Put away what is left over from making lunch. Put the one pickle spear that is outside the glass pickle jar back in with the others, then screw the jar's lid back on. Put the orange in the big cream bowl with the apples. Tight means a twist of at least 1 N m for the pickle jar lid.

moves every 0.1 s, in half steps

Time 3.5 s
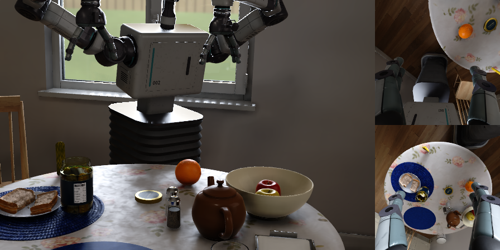C514 R424542640500600500584500554126t500425646i512574647m488574647e361503708 L528547687500600500416500446126t500575645i512426647m488426647e584503762

R501496504 L501498504
R500502502 L500504502e503516492
R502516502e510508499 L502518502e509542481
R504534499e512520498 L504534499e518570471
R504546499500500502500e512534498 L504546499502500502500e520582467
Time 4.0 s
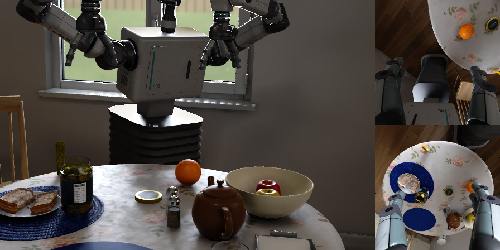C514 R425548640500600500584500554126t500425646i512574647m488574647e362505708 L528553687500600500416500446126t500575645i512426647m488426647e586511759

R502554500e510544497 L504556499e522588467
R500548502e508548497 L502552502e518582469
R501540504500500500500e508548497 L501542504e514572472
R499538506e510546497 L499536506e513566474
R499538506e510546497 L499536504e512568472
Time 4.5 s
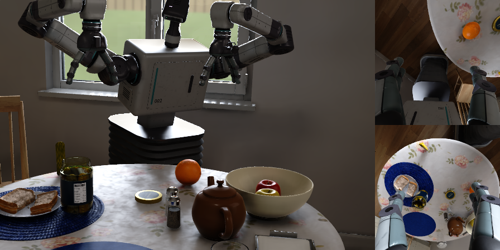C514 R425561640499600501584500554126t500425646i512574647m488574647e363518708 L529566686499600501416500446126t500575645i512426647m488426647e591532752

R501536504e510546497 L501538504e510568472
R501532504e510544497 L501534504e510564472
R499532504e510544499 L499532504e508564473
R497528506e511542505 L497526506e506562471
R497518508500500498500e513540506 L497518508498500498500e504558471
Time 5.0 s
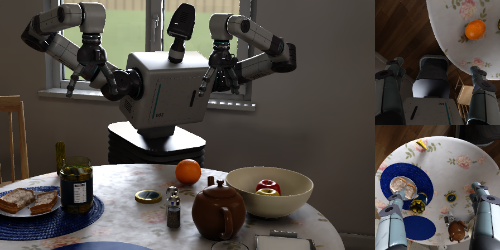C514 R425571640500600501584500554126t500425646i512574647m488574647e365531710 L528576687499600501416500446126t500575645i512426647m488426647e594548745

R497502510498500498500e511522507 L497504508e501540478
Re508502503 Le496516488
L499490506
hold
hold
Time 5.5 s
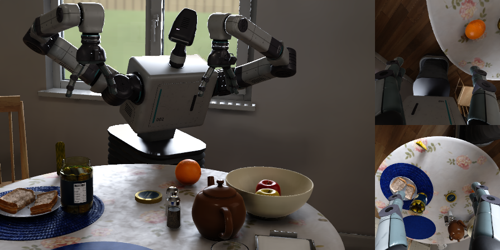C514 R424570641500600500584500554126t500425646i512574647m488574647e365534713 L528575688500600500416500446126t500575645i512426647m488426647e594553743

R491510505500490500500t500501500i500499500m500499500
R474518516500480500500t500507500i500493500m500493500
R455528528500470500500t500512500i500488500m500488500 L499498504
R444538536500462500500t500511500i500489500m500489500
R437546541500458502500t500509499i500490499m500490499
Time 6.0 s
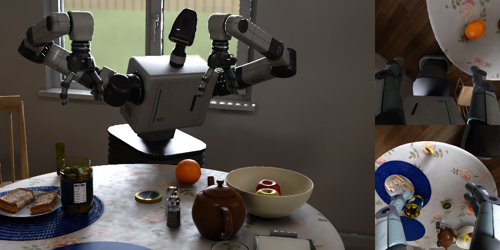C514 R414578646501600500568500573106t500438646i512561647m488561647e359542718 L528575687500600500416500446126t500575645i512426647m488426647e595553742

R433552544500456502500t500506500i500489500m500489500 L502500502
R433558542500454502500t500505500i500489500m500489500
R437560539502452502500t500506500i500488500m500488500
R444560536502448502500t500507500i500489500m500489500
R454558531500450502500t500508500i500489500m500489500
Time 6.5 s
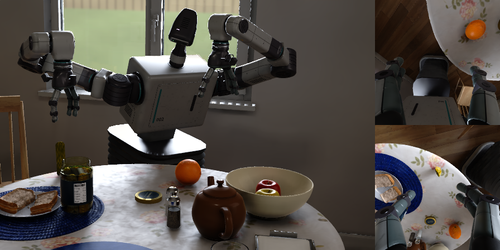C514 R397594656500600500530500595080t500447646i512544647m488544647e352555734 L528575687500600500416500446126t500575645i512426647m488426647e595553743

R465554523500454502500t500508500i500488500m500488500
R476544517500460500500t500509500i500488500m500488500
R485530510500472500500t500509500i500495500m500495500
R493518507500484502500t500509500i500495500m500495500
R497508505500490502500t500510500
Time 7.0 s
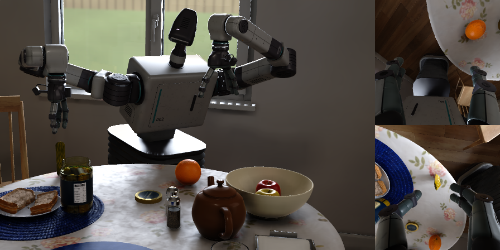C514 R392604658499600500503500600054t500461646i512532647m488532647e351561742 L528576687500600500416500446126t500575645i512426647m488426647e595553742

R499502504t500502499i500497499m500497499
Rt500511498i500489498m500489498
R500498502t500505500i500499500m500499500
Rt500507499i500496499m500496499
Rt500500501i500504501m500504501
hold
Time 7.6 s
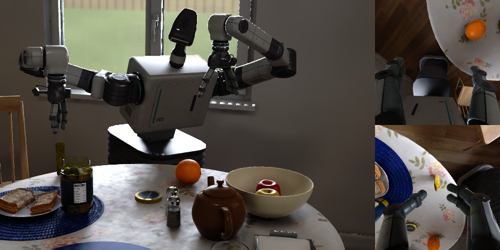C514 R392605658499600500502500600039t500470645i512526646m488526646e351561742 L528576687500600500416500446126t500575645i512426647m488426647e595553742

Ri500504501m500504501
hold
hold
R501496504
R501494506
hold
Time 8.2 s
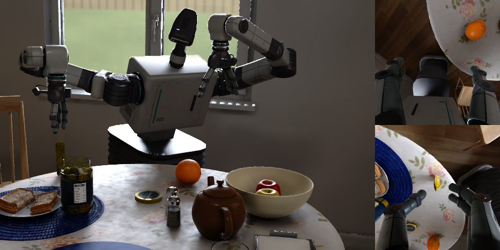C514 R392604659499600500502500600044t500469646i512530647m488530647e351561742 L528576687500600500416500446126t500575645i512426647m488426647e595553742

hold
hold
R504510501500494498500t500501500i500499500m500499500
R508524499500486498500t500505499i500496499m500496499
R510534499498482498500t500503500i500497500m500497500e494516485
R510536499498482500500t500503500i500498500m500498500e494516487
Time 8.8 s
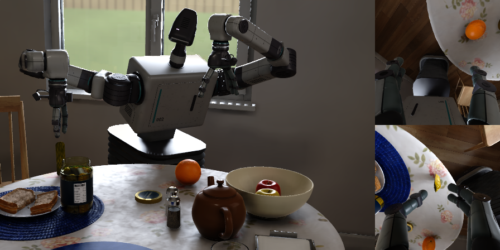C514 R393609658500600500494500600038t500472645i512527646m488527646e350563742 L528576687500600500416500446126t500575645i512426647m488426647e595553742

R508538499500488500500t500505499i500496500m500496500
R508538501500494500500t500503500i500496500m500496500
R504532501t500503500i500498500m500498500
R501524504t500500501i500499500m500499500
R501514504t500503500i500498500m500498500
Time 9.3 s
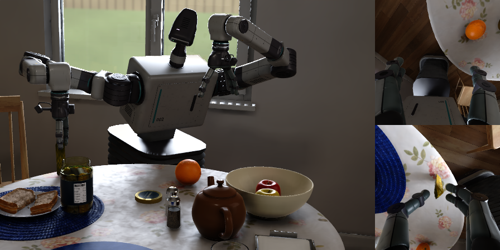C514 R395619658500600500488500599031t500476645i512524646m488524646e350564741 L528576687500600500416500446126t500575645i512426647m488426647e595553742

Rt500499500i500499500m500499500
Rt500499500
Rt500503500i500498500m500498500
Rt500505500i500495500m500495500
Rt500505500
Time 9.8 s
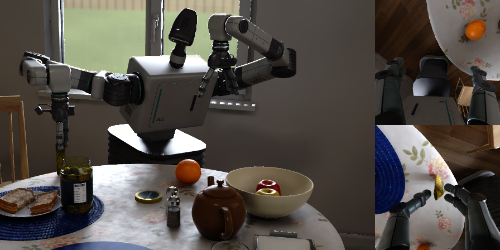C514 R395620658500600500488500599023t500480645i512520646m488520646e350564741 L528576687500600500416500446126t500575645i512426647m488426647e595553742

Rt500505500i500495500m500495500
Rt500505500i500495500m500495500
Rt500505500i500495500m500495500
Rt500505500i500495500m500495500
Rt500505500i500495500m500495500
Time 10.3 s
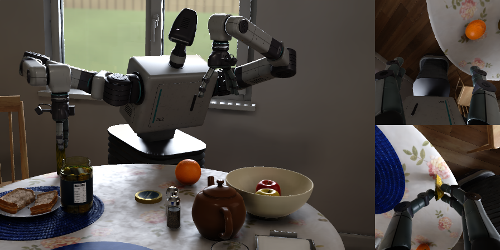C514 R395620658500600500488500599010t500487646i512514647m488513647e350564741 L528576687500600500416500446126t500575645i512426647m488426647e595553742

Rt500505500i500495500m500495500
Rt500499500i500500499m500495500
Rt500502499i500498499m500499500
Rt500507497i500495498m500497498
Rt500510496i500494498m500497498
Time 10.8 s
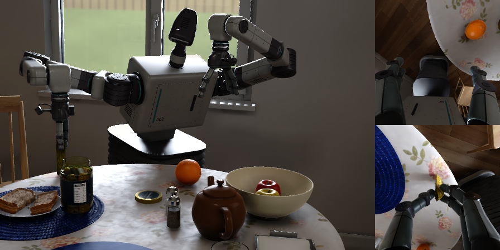C514 R395620658500600500488500599006t500488646i512512647m488510647e350564741 L528576687500600500416500446126t500575645i512426647m488426647e595553742

Rt500508497m500496498
Ri500494498
Rm500495498
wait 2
R500476502
R502454500500498500500
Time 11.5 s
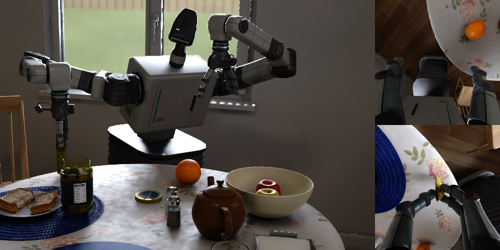C514 R395617658500600500488500599005t500489645i512512647m488510646e350564741 L528576687500600500416500446126t500575645i512426647m488426647e595553742

R505430493500494500500e496498470
R506416483500492500500e496498456
R511406474500492500500e498492442
R514402468500492500500t500508497i500493498m500495498e505470437
R517402459500492500500t500509496i500492497m500494497e516438441
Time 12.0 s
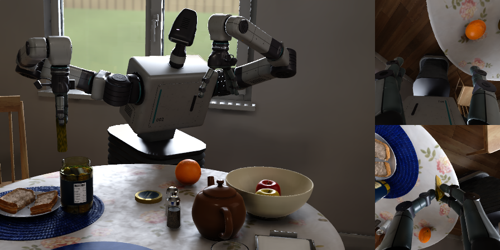C514 R397594651501600500481500598005t500489645i512512647m488510646e350561731 L528576687500600500416500446126t500575645i512426647m488426647e595553742

R516408455500492500500m500493497e529414450
R521422447500490500500t500509496e536420442
R525436434500490500500i500492497e541428434
R530452423500490500500e538448422
R530466421498492500500e533470415
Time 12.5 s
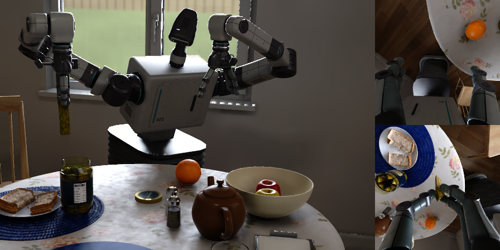C514 R404577633500600501472499596005t500489645i512512647m488510646e360541716 L528576687500600500416500446126t500575645i512426647m488426647e595553742

R530478421498492500500
R529486419498494500500
R531494419498494500500
R531498417498492500500
R531500417498492500500
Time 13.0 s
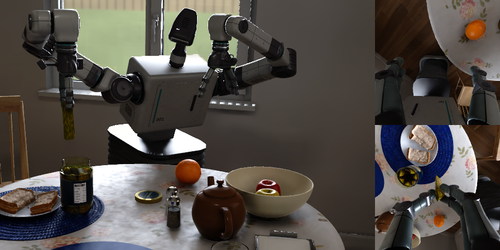C514 R412575610500600501466499594005t500489645i512512647m488510646e370537695 L528576687500600500416500446126t500575645i512426647m488426647e595553743

R531500419498494498500
R531500419496494499500
R531502417496492501500
R528500425
R525500436498494500500
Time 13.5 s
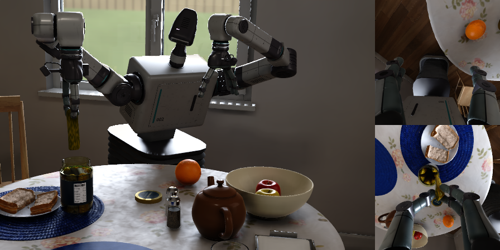C514 R421577589500600501461499592005t500489645i512512647m488510646e387533678 L528576687500600500416500446126t500575645i512426647m488426647e595553743

R518498457
R511496476
R505494491t500508497m500495498
R502494498498498500500t500506498i500494498m500496499
hold
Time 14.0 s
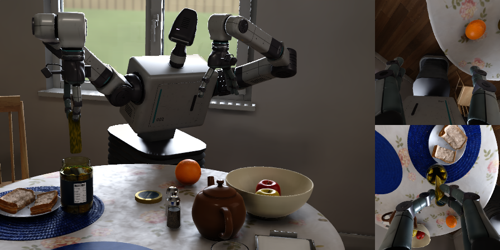C514 R423577583500600500459500591005t500489646i512512647m488510646e394533673 L528576687500600500416500446126t500575645i512426647m488426647e595553743

R500496502
Rt500507497
hold
hold
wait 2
R501496506
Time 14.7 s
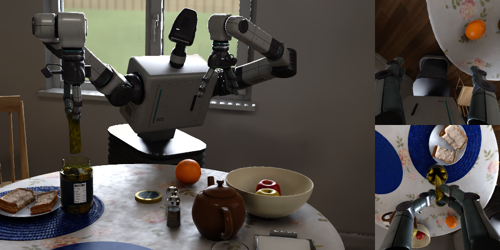C514 R423577583500600500459500591005t500489645i512512647m488510646e395533673 L528576687500600500416500446126t500575645i512426647m488426647e595553743

hold
hold
hold
R503512504
R505530503
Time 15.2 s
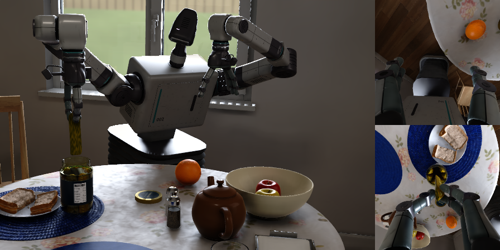C514 R423579583500600500459500591005t500489645i512512647m488510646e394534673 L528576687500600500416500446126t500575645i512426647m488426647e595553743

R505540503
R503540504
R501540504
R501540504
R501546504
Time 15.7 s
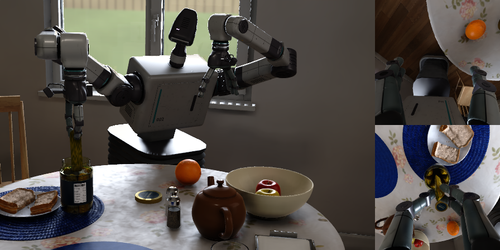C514 R424591583500600500459500591005t500489645i512512647m488510646e391537673 L528576687500600500416500446126t500575645i512426647m488426647e595553743

R501554504
R500560502
R502560502
R500548502
R500532502
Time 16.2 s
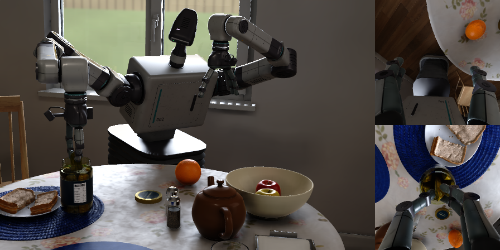C514 R424606583500600500459500591005t500489645i512512647m488510646e388541671 L528576687500600500416500446126t500575645i512426647m488426647e595553743

R501516504
hold
hold
hold
Rt500505498i500495498m500496498
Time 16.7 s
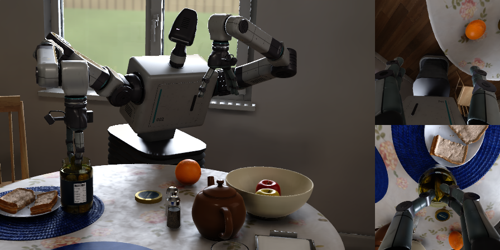C514 R424608583500600500459500591005t500489645i512512647m488510646e388542671 L528576687500600500416500446126t500575645i512426647m488426647e595553743

Rt500502499i500498499m500499499
Rt500499500i500501500m500501500
Rt500499500i500501500m500502500
Rt500498500i500502500m500502500
Rt500498500i500502500m500503500
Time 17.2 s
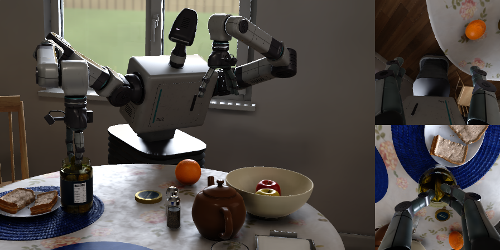C514 R424608583500600500459500591010t500487646i512514647m488513646e388542671 L528576687500600500416500446126t500575645i512426647m488426647e595553743

Rt500496500i500504500m500504500
Rt500496500i500503500
Ri500501500
hold
hold
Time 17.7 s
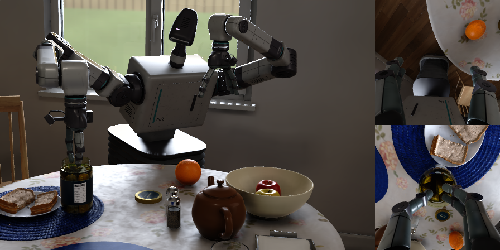C514 R424608583500600500459500591017t500482646i512517647m488516646e388542671 L528576687500600500416500446126t500575645i512426647m488426647e595553743

hold
hold
R501474504500496500500t500495500i500504500m500505500
R505450505500490500500t500498500i500502500m500503500
R522432515498484500500t500493500i500507500m500507500
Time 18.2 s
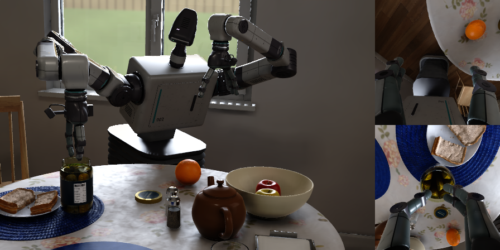C514 R424602583500600500454500589023t500479646i512519647m488519646e388541671 L528576687500600500416500446126t500575645i512426647m488426647e595553743

R542428527498478500500t500489500i500511500m500511500
R566446539500476500500t500485500i500516500m500516500
R587474549500476500500t500483500i500518500m500518500
R594494554500476500500t500482500i500518500m500518500
R594504554500476500500t500482500i500518500m500518500
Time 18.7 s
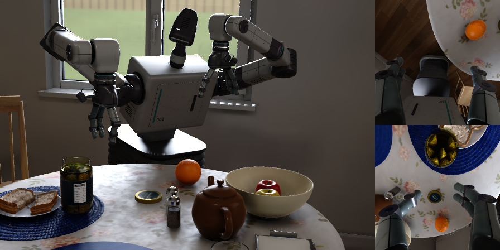C514 R445594594500600499436500577069t500456646i512543647m488543647e391534674 L528576687500600500416500446126t500575645i512426647m488426647e595553743

R594518556500476500500t500482500i500518500m500518500
R590534552500474500500t500488499i500513499
R577554546502474500500
R566572537502474498500
R550588529500476498500
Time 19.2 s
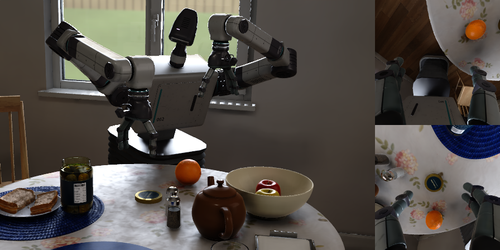C514 R466608606500600500420500559099t500442645i512558646m488557647e397533672 L528576687500600500416500446126t500575645i512426647m488426647e595553742

R538594523500478498500
R527586519500480498500
R520574515500484498500
R514552512498488500500
R509530507498492500500
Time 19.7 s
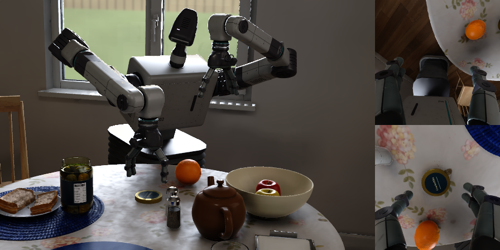C514 R471629610500600500412500547099t500441645i512558646m488557647e401538666 L528576687500600500416500446126t500575645i512426647m488426647e595553742

R505514505
R501506504
hold
hold
R500496502
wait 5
R500496502
hold
hold
hold
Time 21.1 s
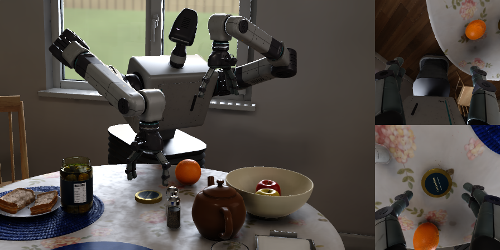C514 R472630610500600500411500546099t500441645i512558646m488557647e401539665 L528576687500600500416500446126t500575645i512426647m488426647e595553742

R502516502t500503500i500499500
R502534502t500507501i500496501m500497501
R502542500502500500500t500503500i500497500m500498500
R502536500t500501500i500498500m500499500
R500532502t500504500i500496500m500497500
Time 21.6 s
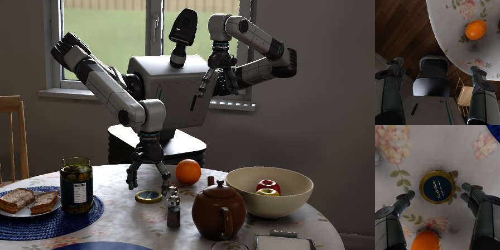C514 R472639609500600501411500546093t500446646i512555647m488556647e404541662 L528576687500600500416500446126t500575645i512426647m488426647e595553742

R501524504t500510501i500492501m500493501
R501514504t500498500i500499500m500500499
R500502502t500495500i500502500m500501500
Rm500502499
Rt500501500i500498500m500498500
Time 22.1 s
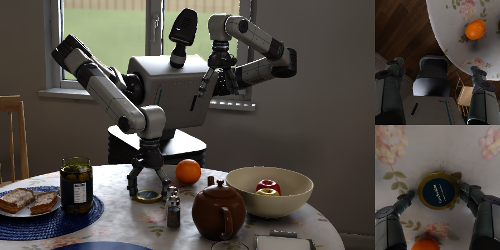C514 R472643609500600500411500546091t500445646i512553647m488554647e404543661 L528576687500600500416500446126t500575645i512426647m488426647e595553743

Rt500508500i500491500m500492500
Rt500513500i500489500m500488500
Ri500490500m500489500
Rt500497500i500499500m500501500
Rt500502500i500497500m500498500
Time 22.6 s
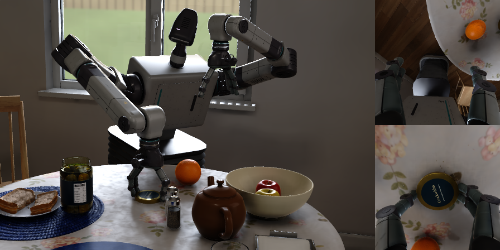C514 R472643609500600500411500546080t500450646i512547647m488547647e404543661 L528576687500600500416500446126t500575645i512426647m488426647e595553742

Rt500508500i500494500m500495500
Rt500510500i500493500m500494500
Rt500512499i500490499m500491499
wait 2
Rt500512499
hold
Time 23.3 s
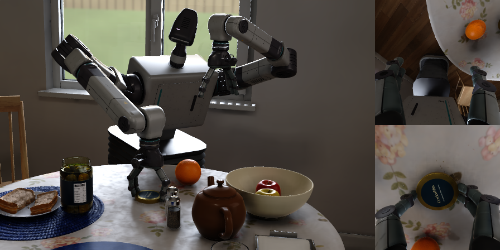C514 R472643609500600500411500546077t500452646i512545646m488546646e404543661 L528576687500600500416500446126t500575645i512426647m488426647e595553742

R501492504 L500498502498502500500t500497500i500503500m500503500
R501478504498498500500 L495498497492506501500t500495500i500505500m500505500e503494506
R500458502498494500500 L490500489484512502500t500495500i500505500m500505500e506484513
R500432502498492502500 L485504480475520506500t500497501i500502501m500502501e513478522
R499414504498492502500 L482508470467528507500t500489503i500508502m500508502e519490522
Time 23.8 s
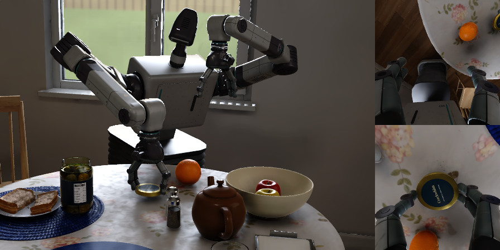C514 R472635609500600500410500543077t500452645i512546646m488546646e403540664 L526577684498599489412493454121t500570646i512431647m488431647e596550746

R498400502496490503500 L479508463461534507500t500499500i500502500m500502500e520510513
R492396499496488503500 L476510459459536508500t500495501i500505501m500505501e525534507
R481398493496488503500e488484518 L476510459457536510500t500505498i500496499m500496499e527550502
R470400488496486501500 L476510459457536510500i500497499m500497499e531558504
R457422484496486503500 L478512459457536508500e529556506
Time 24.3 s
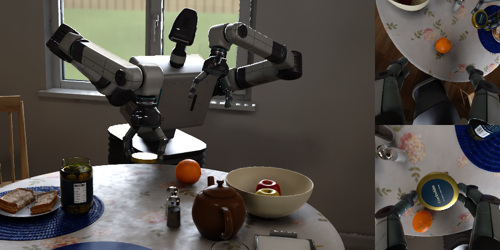C514 R468610608499600496405500533077t500452645i512546646m488546646e397535670 L520580671483588457403476490117t500568646i512433648m488433648e602557748

R449438479496488503500 L476510457457536508500
R440454476496488503500 L476512457455538510500
R438468474496490503500 L476512457457536510500
R436480473496490503500 L478512457457536510500
R431488471496490501500 L478512455455538510500
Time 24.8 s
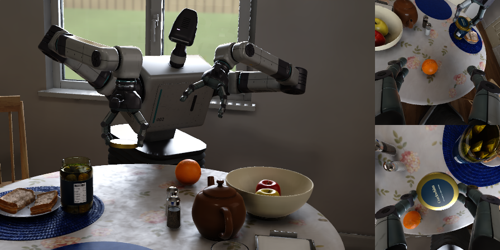C514 R453599600498600492403500522077t500452645i512546646m488546646e389537674 L512583658458564436409475533120t500569646i512432647m488432647e608573750

R431496471496492501500 L478512457457536510500
R431500471496492503500 L478514455457536508500
R431502471498492502500 L476512457457536508500
R431504471498492502500 L478512457457536510500
R436504475496494501500 L481510462463530509500
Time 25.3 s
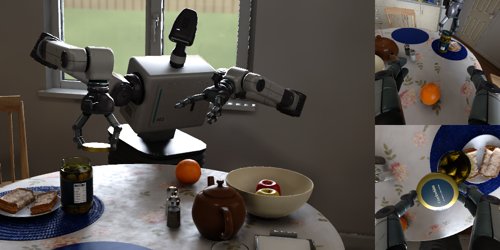C514 R435600591499599490401500515077t500452645i512546646m488546646e382543675 L506586646433535435428489569120t500569646i512432647m488432647e606597748

R438502476496494501500 L485508468469524508500
R453500482498494500500 L489502479478516505500
R468498490498496502500 L494502489486510504500
R486496498
L498498502498502500500
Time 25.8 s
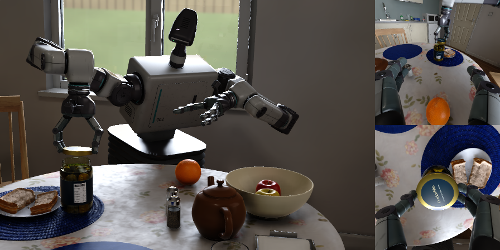C514 R424601586499599488401500510077t500452645i512546646m488546646e379546676 L503587640423521440438500579120t500569646i512432647m488432647e599611746

hold
hold
hold
hold
L501496506
L501494508
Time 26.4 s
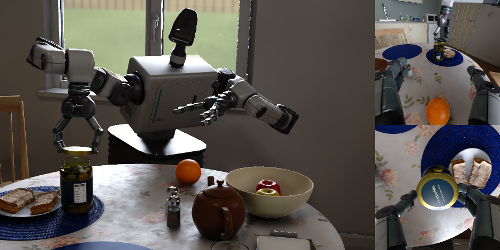C514 R424601586498599488401500511077t500452645i512546646m488546646e379546676 L503587640423522440439500579120t500569646i512432647m488432647e599611746

hold
hold
hold
R498504502496500499500
R498512502492500499500
R500516502
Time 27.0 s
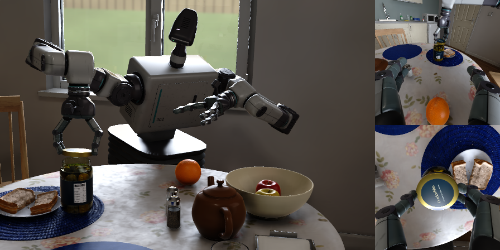C514 R424603585499599485401500511077t500452645i512546646m488546646e377547677 L503587640423522440439500579120t500569646i512432647m488432647e599610746

R500512500
R499506496
R499502494
R499498494500500500500
R499498494504500499500
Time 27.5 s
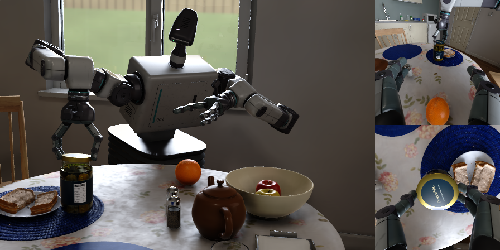C514 R424605583499599485401500511077t500452645i512546646m488546646e378548676 L503587640423522440439500579120t500569646i512432647m488432647e599610746

R499500496510500499500
R500502498516500498500
R500502500516500498500
R500504502514500498500
R501504506510500499500
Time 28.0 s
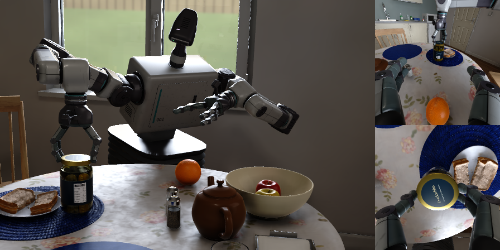C514 R424607582500600497401500511077t500452645i512546646m488546646e384547671 L503587640423522440439500579120t500569646i512432647m488432647e599610746

R501502506
R501504506502500500500
R501508504
R501508504
Rt500510500i500489500m500489500
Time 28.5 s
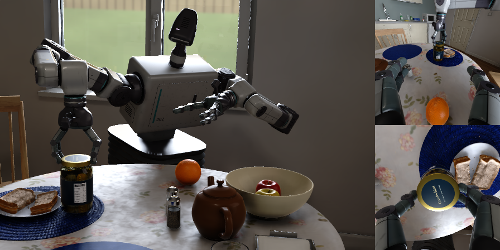C514 R424608583501600500401501511077t500453645i512546646m488547646e385547670 L503587641423522440439500579120t500569646i512432647m488432647e599610746

hold
hold
hold
hold
hold
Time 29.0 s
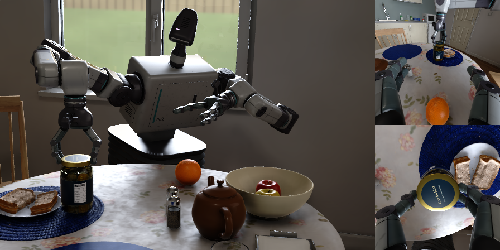C514 R424608583501600500401501511077t500453645i512546646m488547646e385547670 L503587641423522440439500579120t500569646i512432647m488432647e599610746

hold
hold
R501506504500504500500t500519498i500483499m500483499
R499506504500510500500t500530495i500475497m500475498
R499504506500526500500t500531494i500473496m500473497
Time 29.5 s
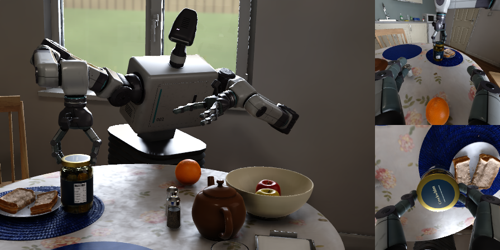C514 R424608583500600499401501514075t500454645i512546646m488546646e385547670 L503587640423522440439500579120t500569646i512432647m488432647e599610746

R501504506500546500500t500533494i500472496m500471497
R501504506500564500500m500472497
R501504504500576500500t500532494
R501504504500580498500i500473497m500473497
R501504504500580498500
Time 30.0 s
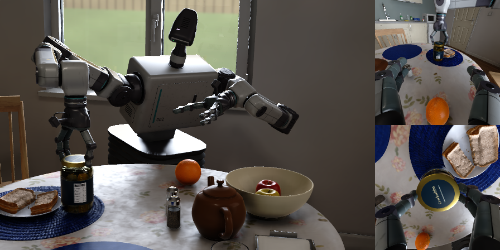C514 R424608583500600500424500565075t500454645i512545646m488546646e386545670 L503587640423522440439500579120t500569646i512432647m488432647e599610746

R501504506500572500500
R501504504500560500500t500531495i500474497
R503504504500546500500
R501504504500536500500
R501504504498528500500
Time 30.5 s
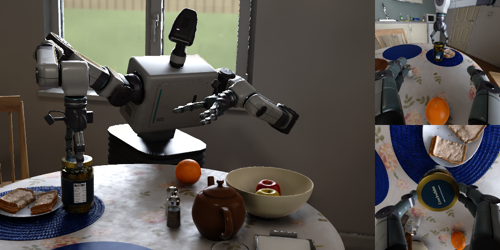C514 R424608583500600500464500593075t500454645i512545646m488546646e388542671 L503587641423522440439500579120t500569646i512432647m488432647e599610746

R501504504498524500500
R500506502500524500500
R500506502500522500500
R500504502498518500500
R498504502498512500500
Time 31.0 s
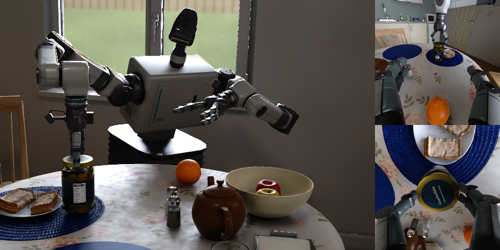C514 R424608583500600500483500598075t500454645i512545646m488546646e388542671 L503587641423522440439500579120t500569646i512432647m488432647e599610746

R500498502500500500500
hold
hold
hold
hold
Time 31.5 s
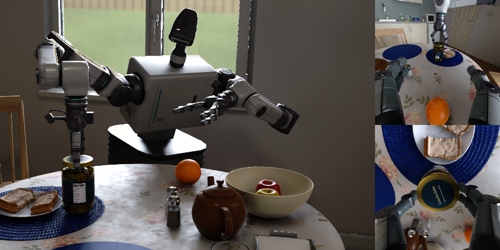C514 R424608583500600500483500598075t500454645i512545646m488546646e388541671 L503587640423522440439500579120t500569646i512432647m488432647e599610746

hold
hold
hold
hold
hold
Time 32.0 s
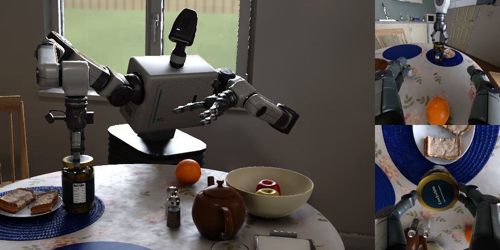C514 R424608583500600500483500598075t500454645i512545646m488546646e388541671 L503587640423522440439500579120t500569646i512432647m488432647e599610746

R499478504498494500500 L489500495
R501458504498488500500 L478504485
R503428504498482500500t500533494i500473496m500473496 L462506475
R507406507498476500500 L451506470
R514402512500474500500 L444508463
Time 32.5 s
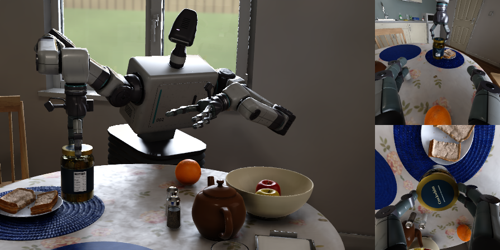C514 R424597583500600499470500595075t500453645i512545647m488545646e389538673 L496589634423522440439500579120t500569646i512432647m488432647e594610740

R522400515500470500500t500534493i500473496m500472496 L437512456
R535412521500468500500 L435516452
R549426532500466500500 L433516453
R560448538500468500500 L437512456
R568460541500470500500 L440512458t500496500i500502500m500502500
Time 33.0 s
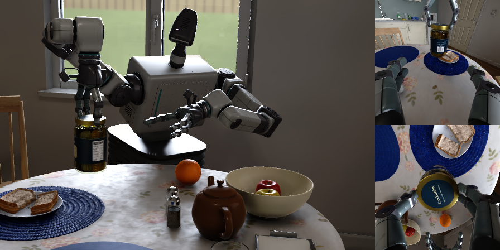C514 R434579589500600500444500583075t500453645i512545647m488545646e394532675 L479593621423522441439500579120t500569646i512432647m488432647e577609729

R573468544500470500500 L444510463t500494500i500504500m500504500
R571476547500472500500 L453510468i500504500m500504500
R565480546500476500500 L458508472t500501500i500499500m500499500
R556484543500480500500 L460508473t500494502i500504501m500504501
R554486541500480498500 L460508473t500501500i500501500m500501500
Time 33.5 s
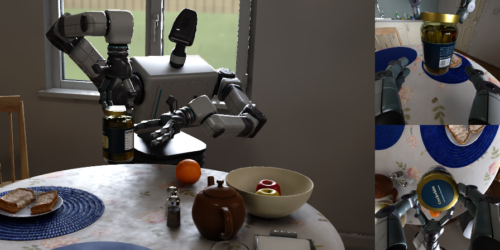C514 R452574600500600500426500567075t500453645i512545647m488545646e397527677 L466597611423522441439500579111t500564646i512436647m488436647e561608722

R550490540500482498500 L462506475t500497500i500503500m500503500
R541490533500484500500 L471504482t500488501i500509501m500509501
R532490526500488500500 L478500489t500499500i500500499m500500499
R516490516 L490498497t500494501i500505501m500505501
L496496503t500507498i500496499m500496499
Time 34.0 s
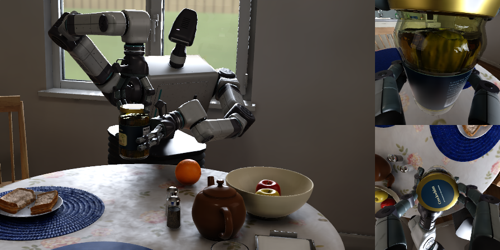C514 R461574607500600499418500557075t500453645i512544647m488545646e398526678 L459599605423522440439500579099t500558647i512441647m488441647e550607720

hold
R501490504
hold
Lt500501500
R501490506 L503494506
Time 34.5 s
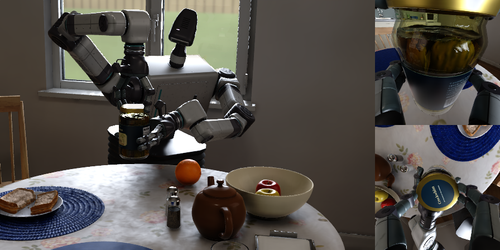C514 R461574607500600500418500557075t500453645i512544647m488545646e398526678 L459599605423522440439500579107t500563645i512439647m488439647e550607720

R503490506
hold
hold
hold
L501496506
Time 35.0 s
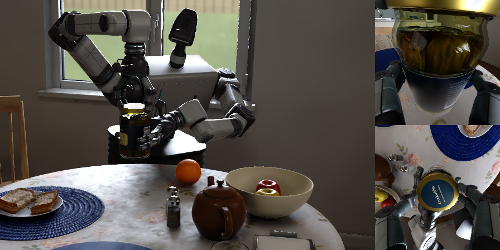C514 R461574607500600500418501557075t500453645i512544647m488545646e398525678 L459598605423522440439500579108t500563645i512439647m488439647e551607720

hold
hold
L501494506
hold
Lt500496500i500502500m500502500
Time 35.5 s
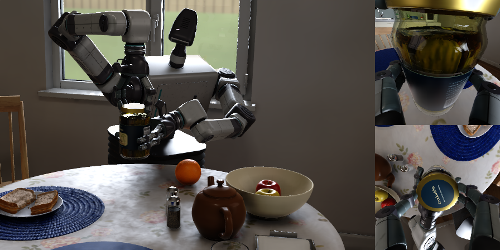C514 R461574607500600500418500557075t500453645i512544647m488545646e398525678 L459599605423522440439500579108t500563645i512439647m488439647e551607720

Lt500490500i500508500m500508500
Lt500488500i500511500m500511500
Lt500491500i500511500m500511500
Lt500494500i500512500m500512500
Lt500496500i500512500m500499500
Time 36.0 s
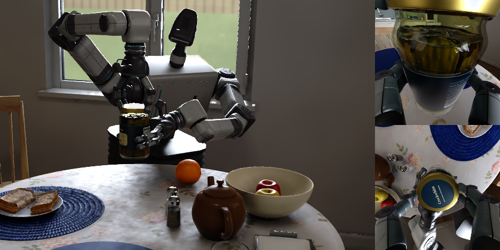C514 R461574607500600500418500557075t500453645i512545647m488545646e398525678 L459599605423522440439500579081t500551645i512453647m488451647e551607720

Lt500498500i500512500
Lt500495501i500507500m500509500
Lt500481500i500516499m500520499
Lt500470497i500524497m500526497
hold
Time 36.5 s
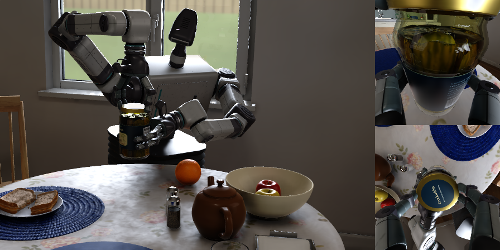C514 R461574607500600500418500557075t500453645i512545647m488545646e398525678 L459599605423522440439500579078t500549646i512454647m488452647e551607720

Lt500469494i500528495m500528496
Lt500470495
hold
hold
hold
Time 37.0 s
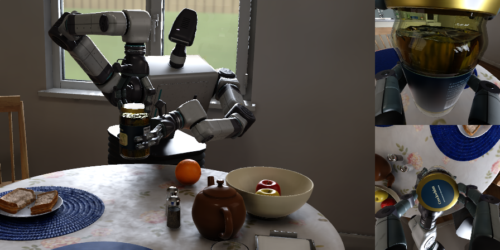C514 R461574607500600500418500558075t500453645i512545647m488545646e398525678 L459599605423522440439500579077t500548645i512454647m488452647e551607720

R501492506500510500500
R501494506500522500500
R501496506498530500500
R501496506498534500500e502510488
R501496506500536500500
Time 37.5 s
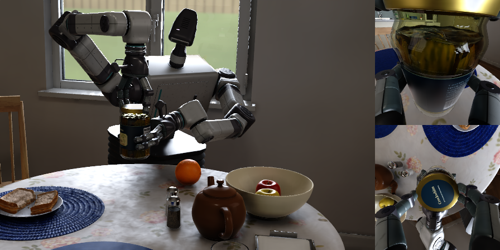C514 R462574607500600499430500572074t500453645i512544647m488545646e398525678 L459599606422522441440500580077t500548645i512455647m488452647e551607720

R501496504500534498500e502512486
R501494504498526498500
R501494506498518500500
R501494506500512500500t500533494i500475496
R501494506500512500500
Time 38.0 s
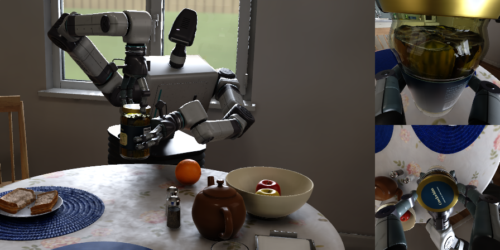C514 R462575608500600500444500583074t500453645i512543647m488545646e398526678 L459599606421521442441500580076t500547645i512455647m488452647e550608720

R501494504498512498500
R501494504498512498500
R501494504500512500500
R501494504500512500500 Lt500474497i500528496m500529496
R501494504500512500500
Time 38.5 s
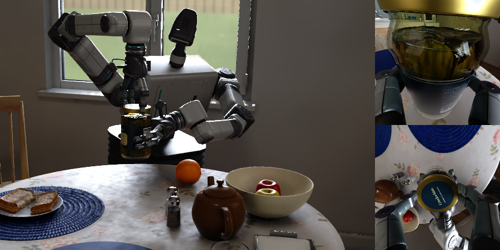C514 R462575608500600500450500586074t500453645i512543647m488545646e398526678 L459599606421521442441500580074t500545644i512455647m488452647e550608720

R501494504500512500500
R501494504498512500500t500532494i500476496m500473496
R501494506498512500500
R501494506500512500500
R501494504500510500500
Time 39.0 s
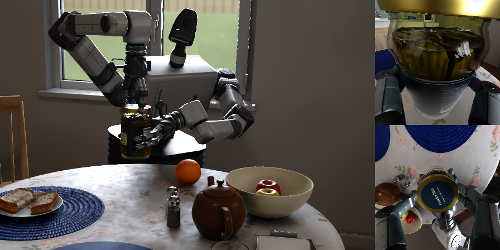C514 R462575608500600500455500589074t500453645i512543647m488545646e398525678 L459599606421521442441500581074t500545644i512455647m488453647e550608720

R501494504500510498500
R501494504498512498500
R501494504498512500500
R501494504500512500500
R501494504500512500500
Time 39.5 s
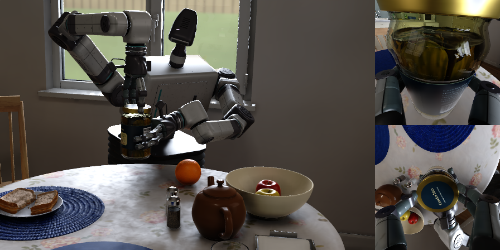C514 R462575608500600500458500591074t500453645i512543647m488545646e398525679 L459599606421521442441500581074t500545644i512455647m488453647e550608720

R501494504500512500500
R501494504498512500500
hold
R501494504500512500500e504508487
R501494504500512500500
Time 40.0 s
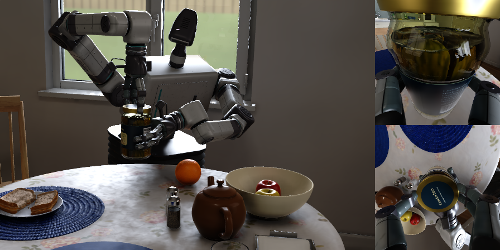C514 R462575608500600500462500593074t500453645i512543647m488546646e398525678 L459599606421521443441500581074t500545644i512455647m488453647e550608720

R501494504500512500500
R501494504500512500500
R501494504498512498500
R501494504498512498500e503508490
R499494504500512500500
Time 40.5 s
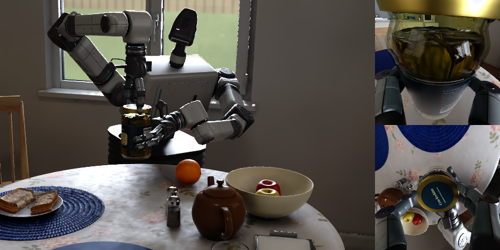C514 R462575608500600499466501594074t500453645i512543646m488546646e397526678 L459599606421521443441500581074t500545644i512455647m488453647e550608720

R501494504500512500500
R501494504498514500500
R501494504498518500500
R501494504500520500500
R501494504500520500500
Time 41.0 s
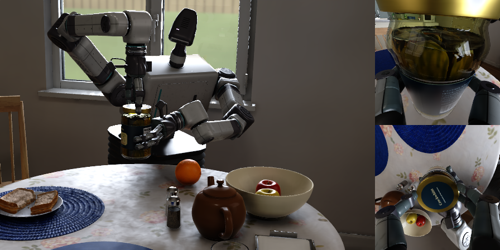C514 R462575608500600500473500596074t500453645i512543646m488546646e398526678 L459599606421521443441500581074t500545644i512455647m488453647e550608720

R501494504500520500500
R501490504500500500500 L501496506500500500500
hold
hold
hold
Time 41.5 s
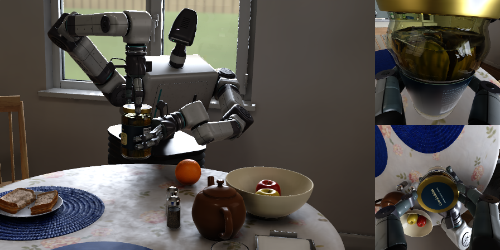C514 R462575608500600500474500597074t500453645i512543646m488546646e398526678 L459599606420521444443499582074t500545644i512455647m488453647e549608720

R501492504498502500500
hold
R501490504
hold
hold
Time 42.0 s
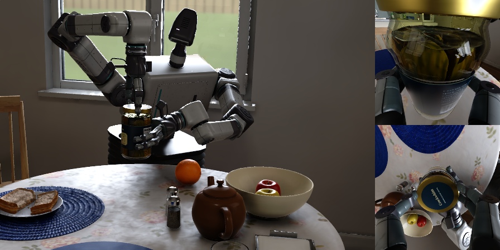C514 R462575608499600500474500597074t500453645i512543646m488546646e398526678 L459599606420521444442499582074t500545644i512455647m488453647e549608720

hold
hold
hold
hold
hold
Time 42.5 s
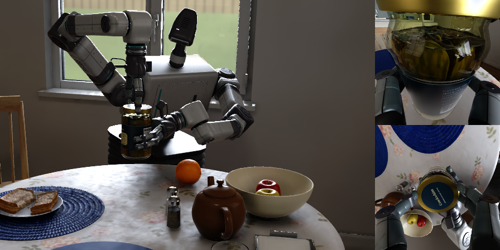C514 R462575608499600500474500597074t500453645i512543646m488546646e398526678 L459599606420521444442499582074t500545644i512455647m488453647e549608720

hold
hold
hold
hold
hold
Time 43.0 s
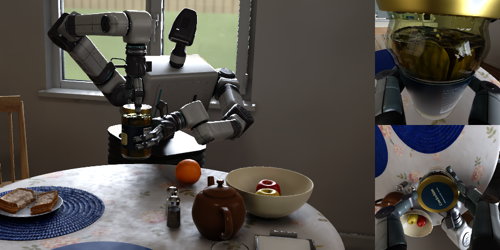C514 R462575608499600500474500597074t500453645i512543646m488546646e398526678 L459599606420521444442499582074t500545644i512455647m488453647e549608720

hold
hold
hold
hold
hold
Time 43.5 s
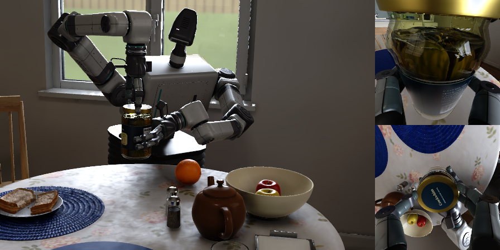C514 R462575608499600500474500597074t500453645i512543646m488546646e398526678 L459599606420521444442499582074t500545644i512455647m488453647e549608720

hold
hold
hold
hold
hold
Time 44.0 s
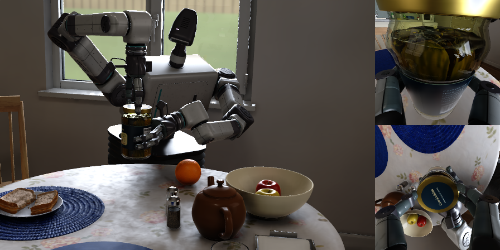C514 R462575608499600500474500597074t500453645i512543646m488546646e398526678 L459599606420521444442499582074t500545644i512455647m488453647e549608720

hold
hold
hold
hold
hold
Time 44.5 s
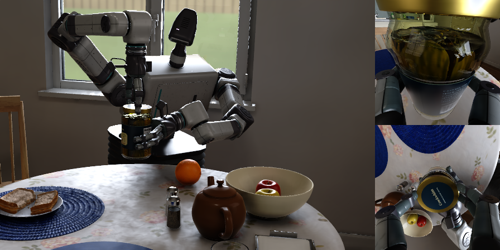C514 R462575608499600500474500597074t500453645i512543646m488546646e398526678 L459599606420521444442499582074t500545644i512455647m488453647e549608720

hold
hold
hold
hold
hold
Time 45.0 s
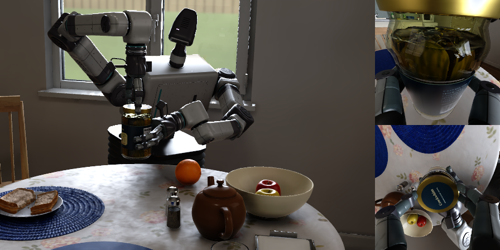C514 R462575608499600500474500597074t500453645i512543646m488546646e398526678 L459599606420521444442499582074t500545644i512455647m488453647e549608720

hold
hold
hold
hold
hold
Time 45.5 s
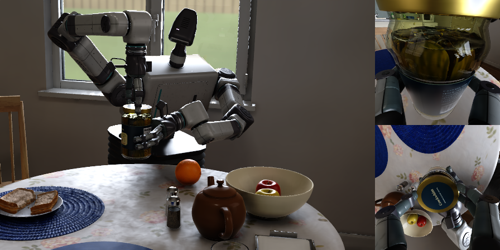C514 R462575608499600500474500597074t500453645i512543646m488546646e398526678 L459599606420521444442499582074t500545644i512455647m488453647e549608720

hold
hold
hold
hold
hold
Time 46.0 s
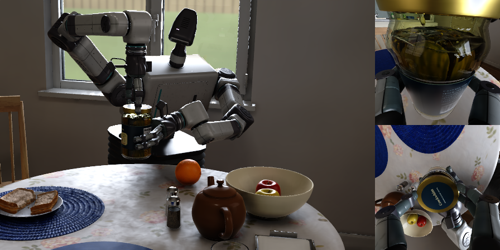C514 R462575608499600500474500597074t500453645i512543646m488546646e398526678 L459599606420521444442499582074t500545644i512455647m488453647e549608720

hold
hold
hold
hold
hold
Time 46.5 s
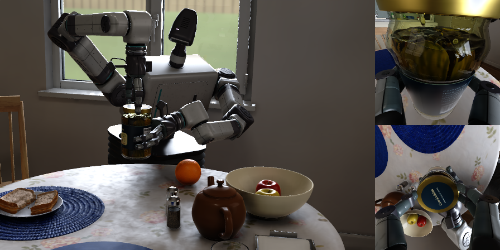C514 R462575608499600500474500597074t500453645i512543646m488546646e398526678 L459599606420521444442499582074t500545644i512455647m488453647e549608720

hold
hold
Lt500480499i500521497m500522497
Lt500493500i500507500m500507500
Lt500501500i500499500m500499500
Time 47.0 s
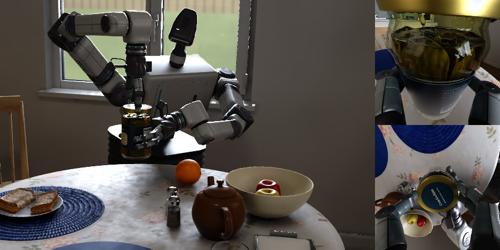C514 R462575608499600500474500597074t500453645i512543646m488546646e398526678 L459599606420521444442499582075t500546644i512455647m488452647e549608720

Lt500501500i500499500m500499500
Lt500501500i500499500m500499500
Lt500502500i500499500m500499500
Lt500506500i500495500m500495500
Lt500513501i500489500m500489500
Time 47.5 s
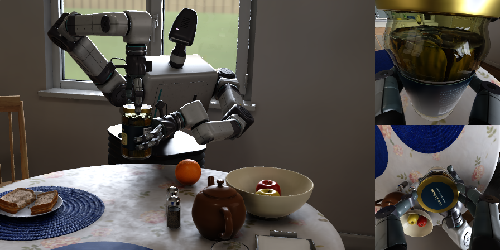C514 R462575608500600500475500597074t500453645i512543646m488546646e398526678 L459599606421521443442500581086t500551644i512450647m488447647e550608720

Lt500511501m500489500
Lt500506501i500494500m500495500
Lm500501500
Lt500499501m500503500
Lt500499500
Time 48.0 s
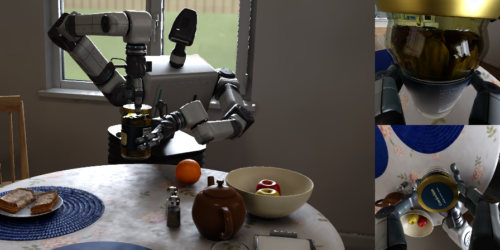C514 R462575608499600500475500597074t500453645i512543646m488546646e398526678 L459599606421521443441500581102t500560646i512442647m488441647e550608720

hold
hold
hold
hold
hold
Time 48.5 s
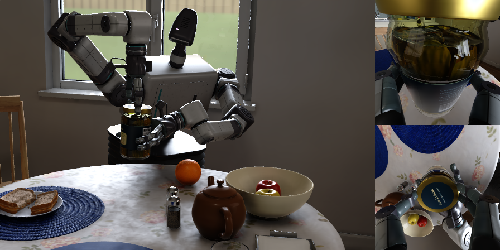C514 R462575608499600500475500597074t500453645i512543646m488546646e398526678 L459599606421521443441500581100t500559645i512442647m488442647e550608720

R483492492500504500500 L516490516t500506500i500494500m500494500
R465492481500508498500 L534486528
R447494469500512498500 L556482541
R436496462500514498500 L566480553
R427500456500516498500 L577480562
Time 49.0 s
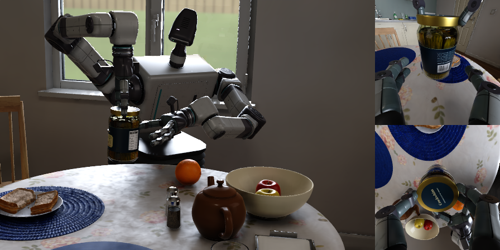C514 R452575601501600500483500599074t500453645i512543646m488546647e395529677 L469596614421521442441500581112t500565645i512436647m488436647e564610724

R423504454500516500500 L580480568
R417512451500518500500 L583480571
R415522453500518498500 L581482572
R419540457500520498500 L583484573
R437552466498520498500 L579486572
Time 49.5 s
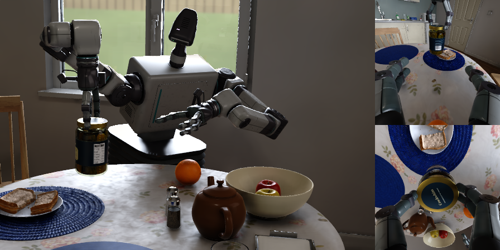C514 R431583587503600501499499600074t500453645i512543646m488546647e391535674 L490593632421521442441500581112t500565645i512436647m488436647e588613737

R461568481498522498500 L581484574
R485572494498520498500 L579484574
R498564502500514498500t500531495m500474497 L581484574
R501548506500510498500 L581486572
R501534506 L581484574
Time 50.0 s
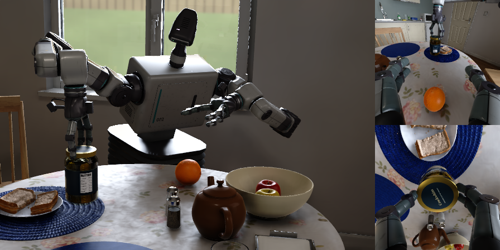C514 R425602583504600500515499599074t500453645i512542646m488546647e386542672 L511590651421521442441500581112t500565645i512436647m488436647e604616756

R501522506498502500500 L579484574
R501514504 L579486572e539506577
R499512504 L581486572e535504580
R501504504t500532494i500476496m500473496 L579486572e529504581
Re505510489 L576486568e523504578
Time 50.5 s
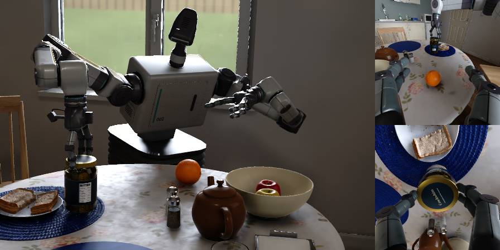C514 R425608583504600499516500599074t500453645i512542646m488546647e385544672 L531587670421521442441500581112t500565645i512436647m488436647e615617779

R501498504 L564490558e517504566
L555490547e512502555
L537492533e507502535
L523492521e503500520
L510496511
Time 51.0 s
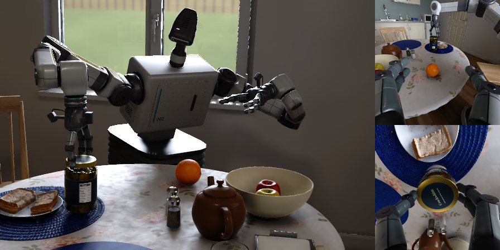C514 R425608583504600499516500599074t500453645i512542646m488546647e385545671 L543585681421521443441500581112t500565645i512436647m488436647e618617793

hold
hold
L502496502
hold
hold
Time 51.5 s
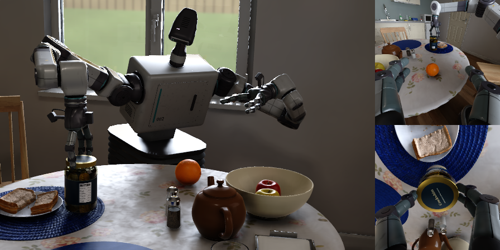C514 R425608583504600499515500599074t500453645i512542646m488546647e385545671 L544585681421521443441500581112t500565645i512436647m488436647e618617793

hold
hold
hold
hold
hold
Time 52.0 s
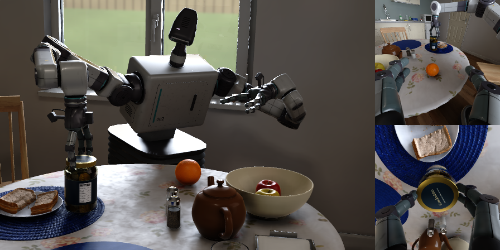C514 R425608583504600499515500599074t500453645i512542646m488546647e385545671 L544585681421521443441500581112t500565645i512436647m488436647e618617793

hold
hold
hold
hold
hold
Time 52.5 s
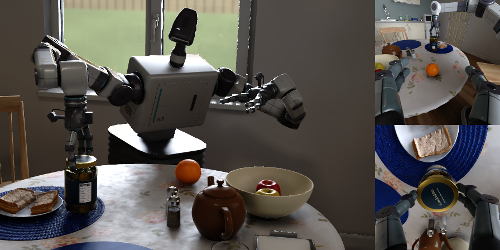C514 R425608583504600499515500599074t500453645i512542646m488546647e385545671 L544585681421521443441500581112t500565645i512436647m488436647e618617793

hold
hold
hold
hold
hold
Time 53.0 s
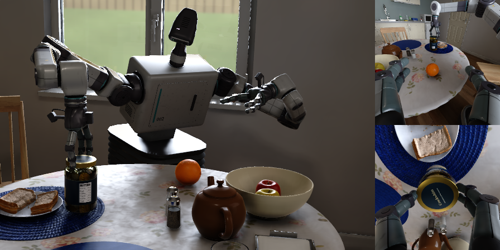C514 R425608583504600499515500599074t500453645i512542646m488546647e385545671 L544585681421521443441500581112t500565645i512436647m488436647e618617793

hold
hold
hold
hold
hold
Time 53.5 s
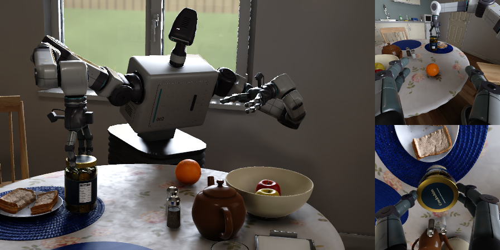C514 R425608583504600499515500599074t500453645i512542646m488546647e385545671 L544585681421521443441500581112t500565645i512436647m488436647e618617793

hold
hold
hold
hold
hold
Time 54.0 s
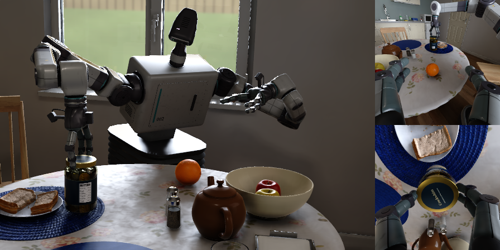C514 R425608583504600499515500599074t500453645i512542646m488546647e385545671 L544585681421521443441500581112t500565645i512436647m488436647e618617793

hold
hold
hold
hold
hold
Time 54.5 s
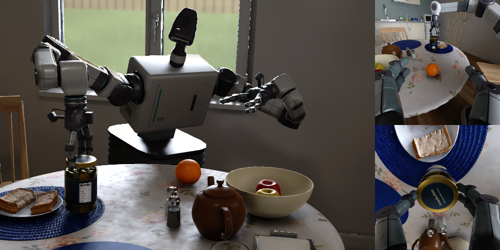C514 R425608583504600499515500599074t500453645i512542646m488546647e385545671 L544585681421521443441500581112t500565645i512436647m488436647e618617793

hold
hold
hold
hold
hold
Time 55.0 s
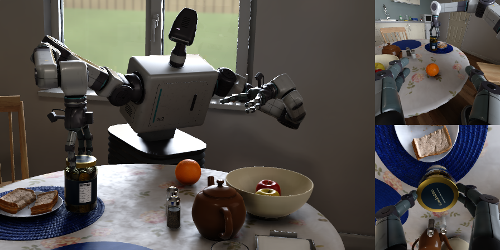C514 R425608583504600499515500599074t500453645i512542646m488546647e385545671 L544585681421521443441500581112t500565645i512436647m488436647e618617793

hold
hold
hold
hold
hold
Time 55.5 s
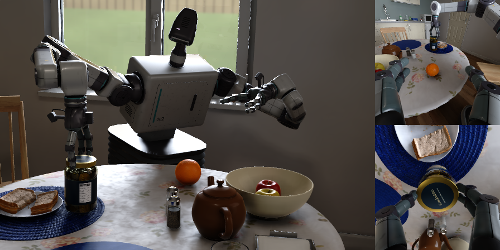C514 R425608583504600499515500599074t500453645i512542646m488546647e385545671 L544585681421521443441500581112t500565645i512436647m488436647e618617793

R501490504
hold
hold
hold
R501492504
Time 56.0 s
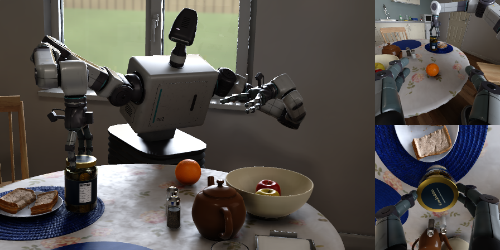C514 R425608583504600500515500599074t500453645i512542646m488546647e385545671 L544585681421521443441500581112t500565645i512436647m488436647e618617793

R501490504 L501498504
hold
hold
hold
hold
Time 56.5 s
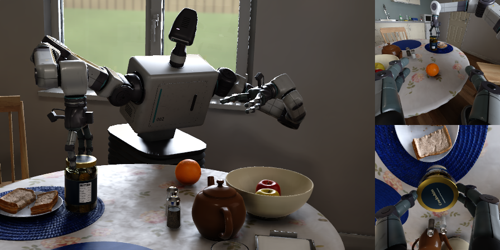C514 R425608583504600499516500599074t500453645i512542646m488546647e385545671 L544585681421521443441500581112t500565645i512436647m488436647e618617793

hold
hold
hold
R501496504t500527496i500480497m500478497
Rt500511500i500492500m500491500
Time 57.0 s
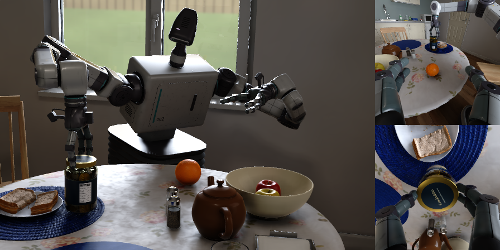C514 R425608583504600499516500599074t500453645i512542646m488546647e385545671 L544585681421521443441500581112t500565645i512436647m488436647e618617793

Rt500499500i500501500m500501500
Rt500499500i500501500m500501500
Rt500499500i500501500m500502500
Rt500499500i500502500m500502500
Rt500497500i500505500m500504500
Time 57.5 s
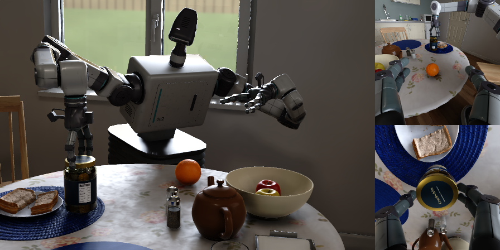C514 R425608583504600499516500599080t500450645i512545647m488548647e385545671 L544585681421521443441500581112t500565645i512436647m488436647e618617793

Rt500493500i500511500m500507500
Ri500509500m500505500
R499496504t500497500i500504500
hold
Rt500501500
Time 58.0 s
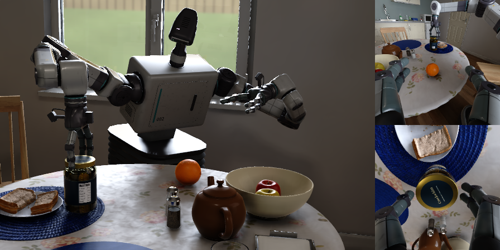C514 R425608583504600499515500599093t500444645i512554647m488554647e385545671 L544585681421521443441500581112t500565645i512436647m488436647e618617793

R501496504
hold
hold
hold
hold
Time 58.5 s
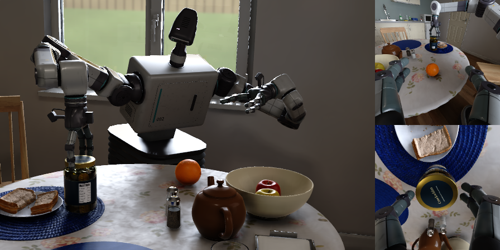C514 R425608584504600499516500599092t500445645i512554647m488554647e385545671 L544585681421521443441500581112t500565645i512436647m488436647e618617793

hold
R498496502
hold
hold
hold
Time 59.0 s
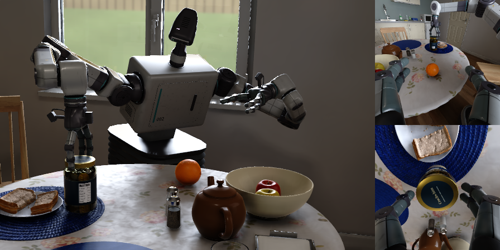C514 R425608583504600499516500599092t500445645i512554647m488554647e385545671 L544585681421521443441500581112t500565645i512436647m488436647e618617793

hold
R501480504500502500500t500496500i500504500m500505500
R501462504t500490500i500510500m500510500
R507434507500504500500
R516420514500504502500
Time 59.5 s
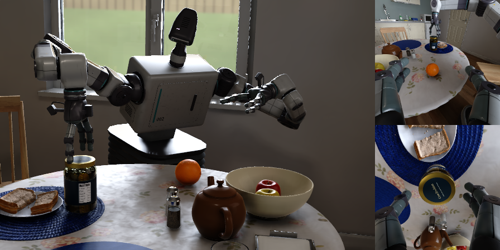C514 R425601584504600500517500598108t500437646i512562647m488562647e386542672 L544585681421521443441500581112t500565645i512436647m488436647e618617793

R539430531500506502500
R561450550500506502500
R577472560500506500500
R581488563500506500500
R582498565
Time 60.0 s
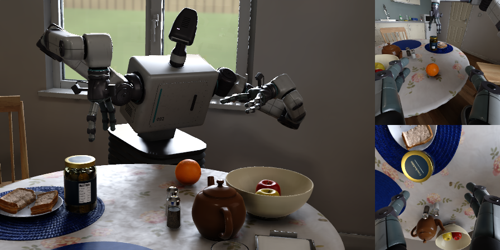C514 R441590596503600499523500597112t500435645i512564647m488563647e388535676 L544585681421521443441500581112t500565645i512436647m488436647e618617793

R584498567502504500500
R584498565502506500500
R586498567500506500500
R581498563500504500500e532480496
R581498563502504500500e533484491
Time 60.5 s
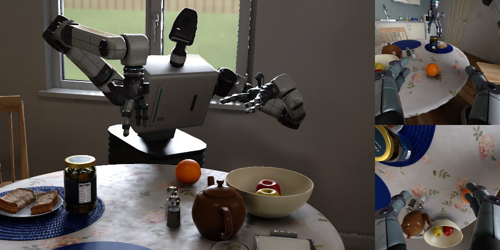C514 R463591613502600499527500596112t500435645i512564647m488563647e393528679 L544585681421521443441500581112t500565645i512436647m488436647e618617793

R584498565502506500500e534492483
R584498565500506500500e534494481
R584498565500504500500e537502475
R584498565500504500500e538510469
R581508563502506500500e541514464
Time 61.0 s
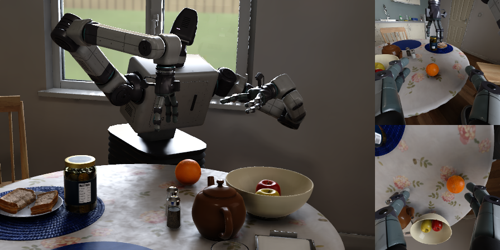C514 R485591630501600499531500595112t500435645i512564647m488563647e401527675 L544585681421521443441500581112t500565645i512436647m488436647e618617793

R579518562502506500500e548512465
R568538555500506500500e545518461
R555560545500506500500e541530458
R536568529500506500500e531534459
R521572517502506500500e524530468
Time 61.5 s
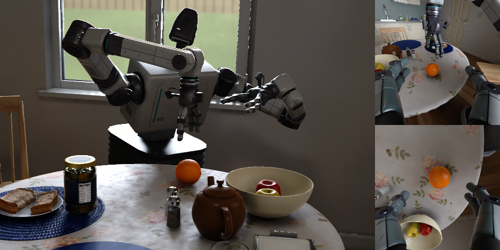C514 R502604643499600500537500593112t500435645i512564647m488563647e411533666 L544585681421521443441500581112t500565645i512436647m488436647e618617793

R507552507e514518482
R499536504
R498516502
hold
hold
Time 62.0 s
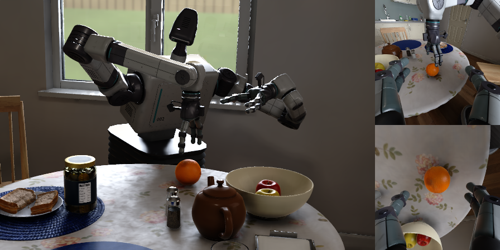C514 R503613644500600501538499592112t500435645i512564647m488563647e412535663 L544585681421521443441500581112t500565645i512436647m488436647e618617793

hold
hold
hold
R498498500
hold
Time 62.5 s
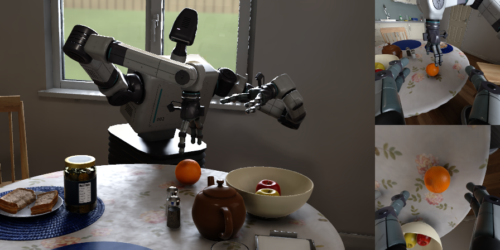C514 R503613644500600501538499592112t500435645i512564647m488563647e412535663 L544585681421521443441500581112t500565645i512436647m488436647e618617793

R498498500
R498496500
hold
hold
hold
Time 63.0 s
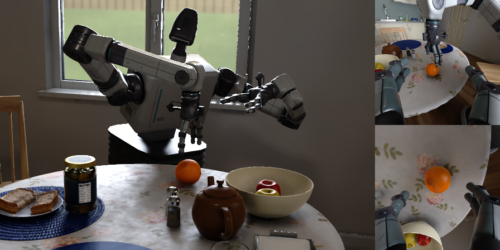C514 R503613643500600501538499592112t500435645i512564647m488563647e412535663 L544585681421521443441500581112t500565645i512436647m488436647e618617793

hold
hold
R498518502498502500500t500502500i500499500m500499500
R499540504t500506501i500498500
R499554504t500503500
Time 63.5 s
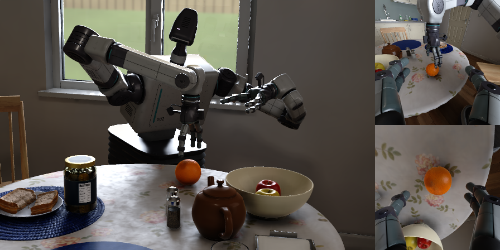C514 R503617643500600500539500592109t500437646i512563647m488563647e413536663 L544585681421521443441500581112t500565645i512436647m488436647e618617793

R499558504t500504500i500496500m500496500
R498560502i500496500e511528478
R498560502t500499500i500499500m500501500e506544471
R498548502t500503501i500496501m500498501e505540475
R498534502t500499500i500499500m500499500
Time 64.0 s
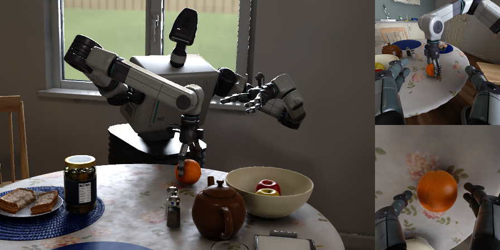C514 R503633644500600500539500592103t500440646i512559647m488561647e414543658 L544585681421521443441500581112t500565645i512436647m488436647e618617793

R500516502t500502500i500498500m500498500
R500502502t500507500i500494500m500495500
Rt500499500i500501500m500502500
Rt500503500i500498500m500498500
Rt500499499m500500499
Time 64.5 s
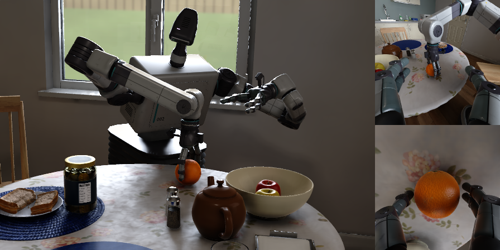C514 R503635644500600500539500592097t500443646i512556647m488558647e415544657 L544585681421521443441500581112t500565645i512436647m488436647e618617793

Rt500506499i500492499m500493499
Rt500510500i500489500m500490500
Rt500510500i500489500m500489500
Rt500507500i500495500m500490500
Rt500495500i500495500m500496500
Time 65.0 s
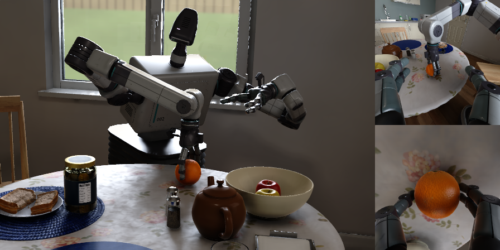C514 R503635644500600500539500592081t500450646i512548647m488548647e415544657 L544585681421521443441500581112t500565645i512436647m488436647e618617793

Rm500495500
Ri500495500
Rt500504500i500499500m500499500
Rt500511500i500496500m500496500
Rt500515500i500492500m500492500
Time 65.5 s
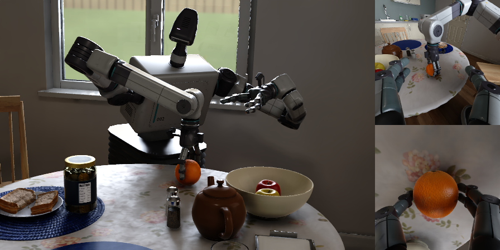C514 R503635644500600500539500592081t500448645i512546647m488546647e415544657 L544585681421521443441500581112t500565645i512436647m488436647e618617793

Rt500516499i500489499m500489499
hold
Rt500515499
Ri500489500
Ri500488500m500489500
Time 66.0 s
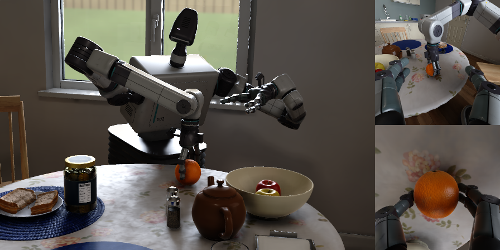C514 R503635644500600500539500592077t500451645i512545646m488545646e415544657 L544585681421521443441500581112t500565645i512436647m488436647e618617793

hold
hold
R498482502497500496500
R498462500497500494500i500488499
R500436500497500490500
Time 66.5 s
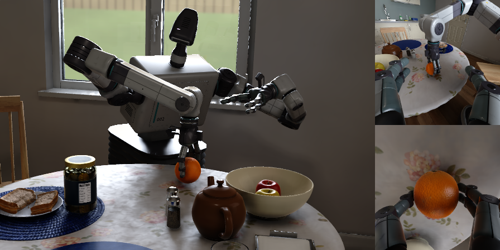C514 R503632644502600499539500592077t500451645i512545647m488545647e413543658 L544585681421521443441500581112t500565645i512436647m488436647e618617793

R502412498494500489500
R506400487492500485500e470490516
R515400476492500483500m500489499
R527412458491500481500
R539424444491498479500
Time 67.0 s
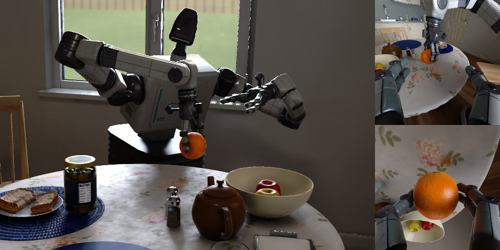C514 R506609638516598493539500592077t500451645i512545647m488545647e405540663 L544585681421521443441500581112t500565645i512436647m488436647e618617793

R547444431491498481500
R552462424492500483500t500515499m500489499e540508480
R555480418492500483500
R553490418492500483500
R555494418492500483500
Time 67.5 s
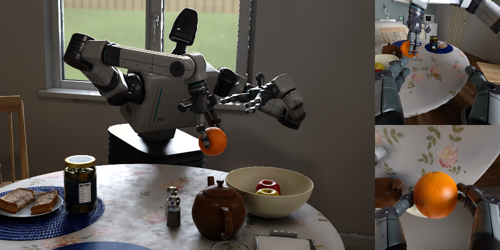C514 R521601617532594487538500592077t500451645i512545647m488545647e414541659 L544585681421521443441500581112t500565645i512436647m488436647e618617793

R557494417492500483500
R556502422492500485500e561534471
R552510426492500485500
R546524441494500487500
R539532458
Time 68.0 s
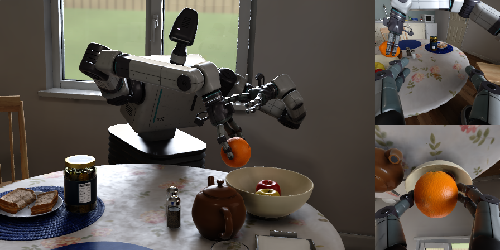C514 R536604597543588482538500592077t500451645i512544647m488545647e428549653 L544585681421521443441500581112t500565645i512436647m488436647e618617793

R531542478
R526546486
R519544493e528542486
R512532496e518544485
R504516497e513532490
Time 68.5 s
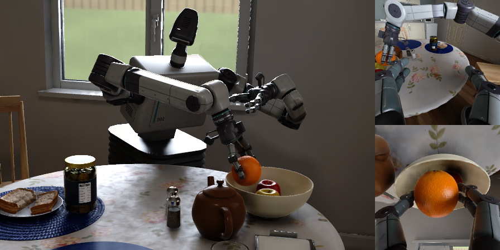C514 R543616592544588482538500592077t500451645i512545647m488545647e435557650 L544585681421521443441500581112t500565645i512436647m488436647e618617793

R500500500
hold
hold
hold
hold
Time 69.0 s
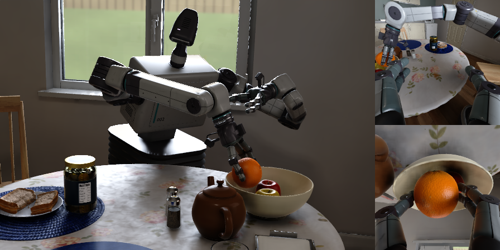C514 R544617592544588481538500592077t500451645i512545647m488545647e435558650 L544585681421521443441500581112t500565645i512436647m488436647e618617793

hold
R499496504
hold
hold
hold
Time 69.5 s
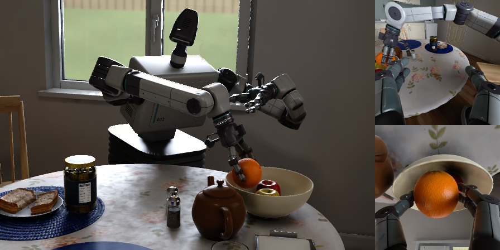C514 R544617592544588481538500592077t500451645i512545647m488545647e435558650 L544585681421521443441500581112t500565645i512436647m488436647e618617793

hold
hold
hold
hold
hold
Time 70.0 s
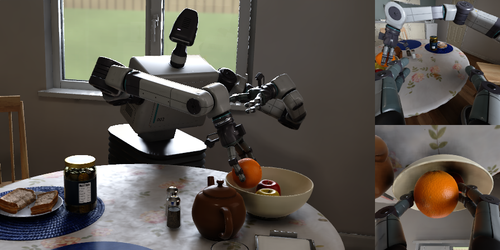C514 R544617592544588481538500592077t500451645i512544647m488545647e435558650 L544585681421521443441500581112t500565645i512436647m488436647e618617793

hold
R498496502
R498500502
R496504503
R497506505
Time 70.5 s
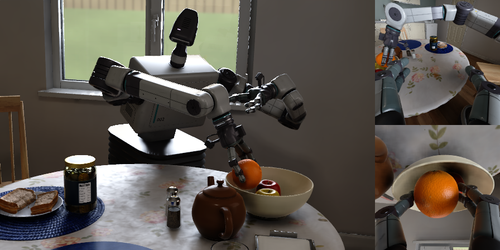C514 R544618592544588481538500592077t500451645i512545647m488545647e435558650 L544585681421521443441500581112t500565645i512436647m488436647e618617793

R494508503
R494508503
R496506503
R498506502
R498506502
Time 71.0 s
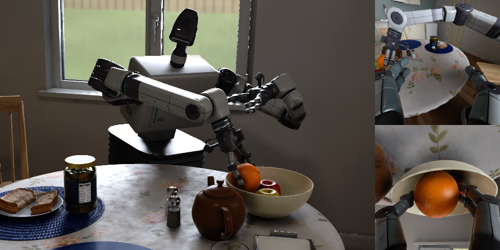C514 R543621592544588481538500592077t500451645i512544647m488545647e434559649 L544585681421521443441500581112t500565645i512436647m488436647e618617793

R498506502
R498504502
R498506502
R499506504
R499506504
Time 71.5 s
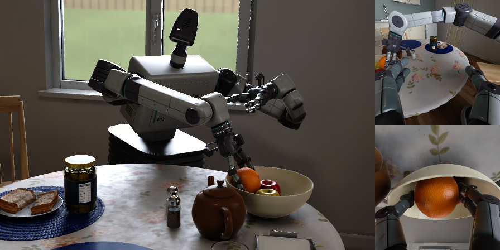C514 R543625592544588482538500592077t500451645i512545647m488545647e435560649 L544585681421521443441500581112t500565645i512436647m488436647e618617793

R498506502
R498506502
R498504502
hold
R496500503
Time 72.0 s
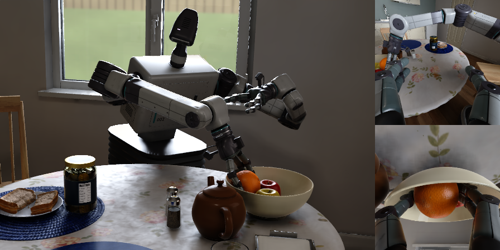C514 R543627592544588481538500592077t500451645i512544647m488545647e435561649 L544585681421521443441500581112t500565645i512436647m488436647e618617793

hold
hold
R498496502
hold
hold
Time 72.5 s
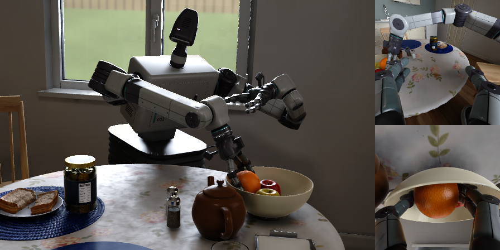C514 R543627592544588481538500592077t500451645i512544647m488545647e435561649 L544585681421521443441500581112t500565645i512436647m488436647e618617793

hold
hold
hold
hold
Rt500514500
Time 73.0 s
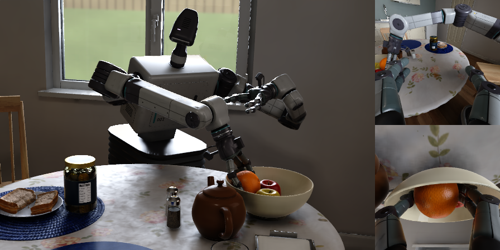C514 R543627592544588481538500592077t500451645i512544647m488545647e435561649 L544585681421521443441500581112t500565645i512436647m488436647e618617793

Rt500508500i500495500m500495500
Rt500498500i500505500m500505500
Rt500494500i500510500m500509500
Rt500494500i500510500m500509500
Rt500495500i500507500
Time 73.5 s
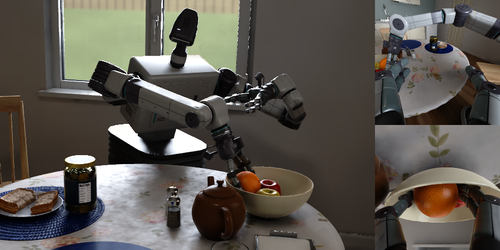C514 R543627592544588481538500592090t500446645i512553647m488553647e435561649 L544585681421521443441500581112t500565645i512436647m488436647e618617793

Rt500498500i500502500
R498498502m500501500
hold
hold
R500490502
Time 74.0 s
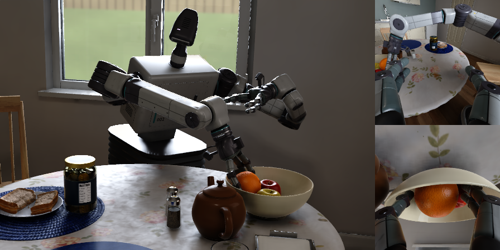C514 R543627592544588481538500592094t500444645i512555647m488555647e435561649 L544585681421521443441500581112t500565645i512436647m488436647e618617793

R504474499
R508454499e516504500
R510442499e514514498
R506436497t500499500i500501500m500501500e516518496
R502430498e516510498
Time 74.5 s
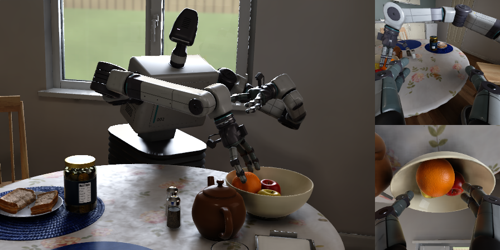C514 R545616591544588481538500592095t500444645i512555647m488555647e436561649 L544585681421521443441500581112t500565645i512436647m488436647e618617793

R494424503t500496500i500504500m500504500e508494503
R483412510e495478509
R474406514t500497500i500503500e489472510
R472412514t500497500i500503500m500503500
R477428511500500500500t500497500i500503500
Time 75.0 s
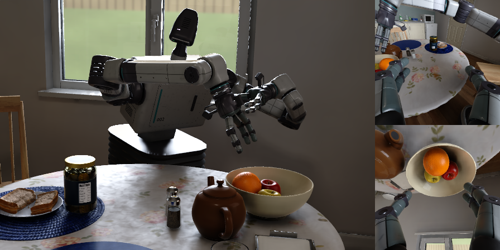C514 R540594593544588481538500592103t500439645i512559647m488559647e433555651 L544585681421521443441500581112t500565645i512436647m488436647e618617793

R483448508t500497500i500503500m500503500
R489466506
R495482505
hold
hold
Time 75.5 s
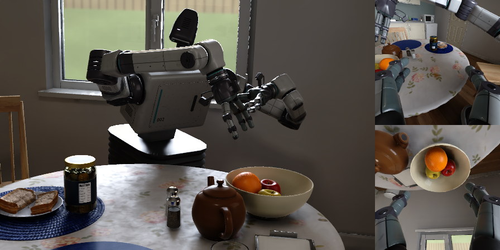C514 R538586594545588481538500592109t500436645i512562647m488562647e431552652 L544585681421521443441500581112t500565645i512436647m488436647e618617793

hold
hold
hold
hold
hold
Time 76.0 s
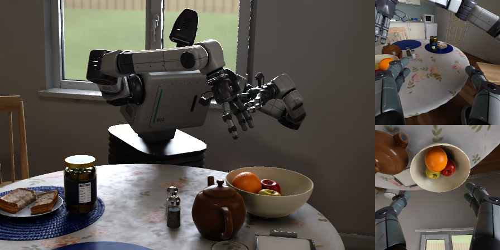C514 R538586594545588481538500592109t500436645i512562647m488562647e431552652 L544585681421521443441500581112t500565645i512436647m488436647e618617793

hold
hold
hold
hold
hold
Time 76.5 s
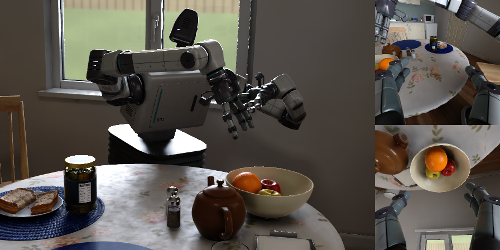C514 R538586594545588481538500592109t500436645i512562647m488562647e431552652 L544585681421521443441500581112t500565645i512436647m488436647e618617793

hold
hold
hold
hold
hold
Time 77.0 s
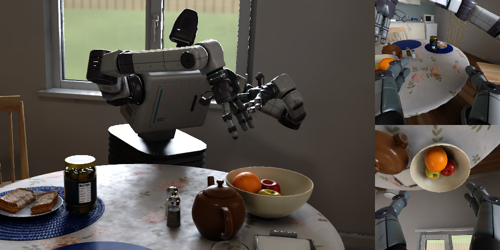C514 R538586594545588481538500592109t500436645i512562647m488562647e431552652 L544585681421521443441500581112t500565645i512436647m488436647e618617793

hold
hold
hold
hold
hold
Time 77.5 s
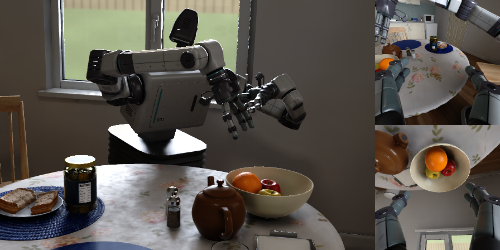C514 R538586594545588481538500592109t500436645i512562647m488562647e431552652 L544585681421521443441500581112t500565645i512436647m488436647e618617793

done
